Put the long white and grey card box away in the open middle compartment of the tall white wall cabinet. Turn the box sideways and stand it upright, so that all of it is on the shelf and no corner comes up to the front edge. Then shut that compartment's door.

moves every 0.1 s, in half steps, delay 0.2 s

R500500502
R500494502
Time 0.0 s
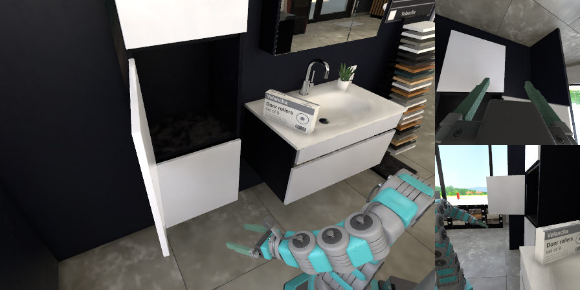C537 R511683375433551554435495424080e609624361

R500480502e500482500
R500464500e500464500
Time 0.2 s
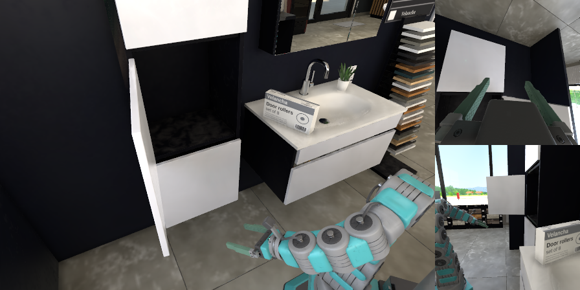C537 R511683375433551554435495424080e609624361

R500454500e500456500
R500448502e501456504
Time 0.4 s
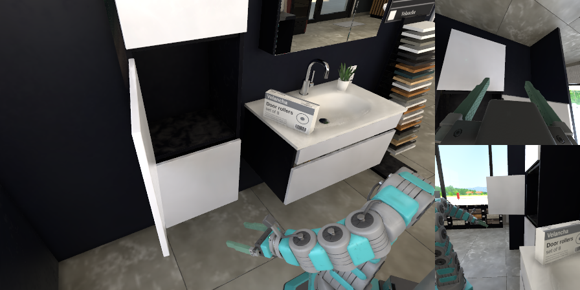C537 R511680375433551554435495424080e609623361

R502454502e502458502
R502460502e500460498
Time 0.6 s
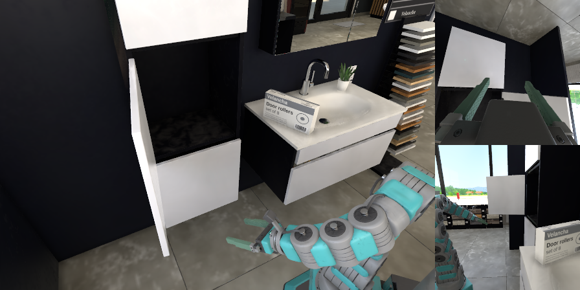C537 R511675375433551553436495424080e609618361

R500460502e500460498
R500464502e498460498
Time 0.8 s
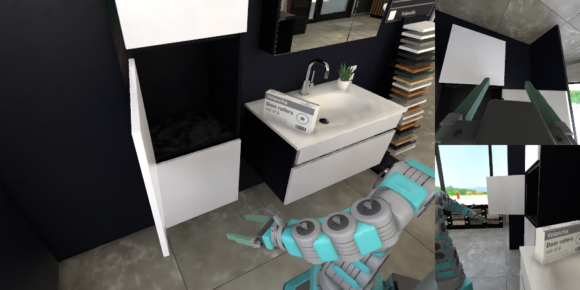C537 R511670375433551553436495424080e609613362

R500476502e499466494
R500490502
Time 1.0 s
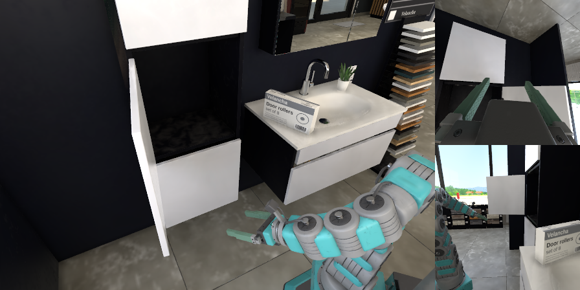C537 R511665375433551554436495424080e609609362

hold
hold
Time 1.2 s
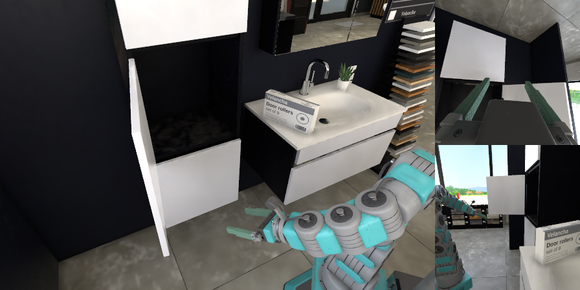C537 R511663375433551554435495424080e609605361

hold
R509494514493504505500
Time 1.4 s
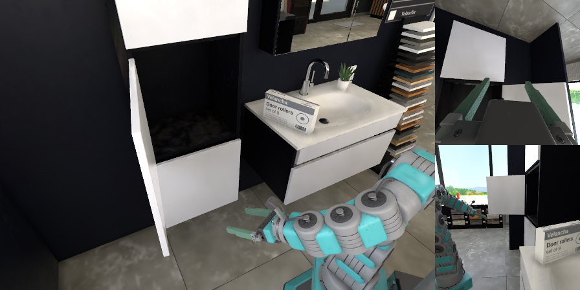C537 R511663375433551554435495424080e609604361

R518490530486510509500
R529486547479516514500
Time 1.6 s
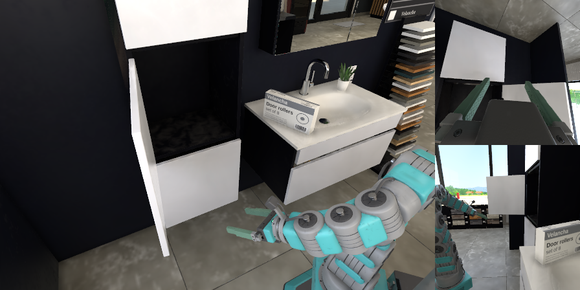C537 R511663375433551554435495424080e609604361

R536486556474522517500
R544482568469526520500
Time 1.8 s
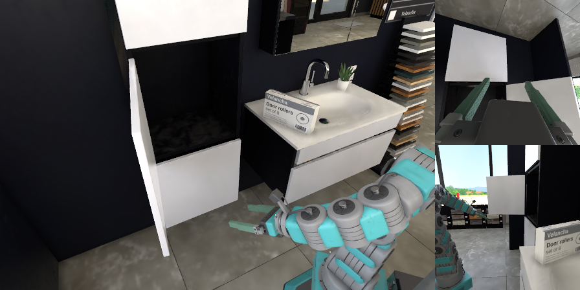C537 R513662379433552553432486428080e612604363

R550478577465528524500
R553478582465530524500
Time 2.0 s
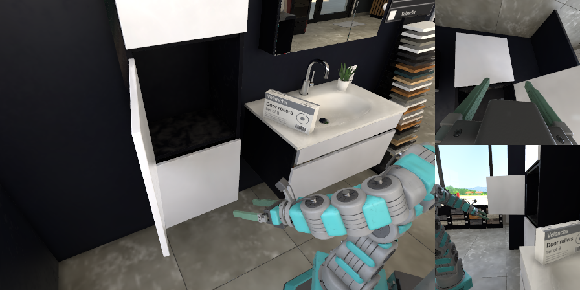C537 R518660386434553553427474436080e617605367

R551478582465530524500
R548478577467530524500
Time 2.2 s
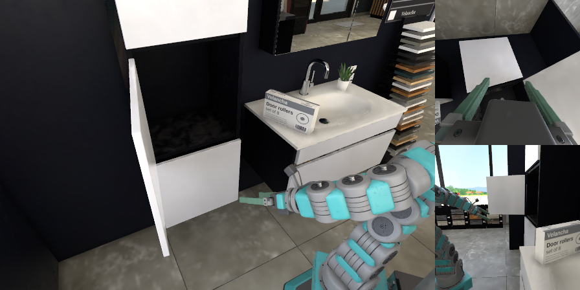C537 R522658392434554553425462446080e624605372

R547480571469528522500e551512532
R544482568469526520500
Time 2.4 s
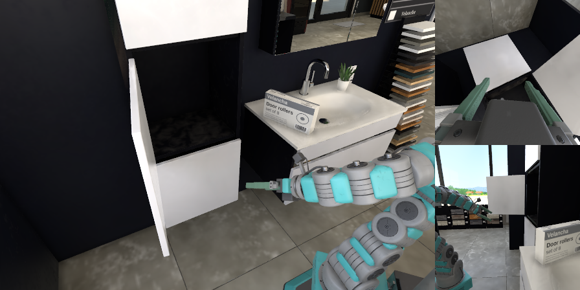C537 R528656401436555553424449461080e631606376

R541484569471526521500
R543484570471528521500
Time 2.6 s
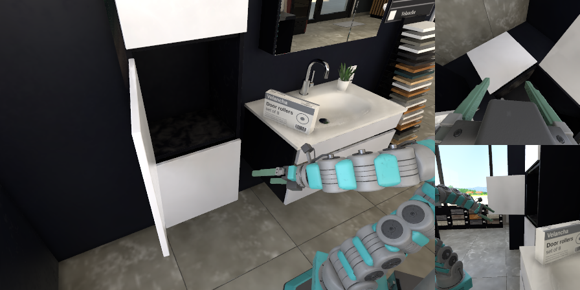C537 R533653409436556553425438476080e637608380

R545482570471528521500
R547482572471528523500
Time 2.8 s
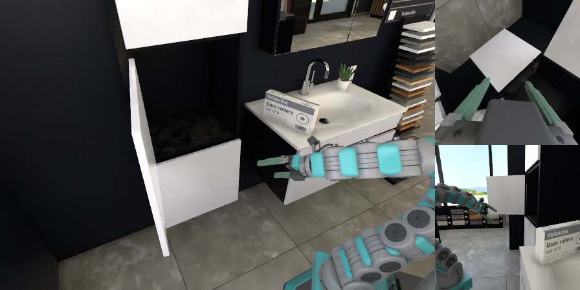C537 R539651419437558553430429495080e642609383

R550482577469530524500
R553484582469532524500
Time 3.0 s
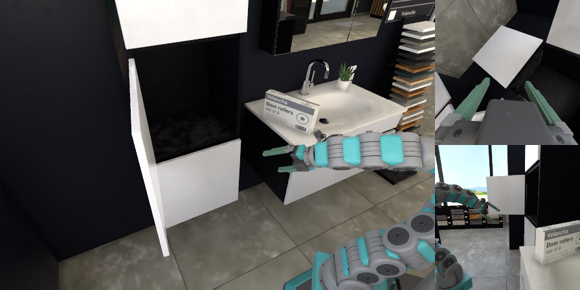C537 R544649427438559552437423511080e647612386

R553484584469534524500
R553482584469534524500
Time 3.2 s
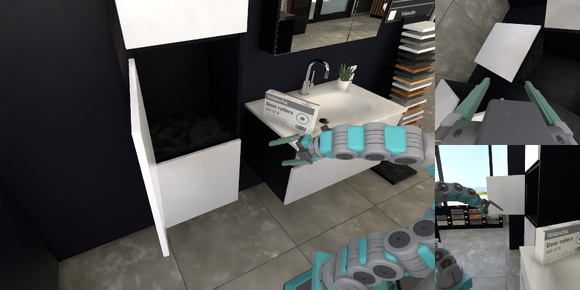C537 R548648433438559552444421523080e651616390

R553484584469532524500
R554484586468534526500e518516532
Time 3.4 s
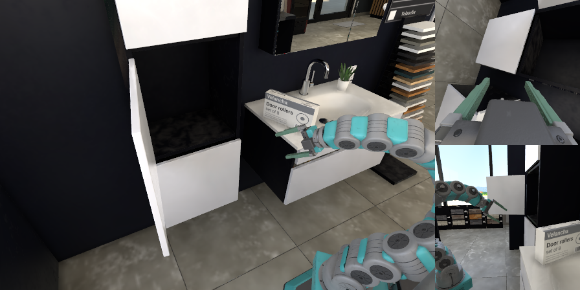C537 R556645445439560552459420544080e654619392

R554484586468534526500e514508531
R552484586469534524500e509498526
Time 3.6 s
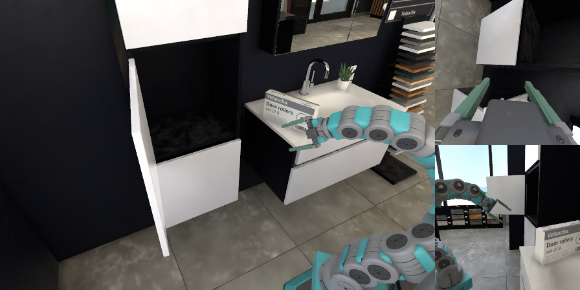C537 R562644454440561552473423558080e657621395

R552486586469534524500
R552484586469536524500
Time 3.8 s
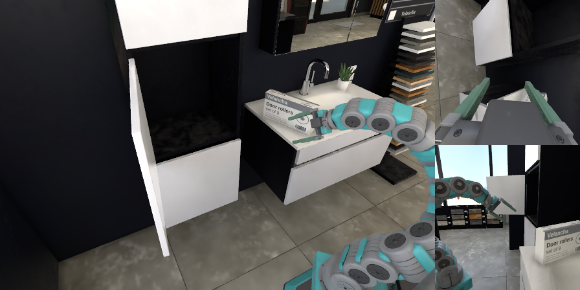C537 R568642464440561551489430570080e659623399

R552484586469536524500
R550484585471534525500
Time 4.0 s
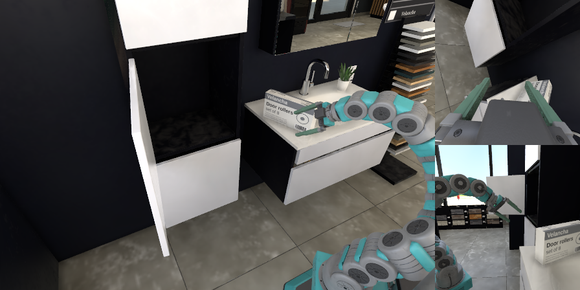C537 R574641473440562551505439579080e660622403

R552482588471536525500
R552480588471536525500
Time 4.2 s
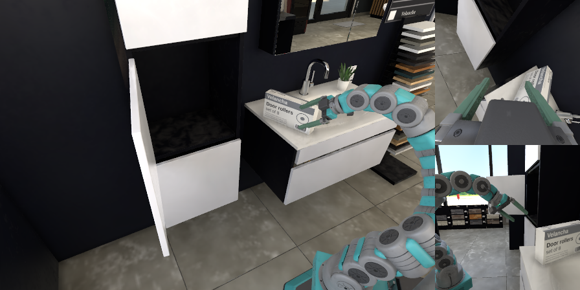C537 R581639483441563550521451585080e660621407

R548482585471534525500
R545482580473534523500
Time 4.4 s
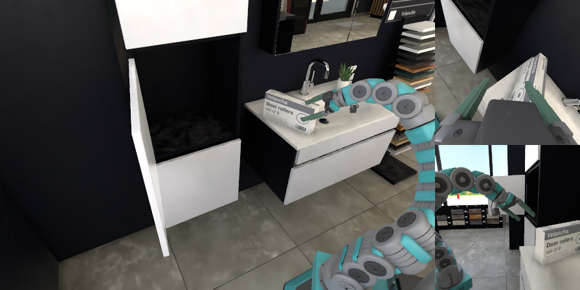C537 R587637493441563551536465586080e659620411

R539482573476530520500
R531484561480526517500
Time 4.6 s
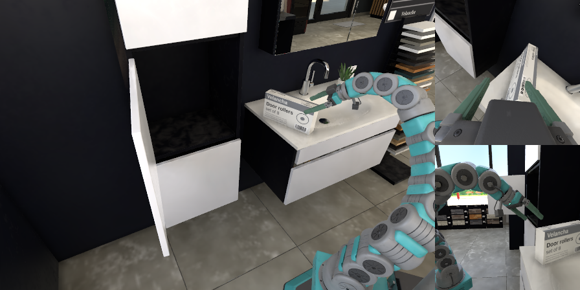C537 R593636502441564550550480584080e657618416

R520486545486520511500
R513486529493514507500
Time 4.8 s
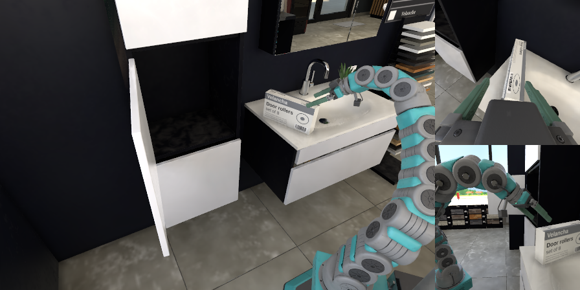C537 R598635510441564550560492580080e653616420

R501490515497506504500
R493492503500502500500
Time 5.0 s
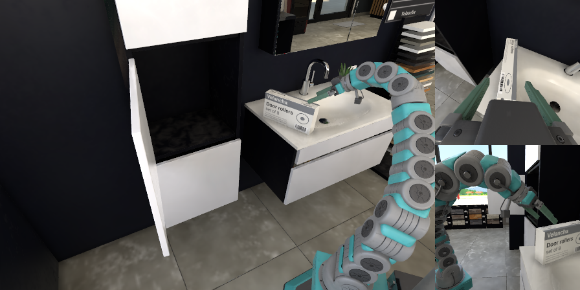C537 R601635514442564550564498577080e648614424

hold
hold
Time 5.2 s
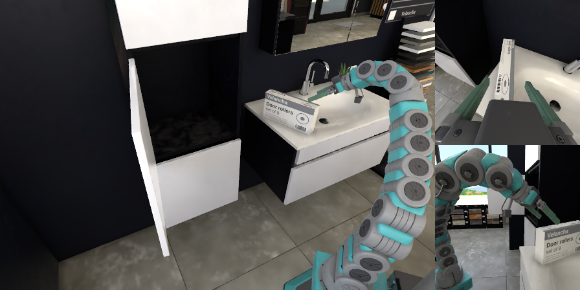C537 R601634516442564550566501575080e646614425

hold
hold
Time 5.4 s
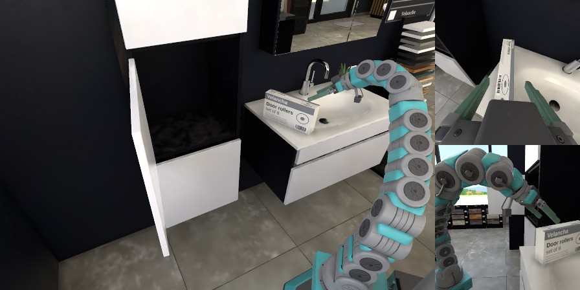C537 R601634516443564551567500575080e646613425

R495496497
hold
hold
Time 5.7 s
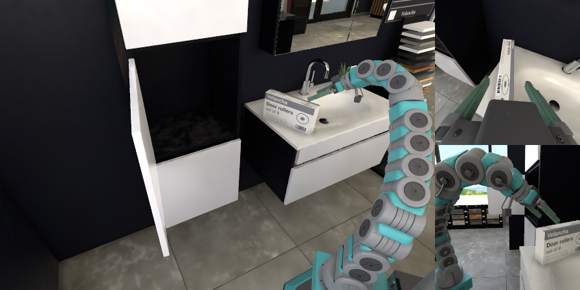C537 R601634516443564551567500575080e646613425

R496498499
hold
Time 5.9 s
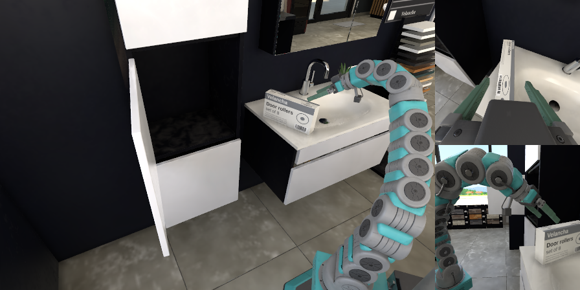C537 R601633516443564551567500575080e646613425

hold
R489512506
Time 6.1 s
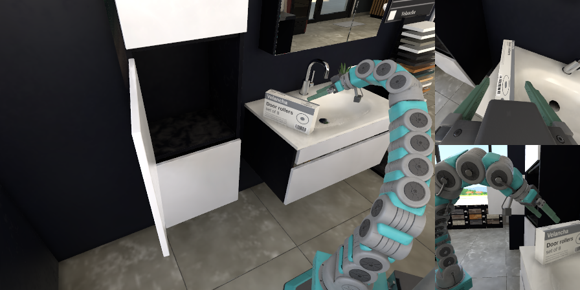C537 R601633516443564551567500575080e646613425

R476528516
R469540524
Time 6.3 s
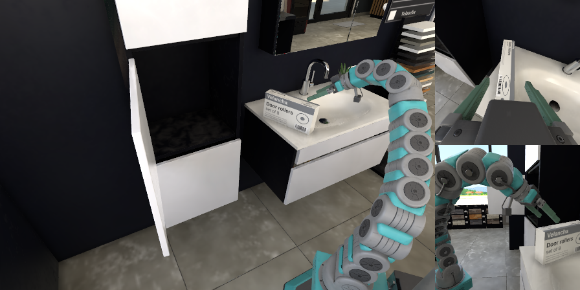C537 R600633516443564551567500575080e645613425

R464546529
R461548533
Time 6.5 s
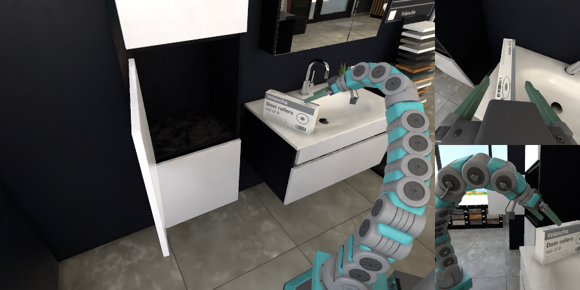C537 R598638518443564551566500575080e645615426

R461550531
R466544528
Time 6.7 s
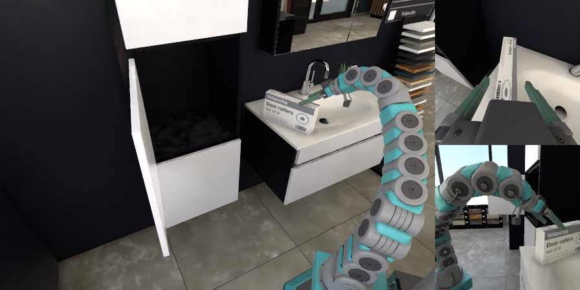C537 R594642521443564551566500575080e643618429

R471536521500500500460
R479526514500500500460
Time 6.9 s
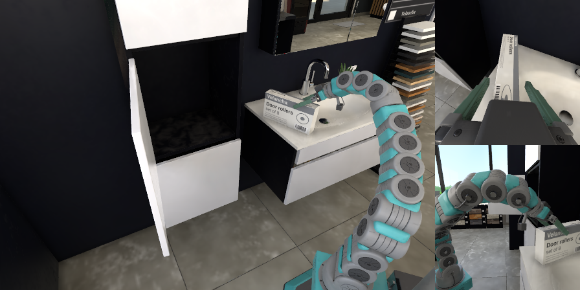C537 R589649526443564551567500575080e641621432

R486516509502500500460
R493506505502500500460
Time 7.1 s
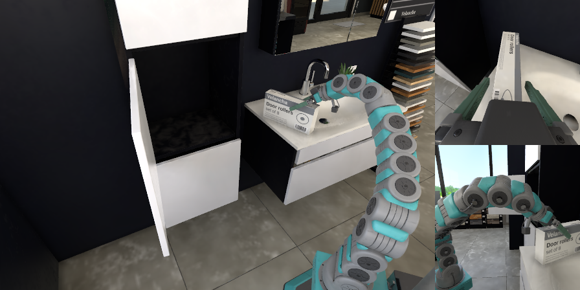C537 R587653528443565550566501575079e639623434

R498500502500500500460
R498498500500500500460
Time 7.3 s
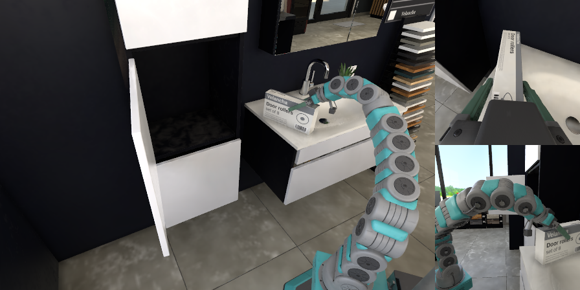C537 R586654528443564551566500575065e639624435

R498498498500500500490
R498498498500500500490
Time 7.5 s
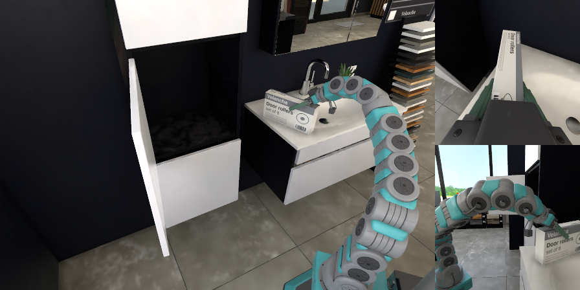C537 R585654529442564551566500575050e638624436

R498498498500500500490
hold
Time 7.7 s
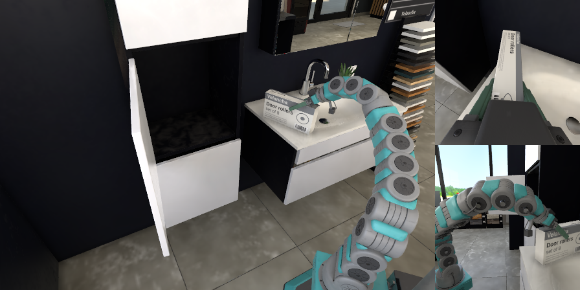C537 R585654529443564551566500575049e638624436

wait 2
R500496498
R500484498
R498470498
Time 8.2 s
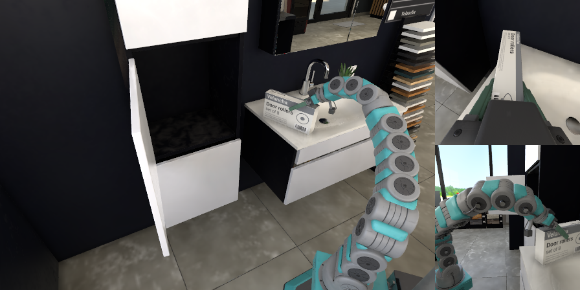C537 R585654529443564551566500575049e639624435

R499454494
R507444485
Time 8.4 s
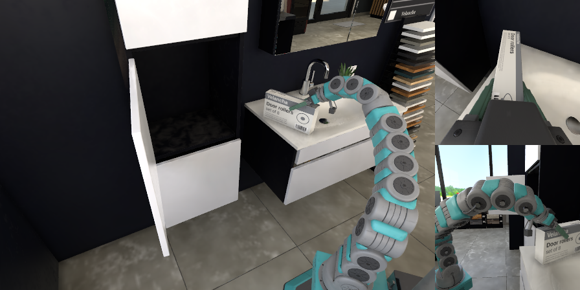C537 R585654529442564550566501575049e638624436

R518450463
R525462446
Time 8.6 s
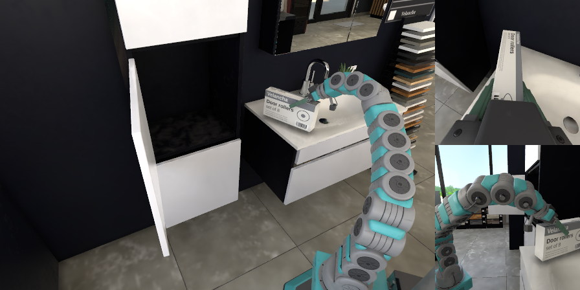C537 R585649528443565550566500575049e635621435

R530472439
R527478444
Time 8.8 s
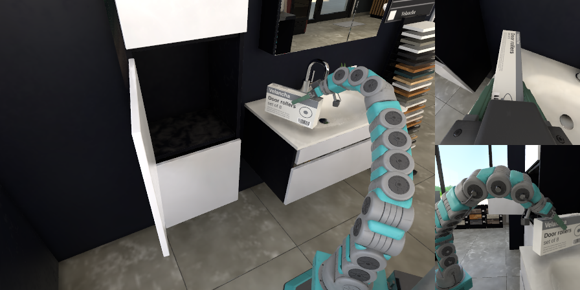C537 R587643525443565551567500575049e637618433

R523484454
R515488464
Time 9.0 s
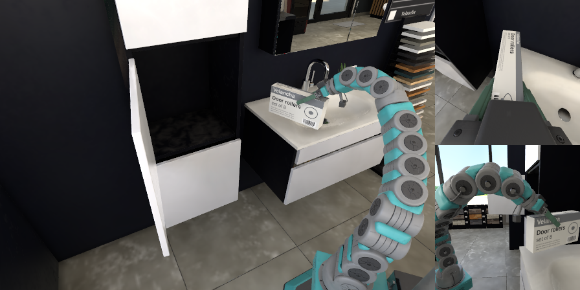C537 R590641518443565551567500575049e644617427

R506492481
hold
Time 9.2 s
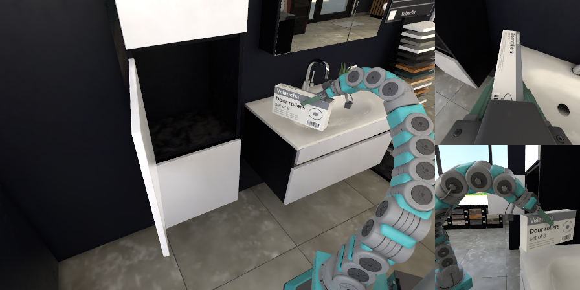C537 R593639513443565551567500575049e649616423

hold
hold
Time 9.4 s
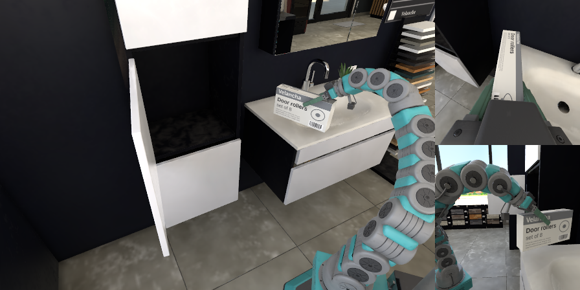C537 R594639511443565551566500575049e650616421

hold
R500496498
R502498498
hold
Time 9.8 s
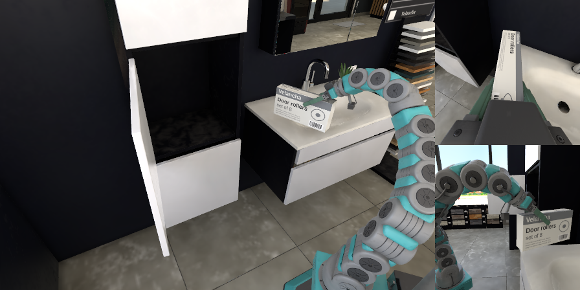C537 R594639511443565550566500575049e650616422

hold
hold
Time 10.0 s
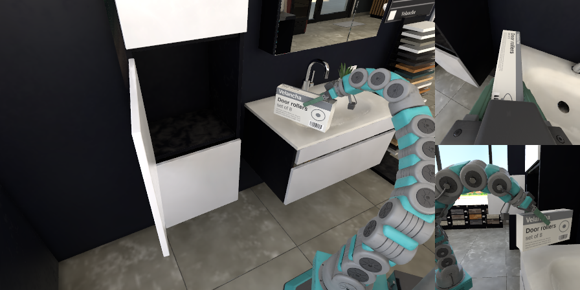C537 R595639511443565550566500575049e651617421

R486494479502498500500e513506494
R472494458502494500500e520508483
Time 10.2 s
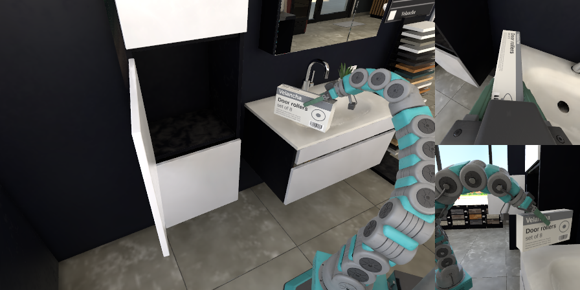C537 R595639511443565550566500575049e651617421

R459494441502488502500
R449494431500486502500
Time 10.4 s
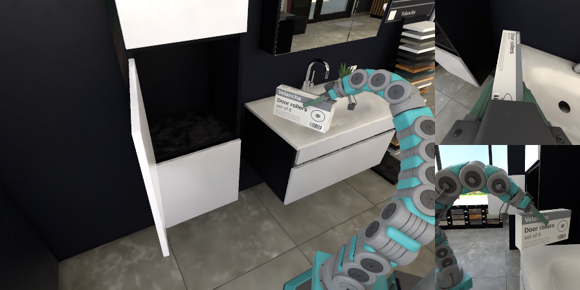C537 R593638508442564550566500575049e652617421

R441494419500484502500
R436494414500484500500
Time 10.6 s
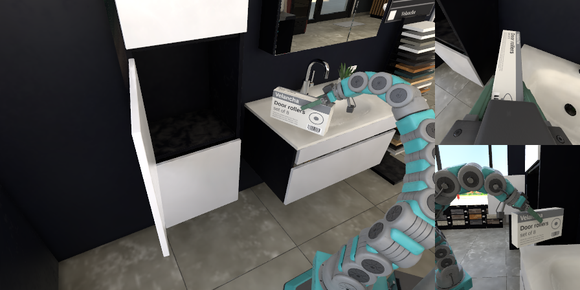C537 R589638503441564549563500578049e654618418

R431494415500482500500
R428494419500482500500
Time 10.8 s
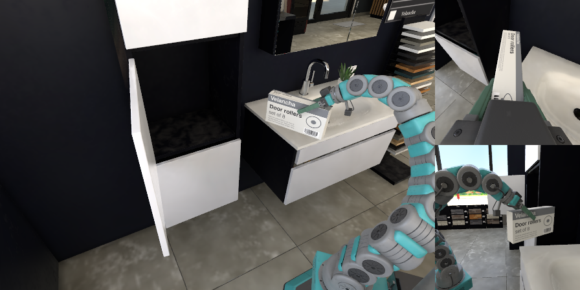C537 R583638494438564545559500581049e655618415

R424496420500484500500
R421494427500484502500
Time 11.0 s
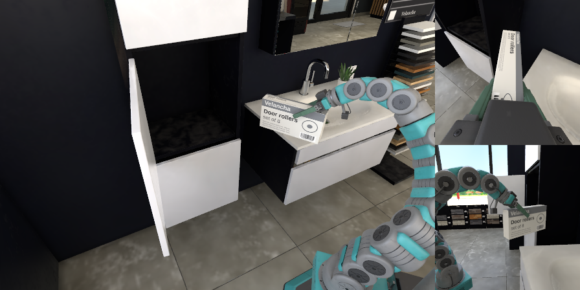C537 R574637483435564540552500585049e655617412

R413494436500484502500
R407494445500486502500
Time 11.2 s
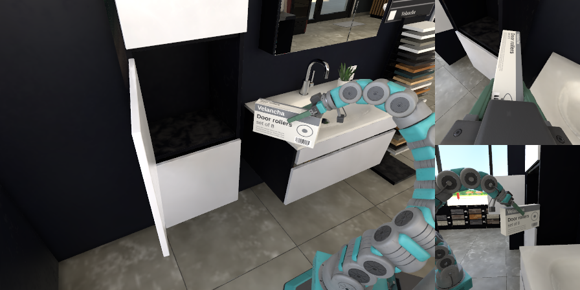C537 R568637476433564538549499587049e653616410

R401496456500488502500
R398498468500488500500
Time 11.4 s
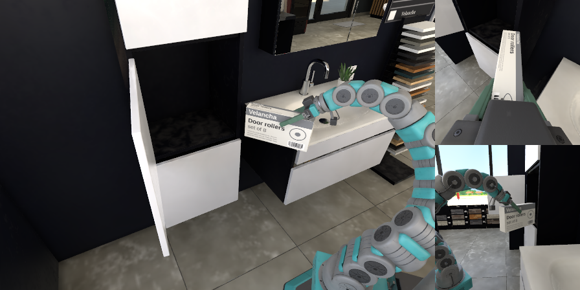C537 R559636469431564534544500590049e650615410

R396498481500490500500
R393498493500492502500
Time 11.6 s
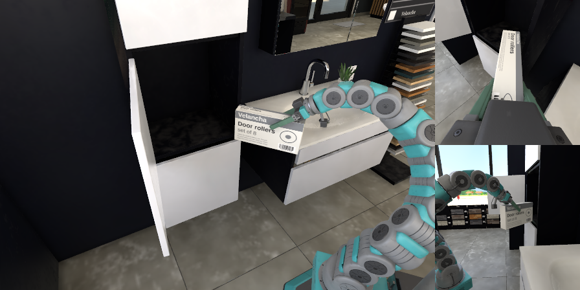C537 R548636464430564531540500592049e644612410

R393500503500492502500
R394500510502494502500
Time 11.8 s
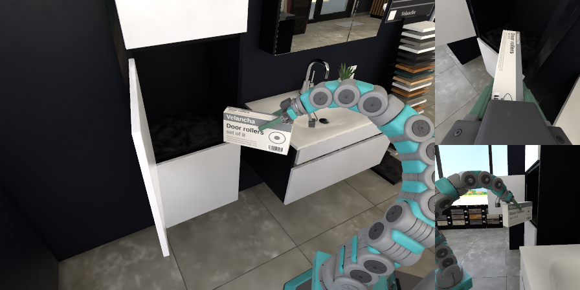C537 R534636462429564527536500593049e636609412

R395500516502496502500
R396500518500496502500
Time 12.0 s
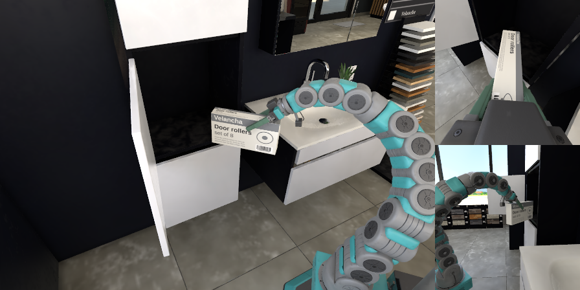C537 R522636462428565525533500594049e627607415

R396504520500496502500
R398502523502496502500
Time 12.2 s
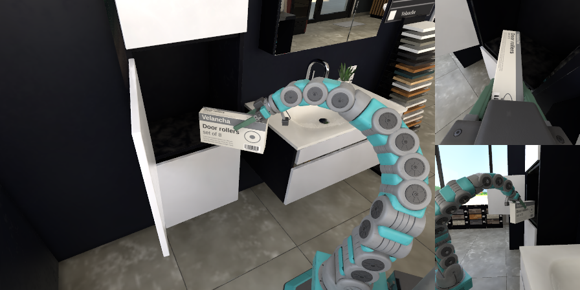C537 R514636463427564524532500595049e616606417

R399504525
R401504527502498502500
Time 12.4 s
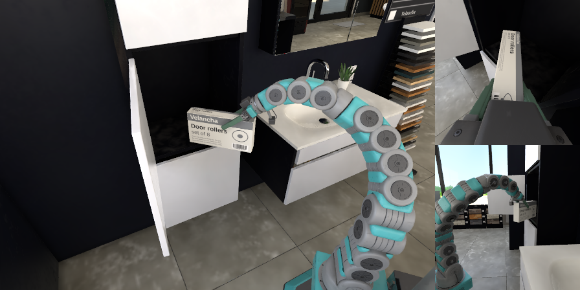C537 R502637466427565523530501595049e605606420

R401504527502498502500
R405506526502498502500
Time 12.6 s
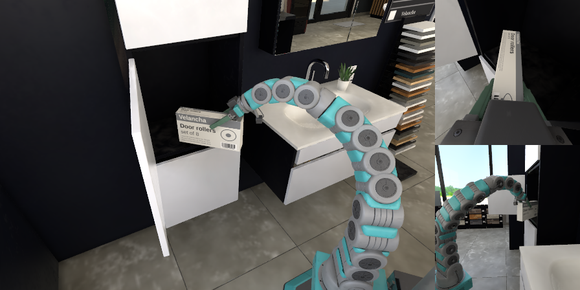C537 R491638468427565522529500596049e593607422

R418506522
R431504519e395536494
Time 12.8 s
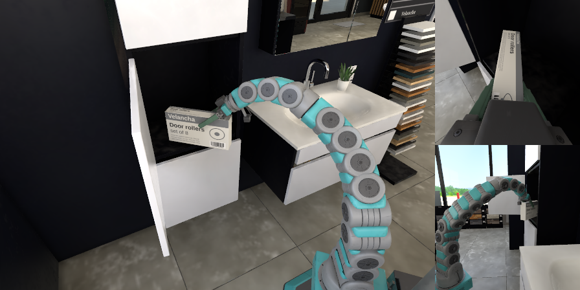C537 R477639472427565521528500596049e581609423

R446500516502500502500e404536491
R457504510e422532493
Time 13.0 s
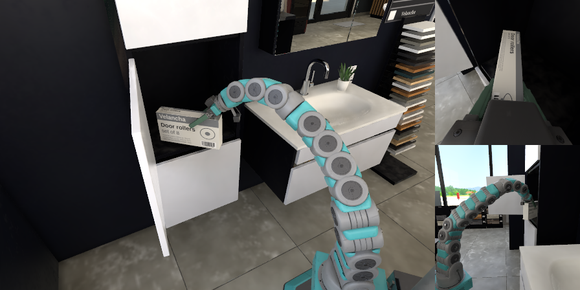C537 R469640475426565520527500596049e569612423

R476506509e458522498
R491510502e493508505
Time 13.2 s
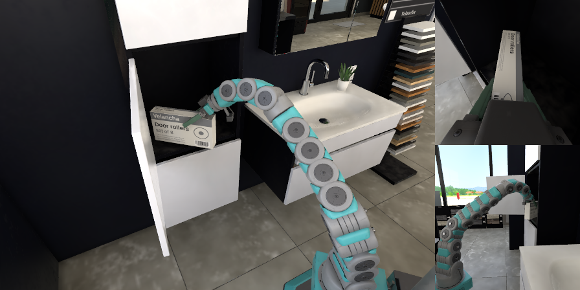C537 R463641476426565520527500596049e558616422

R502508498502498502500
R503512496500498500531
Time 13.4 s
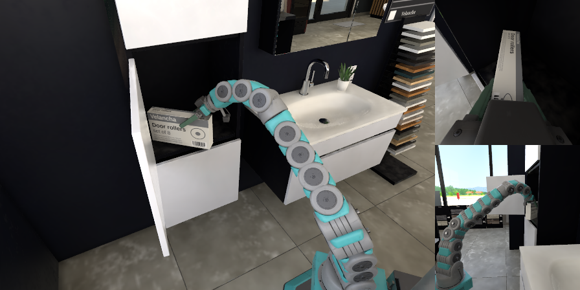C537 R461642477426564521527500596049e552619421

hold
R500504500
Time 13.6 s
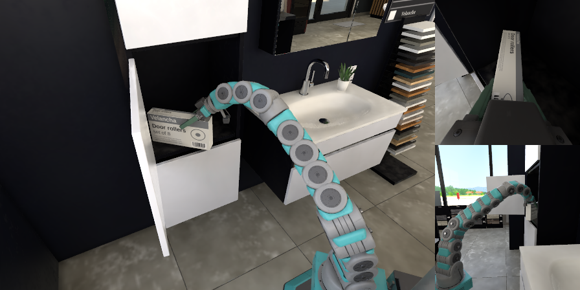C537 R461643476426564520526500596049e554618422

hold
hold
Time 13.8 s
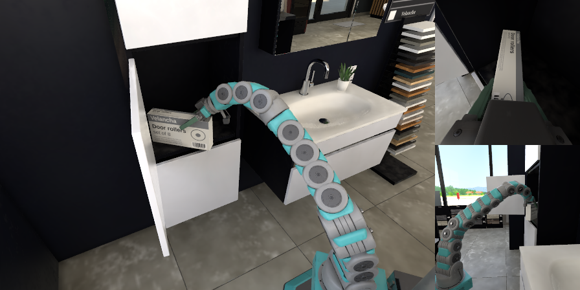C537 R461644476426564520526500596052e554618422

hold
hold
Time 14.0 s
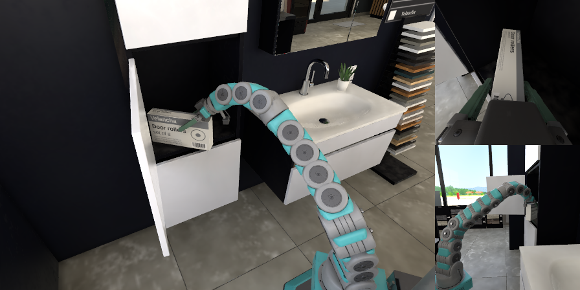C537 R461644476426564520526500596070e554619422

R506484499500502500500
R510466500
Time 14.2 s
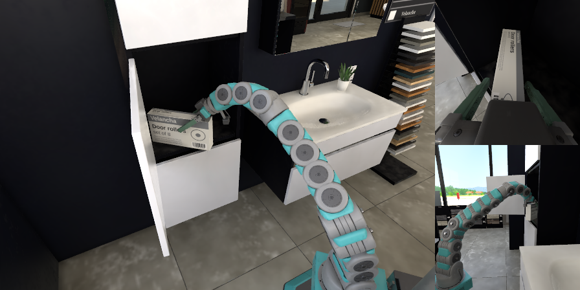C537 R461644476426564520526500596080e554619422

R513448494500504500500
R515438487500506498500
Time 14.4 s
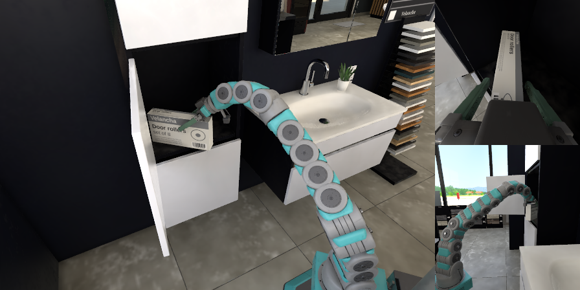C537 R461643477426564521527500596080e554618422

R513438464500508498500
R505448442500510498500e470488437
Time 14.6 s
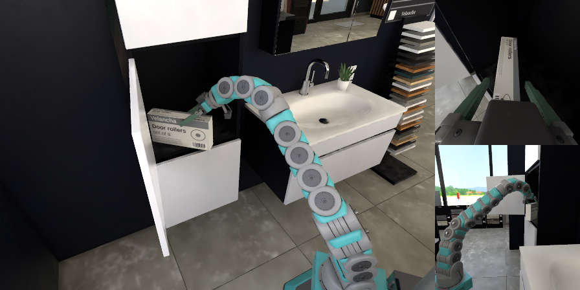C537 R463636476427564522529500596080e551617420

R501470433500510498500e450506425
R496496436498508498500e450522425
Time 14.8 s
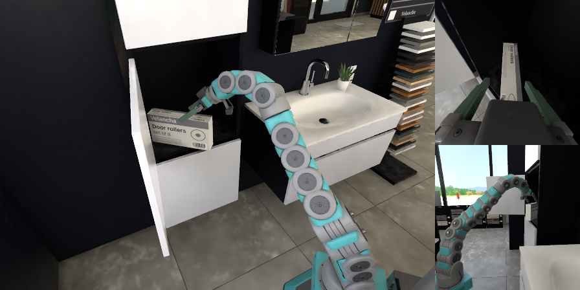C537 R464629471428565525532500595080e549615416

R496512440498508498500e464518426
R498526447498508498500e468524426
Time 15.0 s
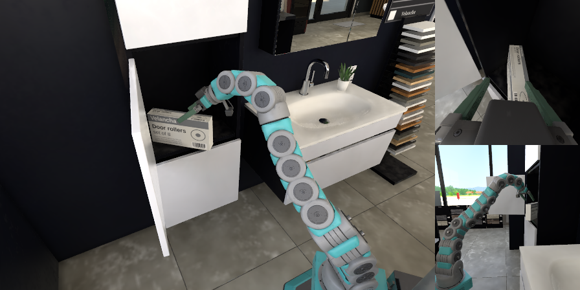C537 R464627464429565527535500594080e544616407

R501542455498508498500e456546436
R502556462499508496500e450564445
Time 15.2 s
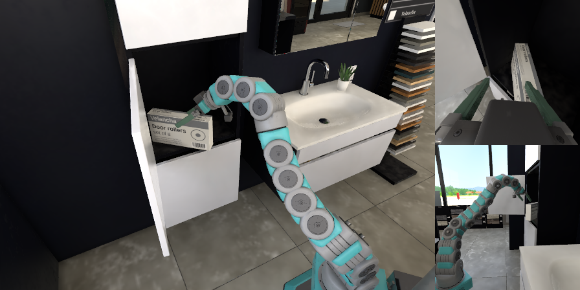C537 R464627459430565528537500593080e540618399

R505570473499510496500e456574455
R510578482499510496500
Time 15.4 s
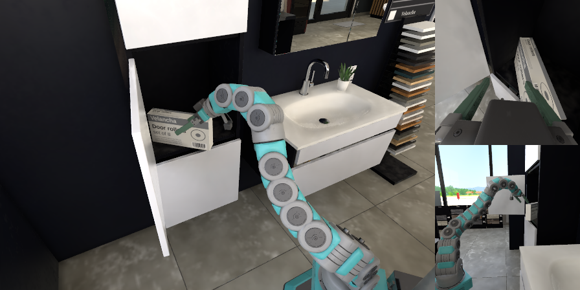C537 R464633453431566530541500591080e535623392

R510556492499506496500
R508532500498504498500e498522489
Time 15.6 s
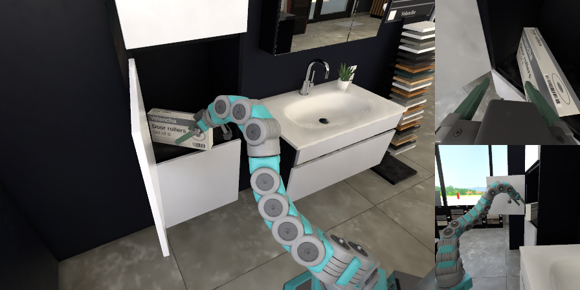C537 R464641450433566533544500590080e531631386

R505524503e504510489
R506524501500502498500e502512488
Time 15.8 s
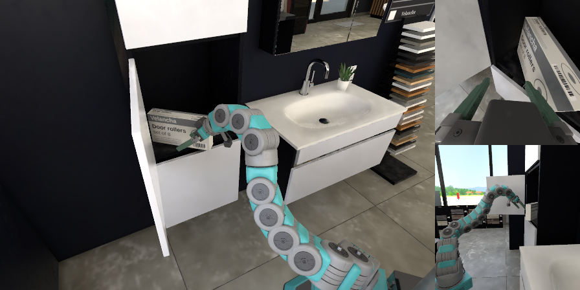C537 R465647449434567534545500589080e529638384

R508518500498504500500e510502482
R508516502e525478474
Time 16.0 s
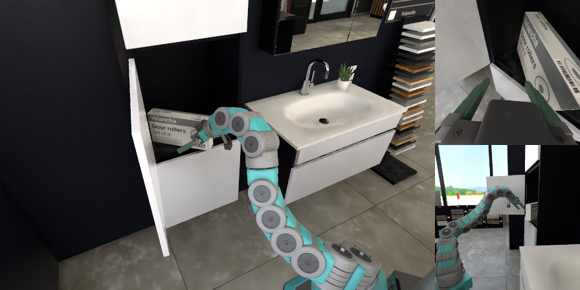C537 R465649449434567534546500589080e530639383

R506520501500502500500e532468472
R506522499500502498500e532472474
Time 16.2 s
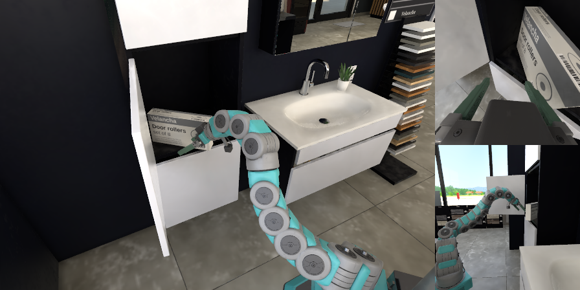C537 R466652449435568534547501588080e531640381

R504526499e529478479
R504524501502504498500e522482482
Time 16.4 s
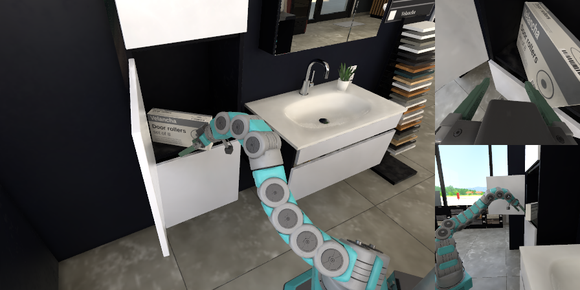C537 R466654449435568534548501588080e534636378

R505524505500506498500e514490489
R512514523500508498500e505496505
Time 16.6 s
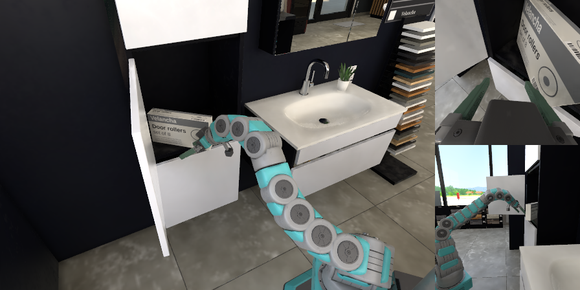C537 R467657449436569534548501588080e538633376

R519502540500512498500e501498516
R520496551500516498500
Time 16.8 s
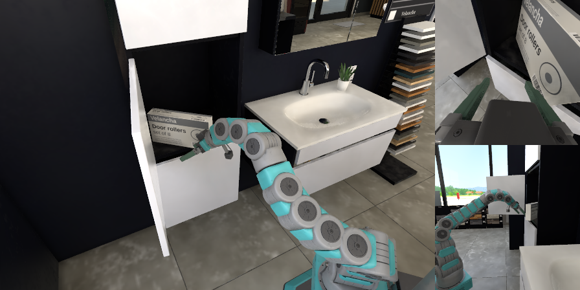C537 R467660450437569536550501587080e540632375

R518496554498516500500
R517498560498516500500
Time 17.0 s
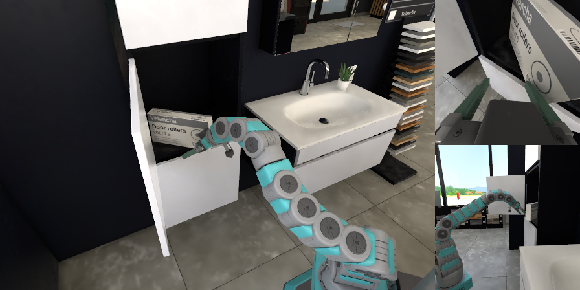C537 R469660454439569538553500585080e540631377

R514500562498516500500
R509502559498516498500
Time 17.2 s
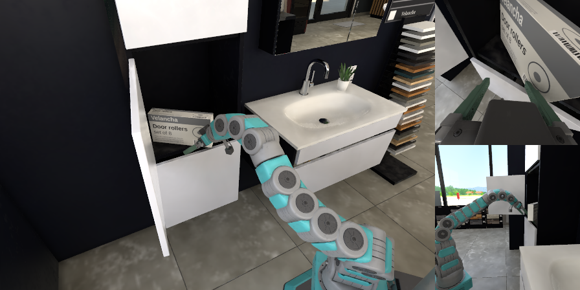C537 R470660459442570542558500581080e540631381

R506502560498516498500
R504500560500514500500
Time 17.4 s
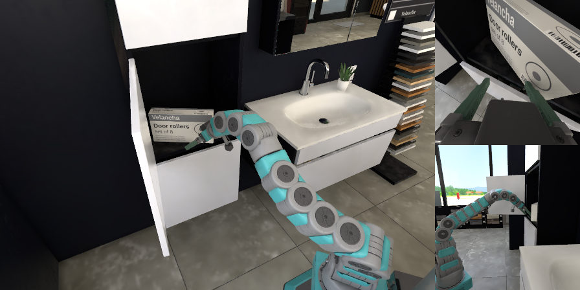C537 R471659466445570545563500578080e540630385

R503498558500514502500
R499498547498510502500
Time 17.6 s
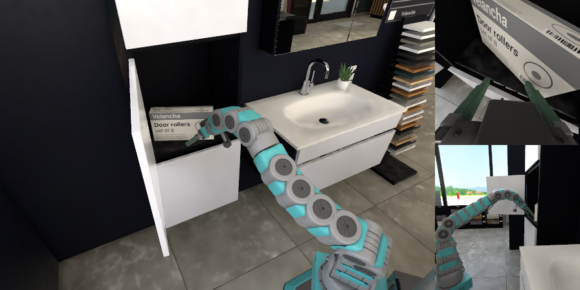C537 R472660474450571549569499572080e540629391

R497498538498508500500e523484558
R498496532500508500500e520484551
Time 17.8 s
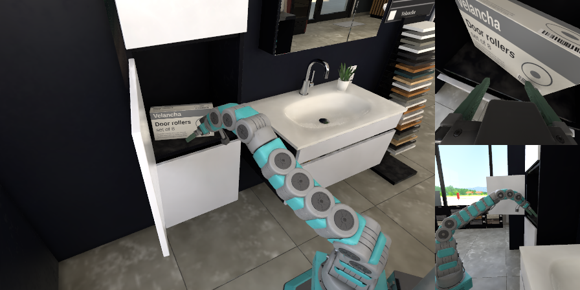C537 R472660480452572551573500569080e541628397

R500494531500506502500e510490541
R498498530498506502500e498496532
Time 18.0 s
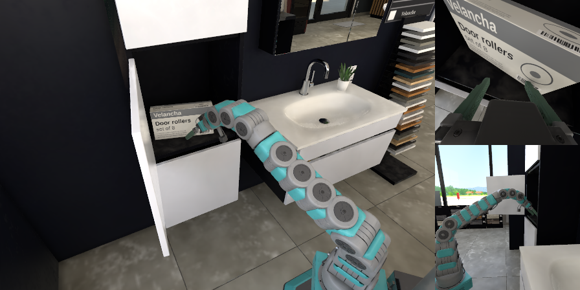C537 R471660483454572552575499567080e543627403

R496500530498506502500e485500526
R496502530498506500500e474508517
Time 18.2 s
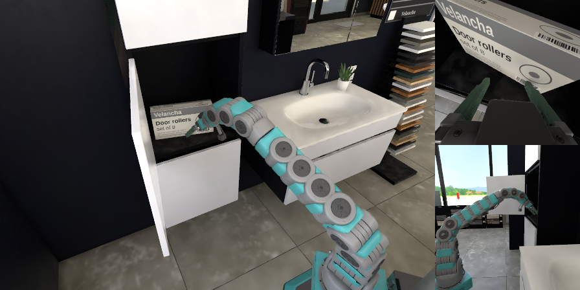C537 R471659486456572554577499564080e544626407

R491500533498508500500
R490502539498508500500
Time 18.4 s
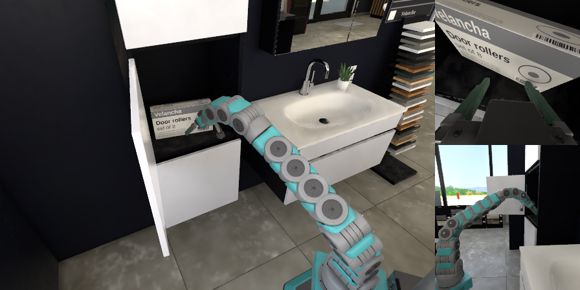C537 R470659490458572555579500561080e542625409

R491502537500508500500
R492500529500506502500
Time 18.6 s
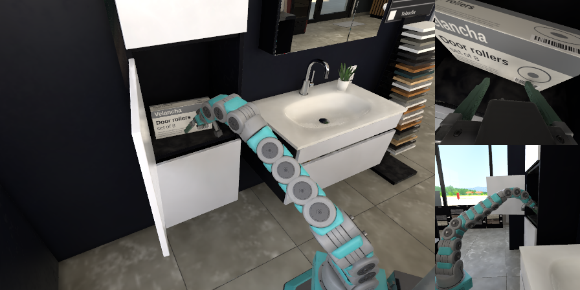C537 R470659493460573555581500559080e538626411

R493500517
hold
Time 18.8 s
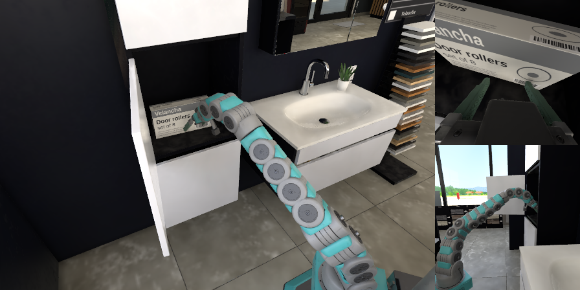C537 R468660497463573557583499556080e533628414

hold
hold
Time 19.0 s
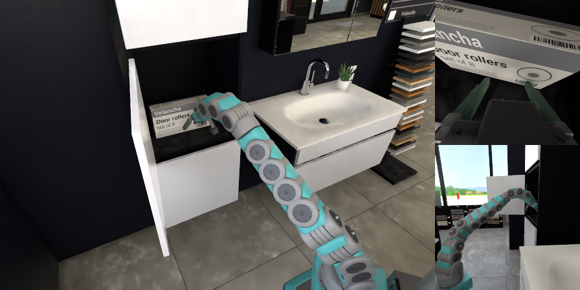C537 R468660499463573557584500555080e531629416

hold
R502500500500500500500
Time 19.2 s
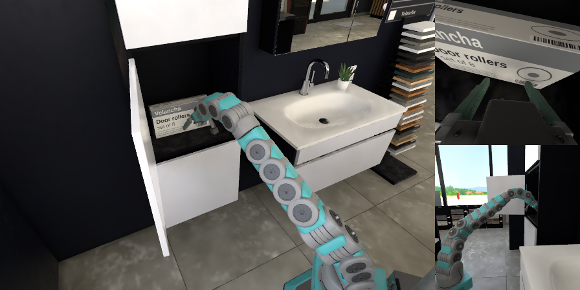C537 R468660499462573557583500555080e531629416

hold
R504498501
R504498501
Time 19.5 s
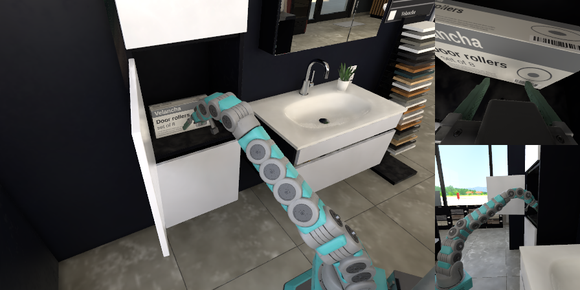C537 R468660499462573557583500555080e531629416

hold
hold
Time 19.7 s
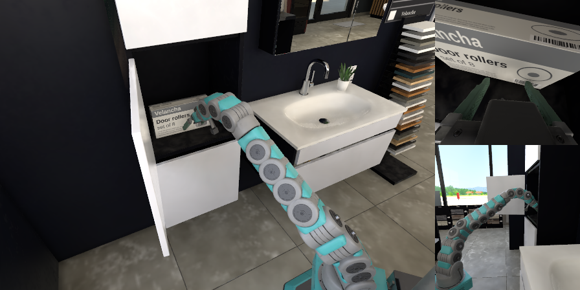C537 R468660499462573557583500555080e531629416

R505494476496496497500
R506490448495492495500
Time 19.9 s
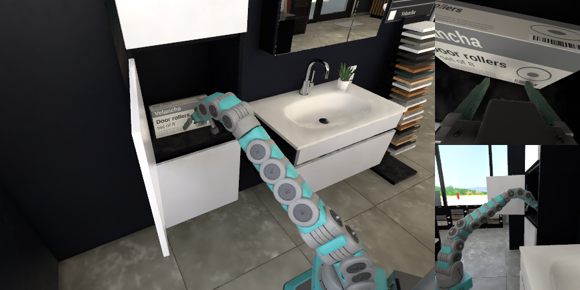C537 R468660499462573557583500555080e532629416

R507482426495488495500
R508482410491486492500
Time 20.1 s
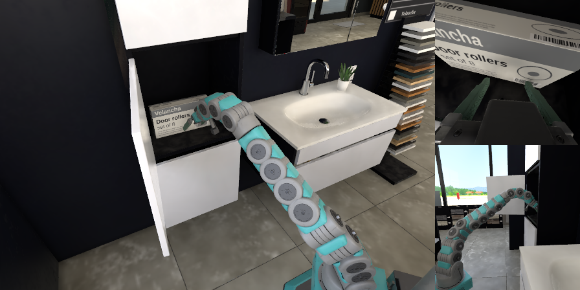C537 R468660499462573557583500556080e532628415

R512484400490486490500
R513482394492486490500
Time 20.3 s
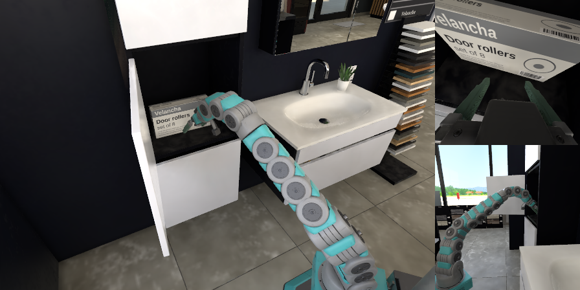C537 R468658489461575553580499560080e536624411

R514484391492484490500
R516486389492486490500
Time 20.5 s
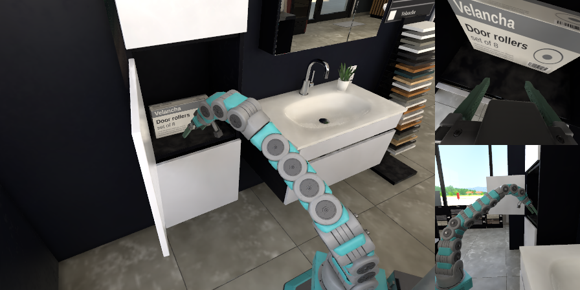C537 R469656478461579548577498564080e541619407

R516488391491488492500
R516488391491488492500
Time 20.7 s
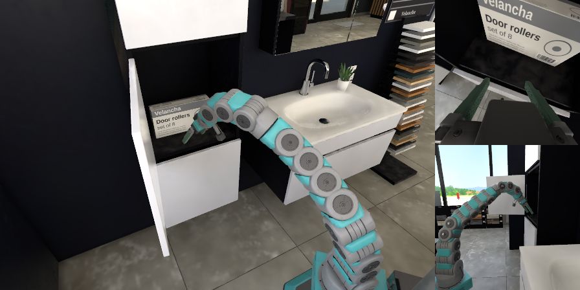C537 R471654466461581544573497569080e548613405

R516490391493488493500
R516490391495490495500
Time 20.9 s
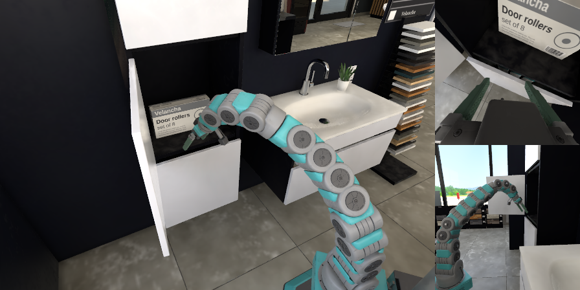C537 R472653454462583541569497572080e554609402

R516494389495492495500
R516494389495492497500
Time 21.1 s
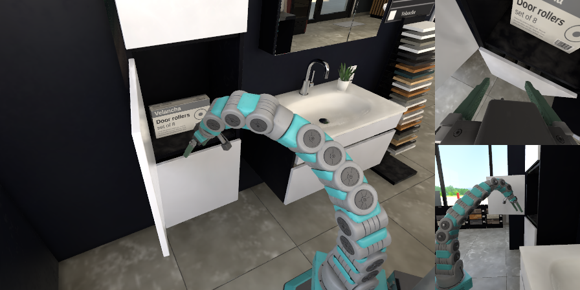C537 R474651442462584538566496575080e558606399

R516496391495494497500e517486465
R514496391496494497500
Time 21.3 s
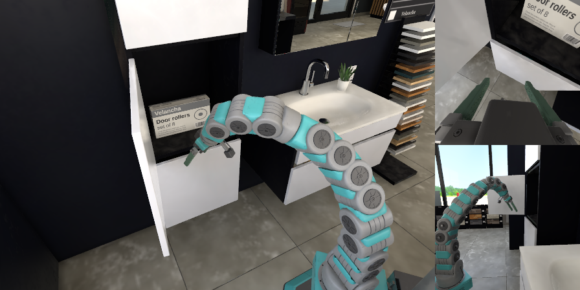C537 R476651430462585536563496577080e561603394

R512498390496494497500
R511498392
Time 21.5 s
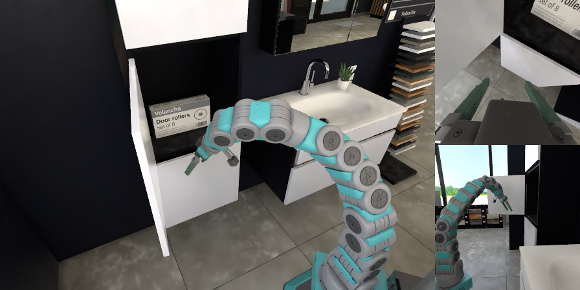C537 R477650421462586534562496579080e564601391

R507498391498498500500
R506498389500496500500
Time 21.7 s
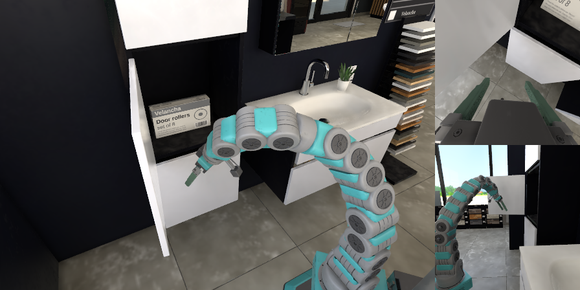C537 R478650408462586533560496580080e565600385

R501500390
R497500391498498502500
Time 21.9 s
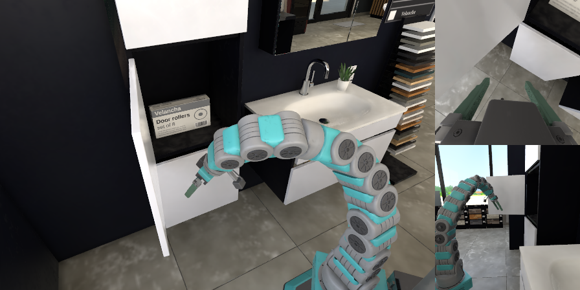C537 R480650396462586532559496580080e566598379

R493500393499498504500e488500436
R488502396
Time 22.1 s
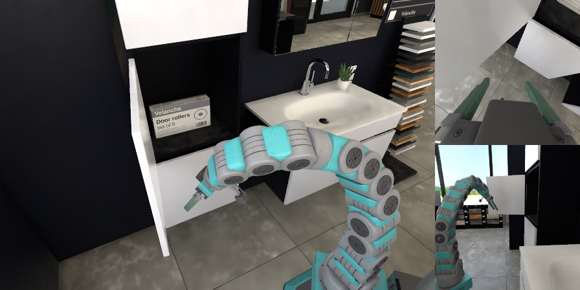C537 R480650384461586533558496581080e566597371

R478504396502500502500
R469504398503500505500
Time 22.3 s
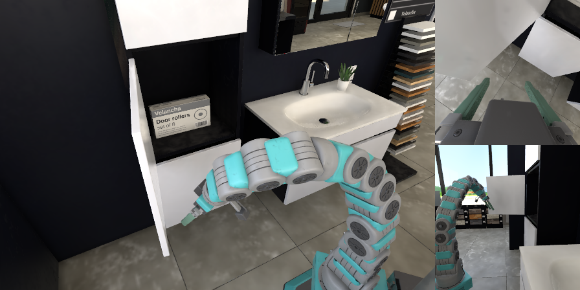C537 R479650372460586532558497581080e565597364

R460502404503500507500
R448502410503502507500
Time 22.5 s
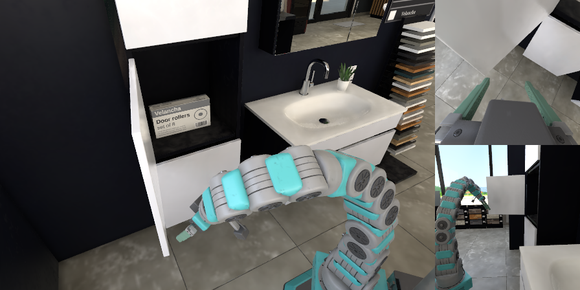C537 R477651357459585533558496581080e562598354

R432502421504504509500
R419502437506504511500
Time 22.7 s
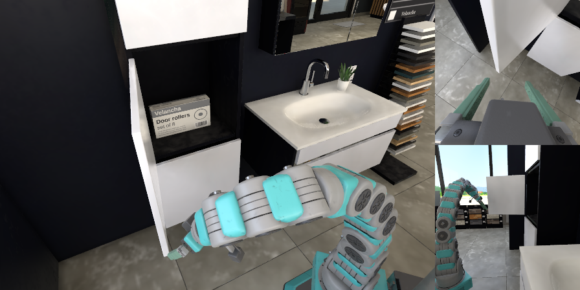C537 R472651346457584534558496581080e558600344

R412498470508504512500
R408496500508504512500
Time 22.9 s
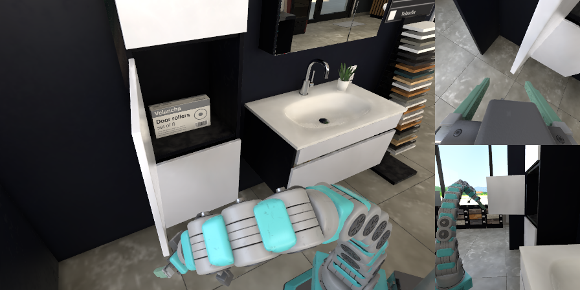C537 R465651336456582536560496580080e551604334

R410494531508506512500
R415492557510506512500
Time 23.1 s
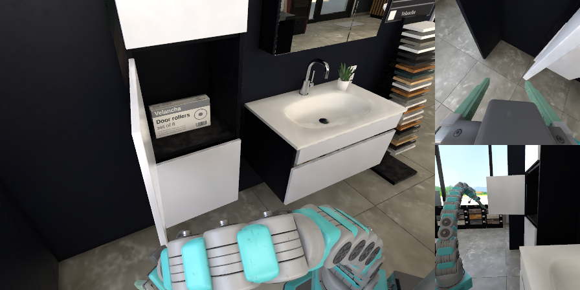C537 R456651332454579540561496579080e543611325

R430490566508504510500
R447492561507504507500
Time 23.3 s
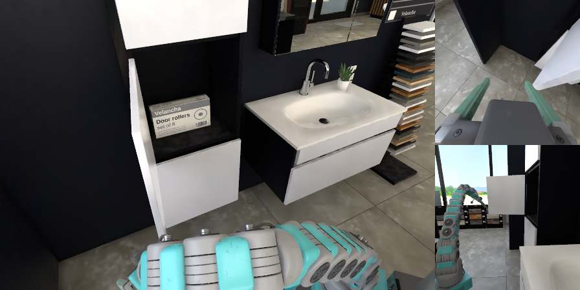C537 R445651334452576543563496578080e534618322

R485490546505504505500
R529494528500506500500
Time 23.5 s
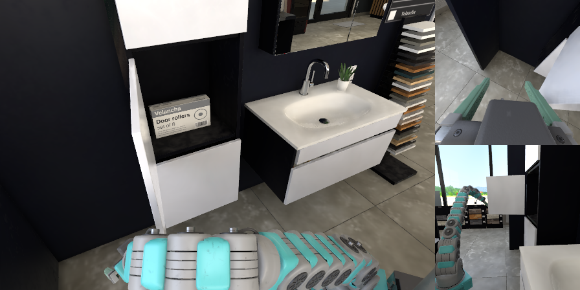C537 R439651339451574545564496577080e526624322

R565492521496506499500
R575496523495506497500
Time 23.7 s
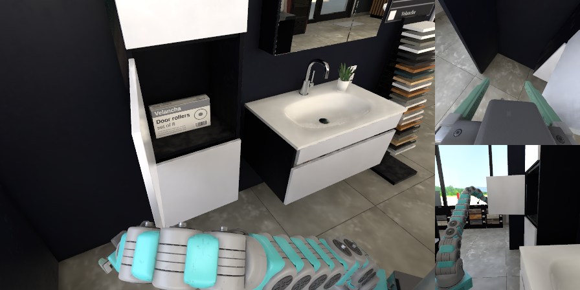C537 R434651345450572548566496575080e523625323

R584498531495508495500
R589498536495508497500
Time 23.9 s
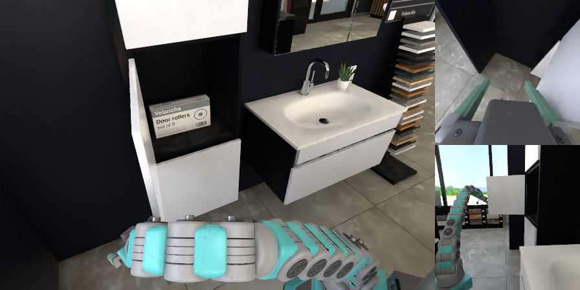C537 R440650347451573548567496574079e531617328

R594498541493508496500
R594498549493508495500
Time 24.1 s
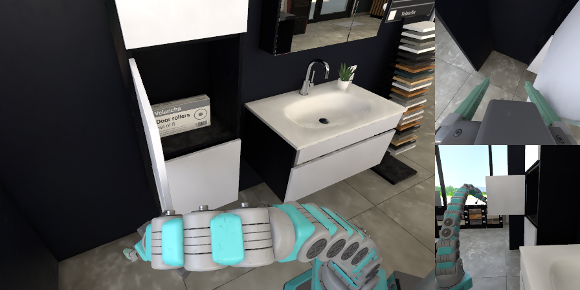C537 R447650350453574548569496572080e539611333

R589498554495508495500
R586496560495506495500
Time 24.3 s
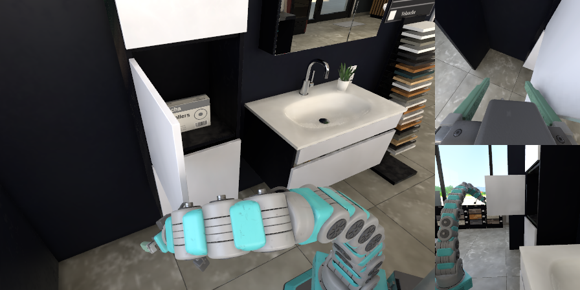C537 R457650354455575548571497570080e549605339

R583496563495506497500e564476566
R578496569496506497500e562482567
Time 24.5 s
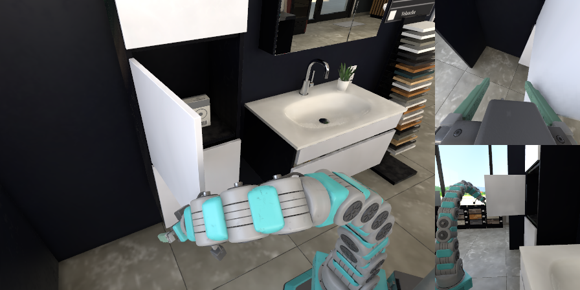C537 R470650361458577548573498568080e557601346

R573496572496506497500
R568498577497506495500
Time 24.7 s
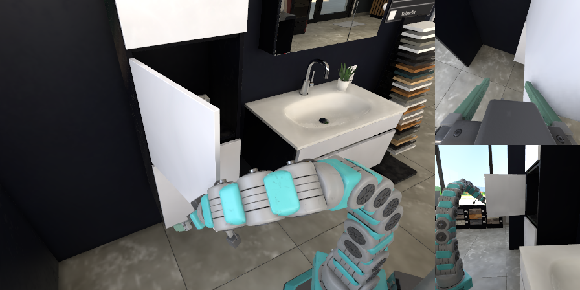C537 R479650368459578547575498567080e565598353

R564496580496506497500
R559500583498506498500
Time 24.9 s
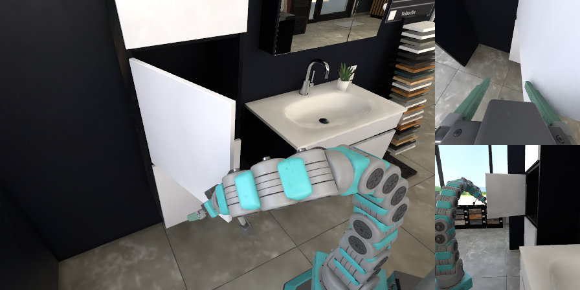C537 R487650376461579547576499565080e573596361

R554498588498506498500e546500568
R549500591496506497500
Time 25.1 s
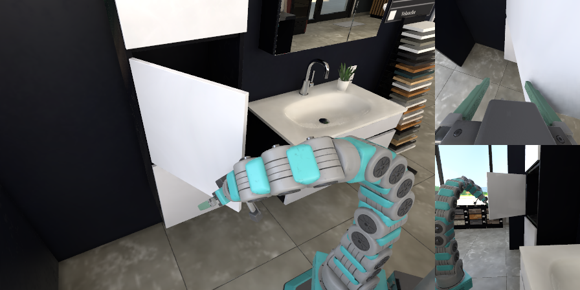C537 R494650385462580547577499564080e579595368

R543498594
R536498597498504498500
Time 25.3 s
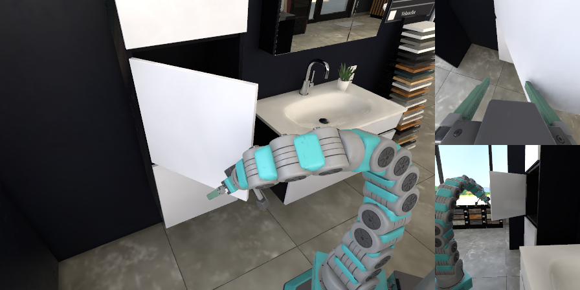C537 R500650395463580547578499562080e584595376

R530498598498506498500
R525498601e517514558
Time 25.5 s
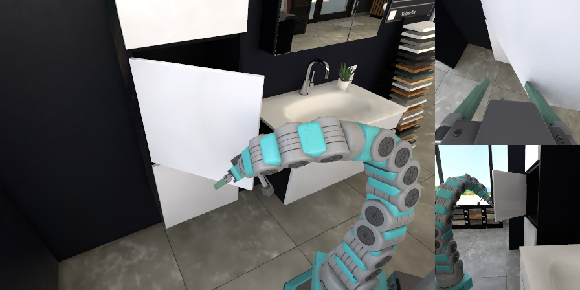C537 R503650403464581546579500561080e589596383

R519498600500504500500e511516559
R512498594498506500500
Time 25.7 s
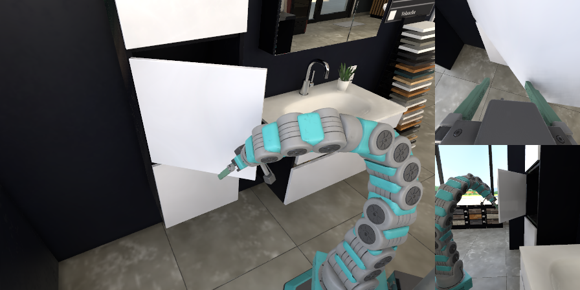C537 R507650413466582546580499560080e591597390

R506500591
R500500592500504500500
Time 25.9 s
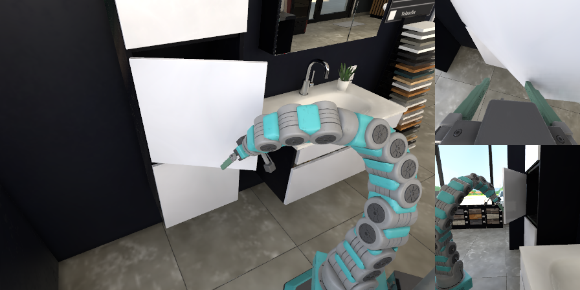C537 R509650425467582546581500559080e593599397

R495498589500506500500
R492498582
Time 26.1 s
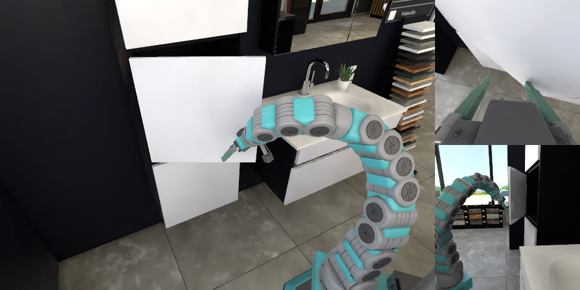C537 R510650438468583546582500557080e592600402

R487498575500504498500
R486498569500506500500
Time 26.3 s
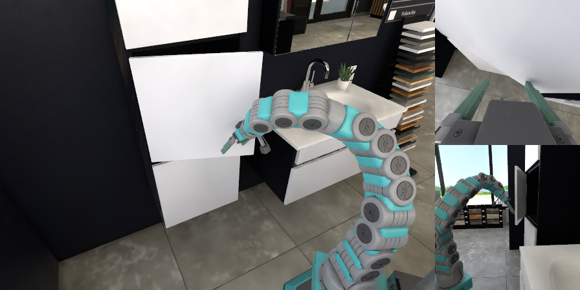C537 R509650448469583546583500556080e590601406

R484500558
R486498552502504500500
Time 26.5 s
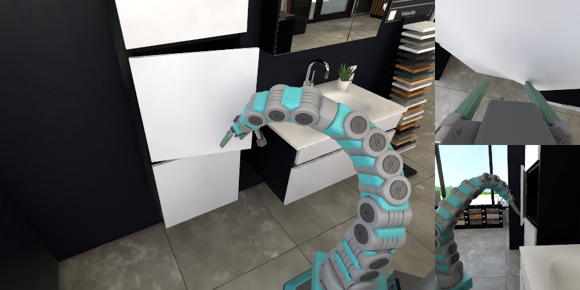C537 R508650456470584546584500555080e586603409

R483498544
R484496538500502500500
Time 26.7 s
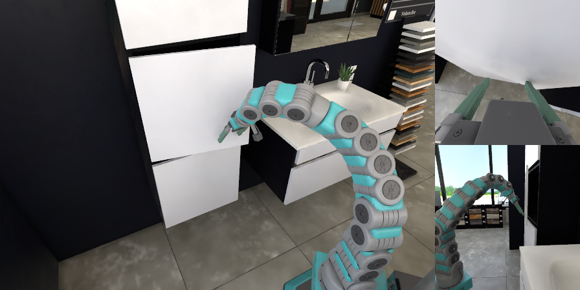C537 R506650463471584546585501553080e583604411

R488498530500502500500
R491498525
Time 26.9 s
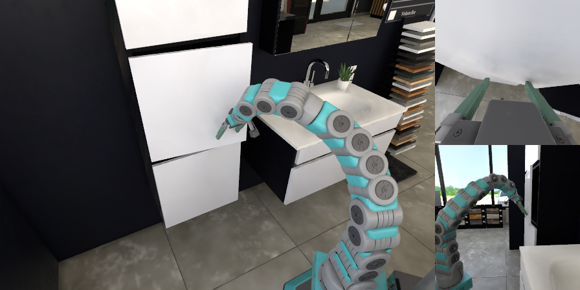C537 R505650467471584546585500552080e579604412

R495498515502502500500
hold
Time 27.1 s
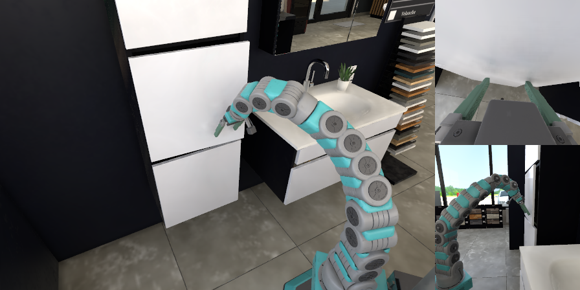C537 R503650471472584546585500552080e575605413

hold
hold
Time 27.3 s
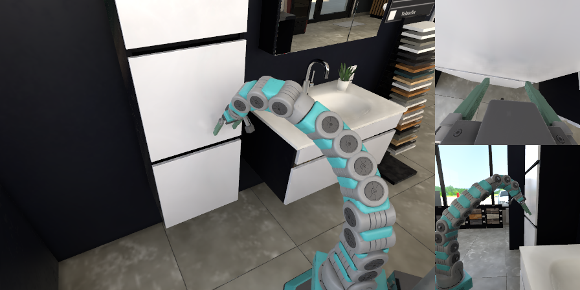C537 R502650474472584546586500551080e573606413

R509492484
R520486463
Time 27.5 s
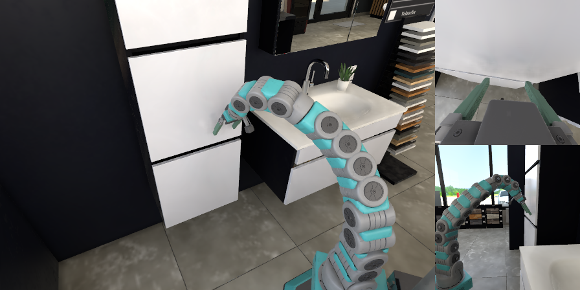C537 R502650474472584547586500551080e573606413

R529478445
R533474437e544482482
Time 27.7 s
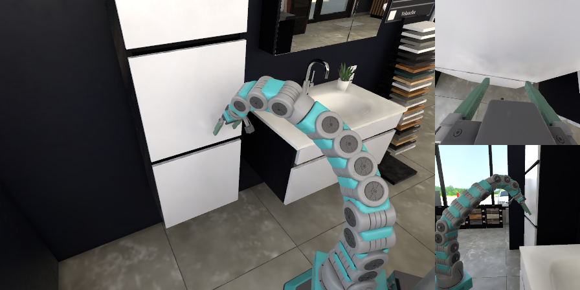C537 R503650473472584547586500551080e574605412

R528478442498500500500
R519484457
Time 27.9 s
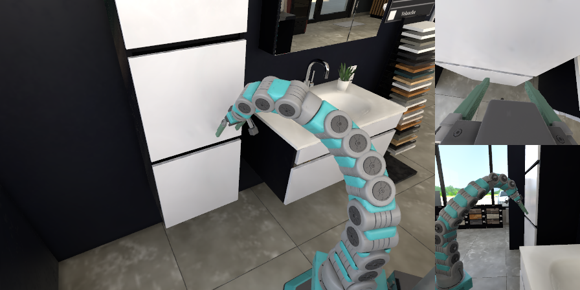C537 R506647467472584547586500551080e579603410

R511492478
R504496493
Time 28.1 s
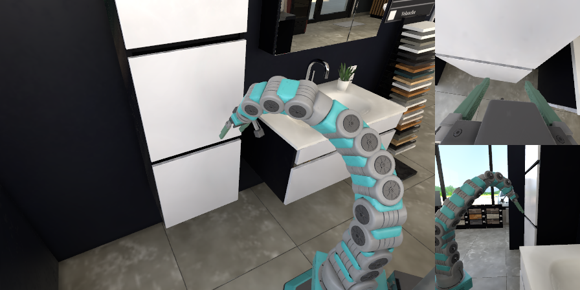C537 R509645460472584547586500551080e584601408

R502498498
hold
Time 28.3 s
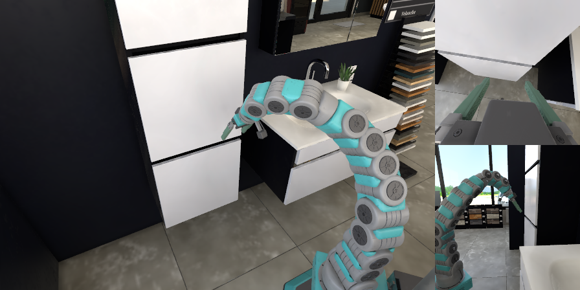C537 R510644458472584547586500551080e586600407

hold
hold
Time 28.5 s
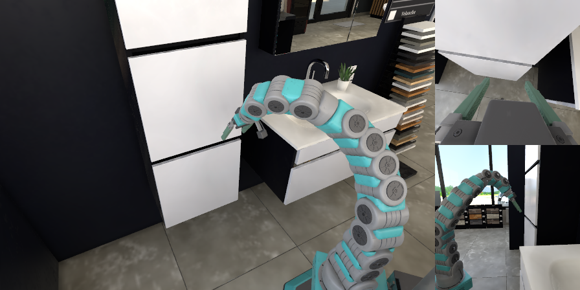C537 R510644457472584547586500551080e586600407

hold
hold
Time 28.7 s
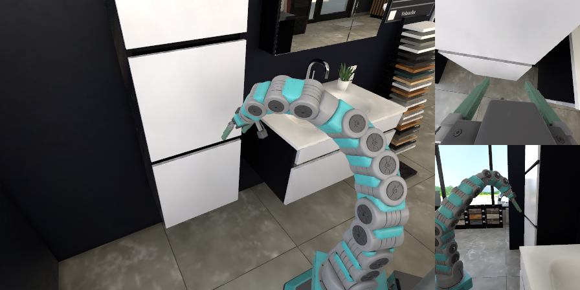C537 R511644457472584546586500551080e586600407

hold
hold
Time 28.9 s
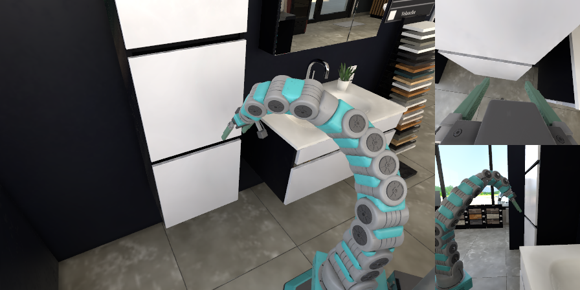C537 R511644457472584546586500551080e586600407

hold
hold
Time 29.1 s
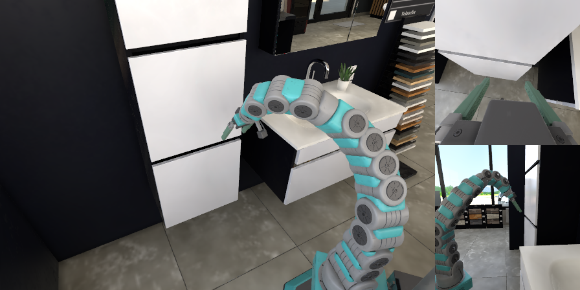C537 R511644457472584546586500551080e586600407

done
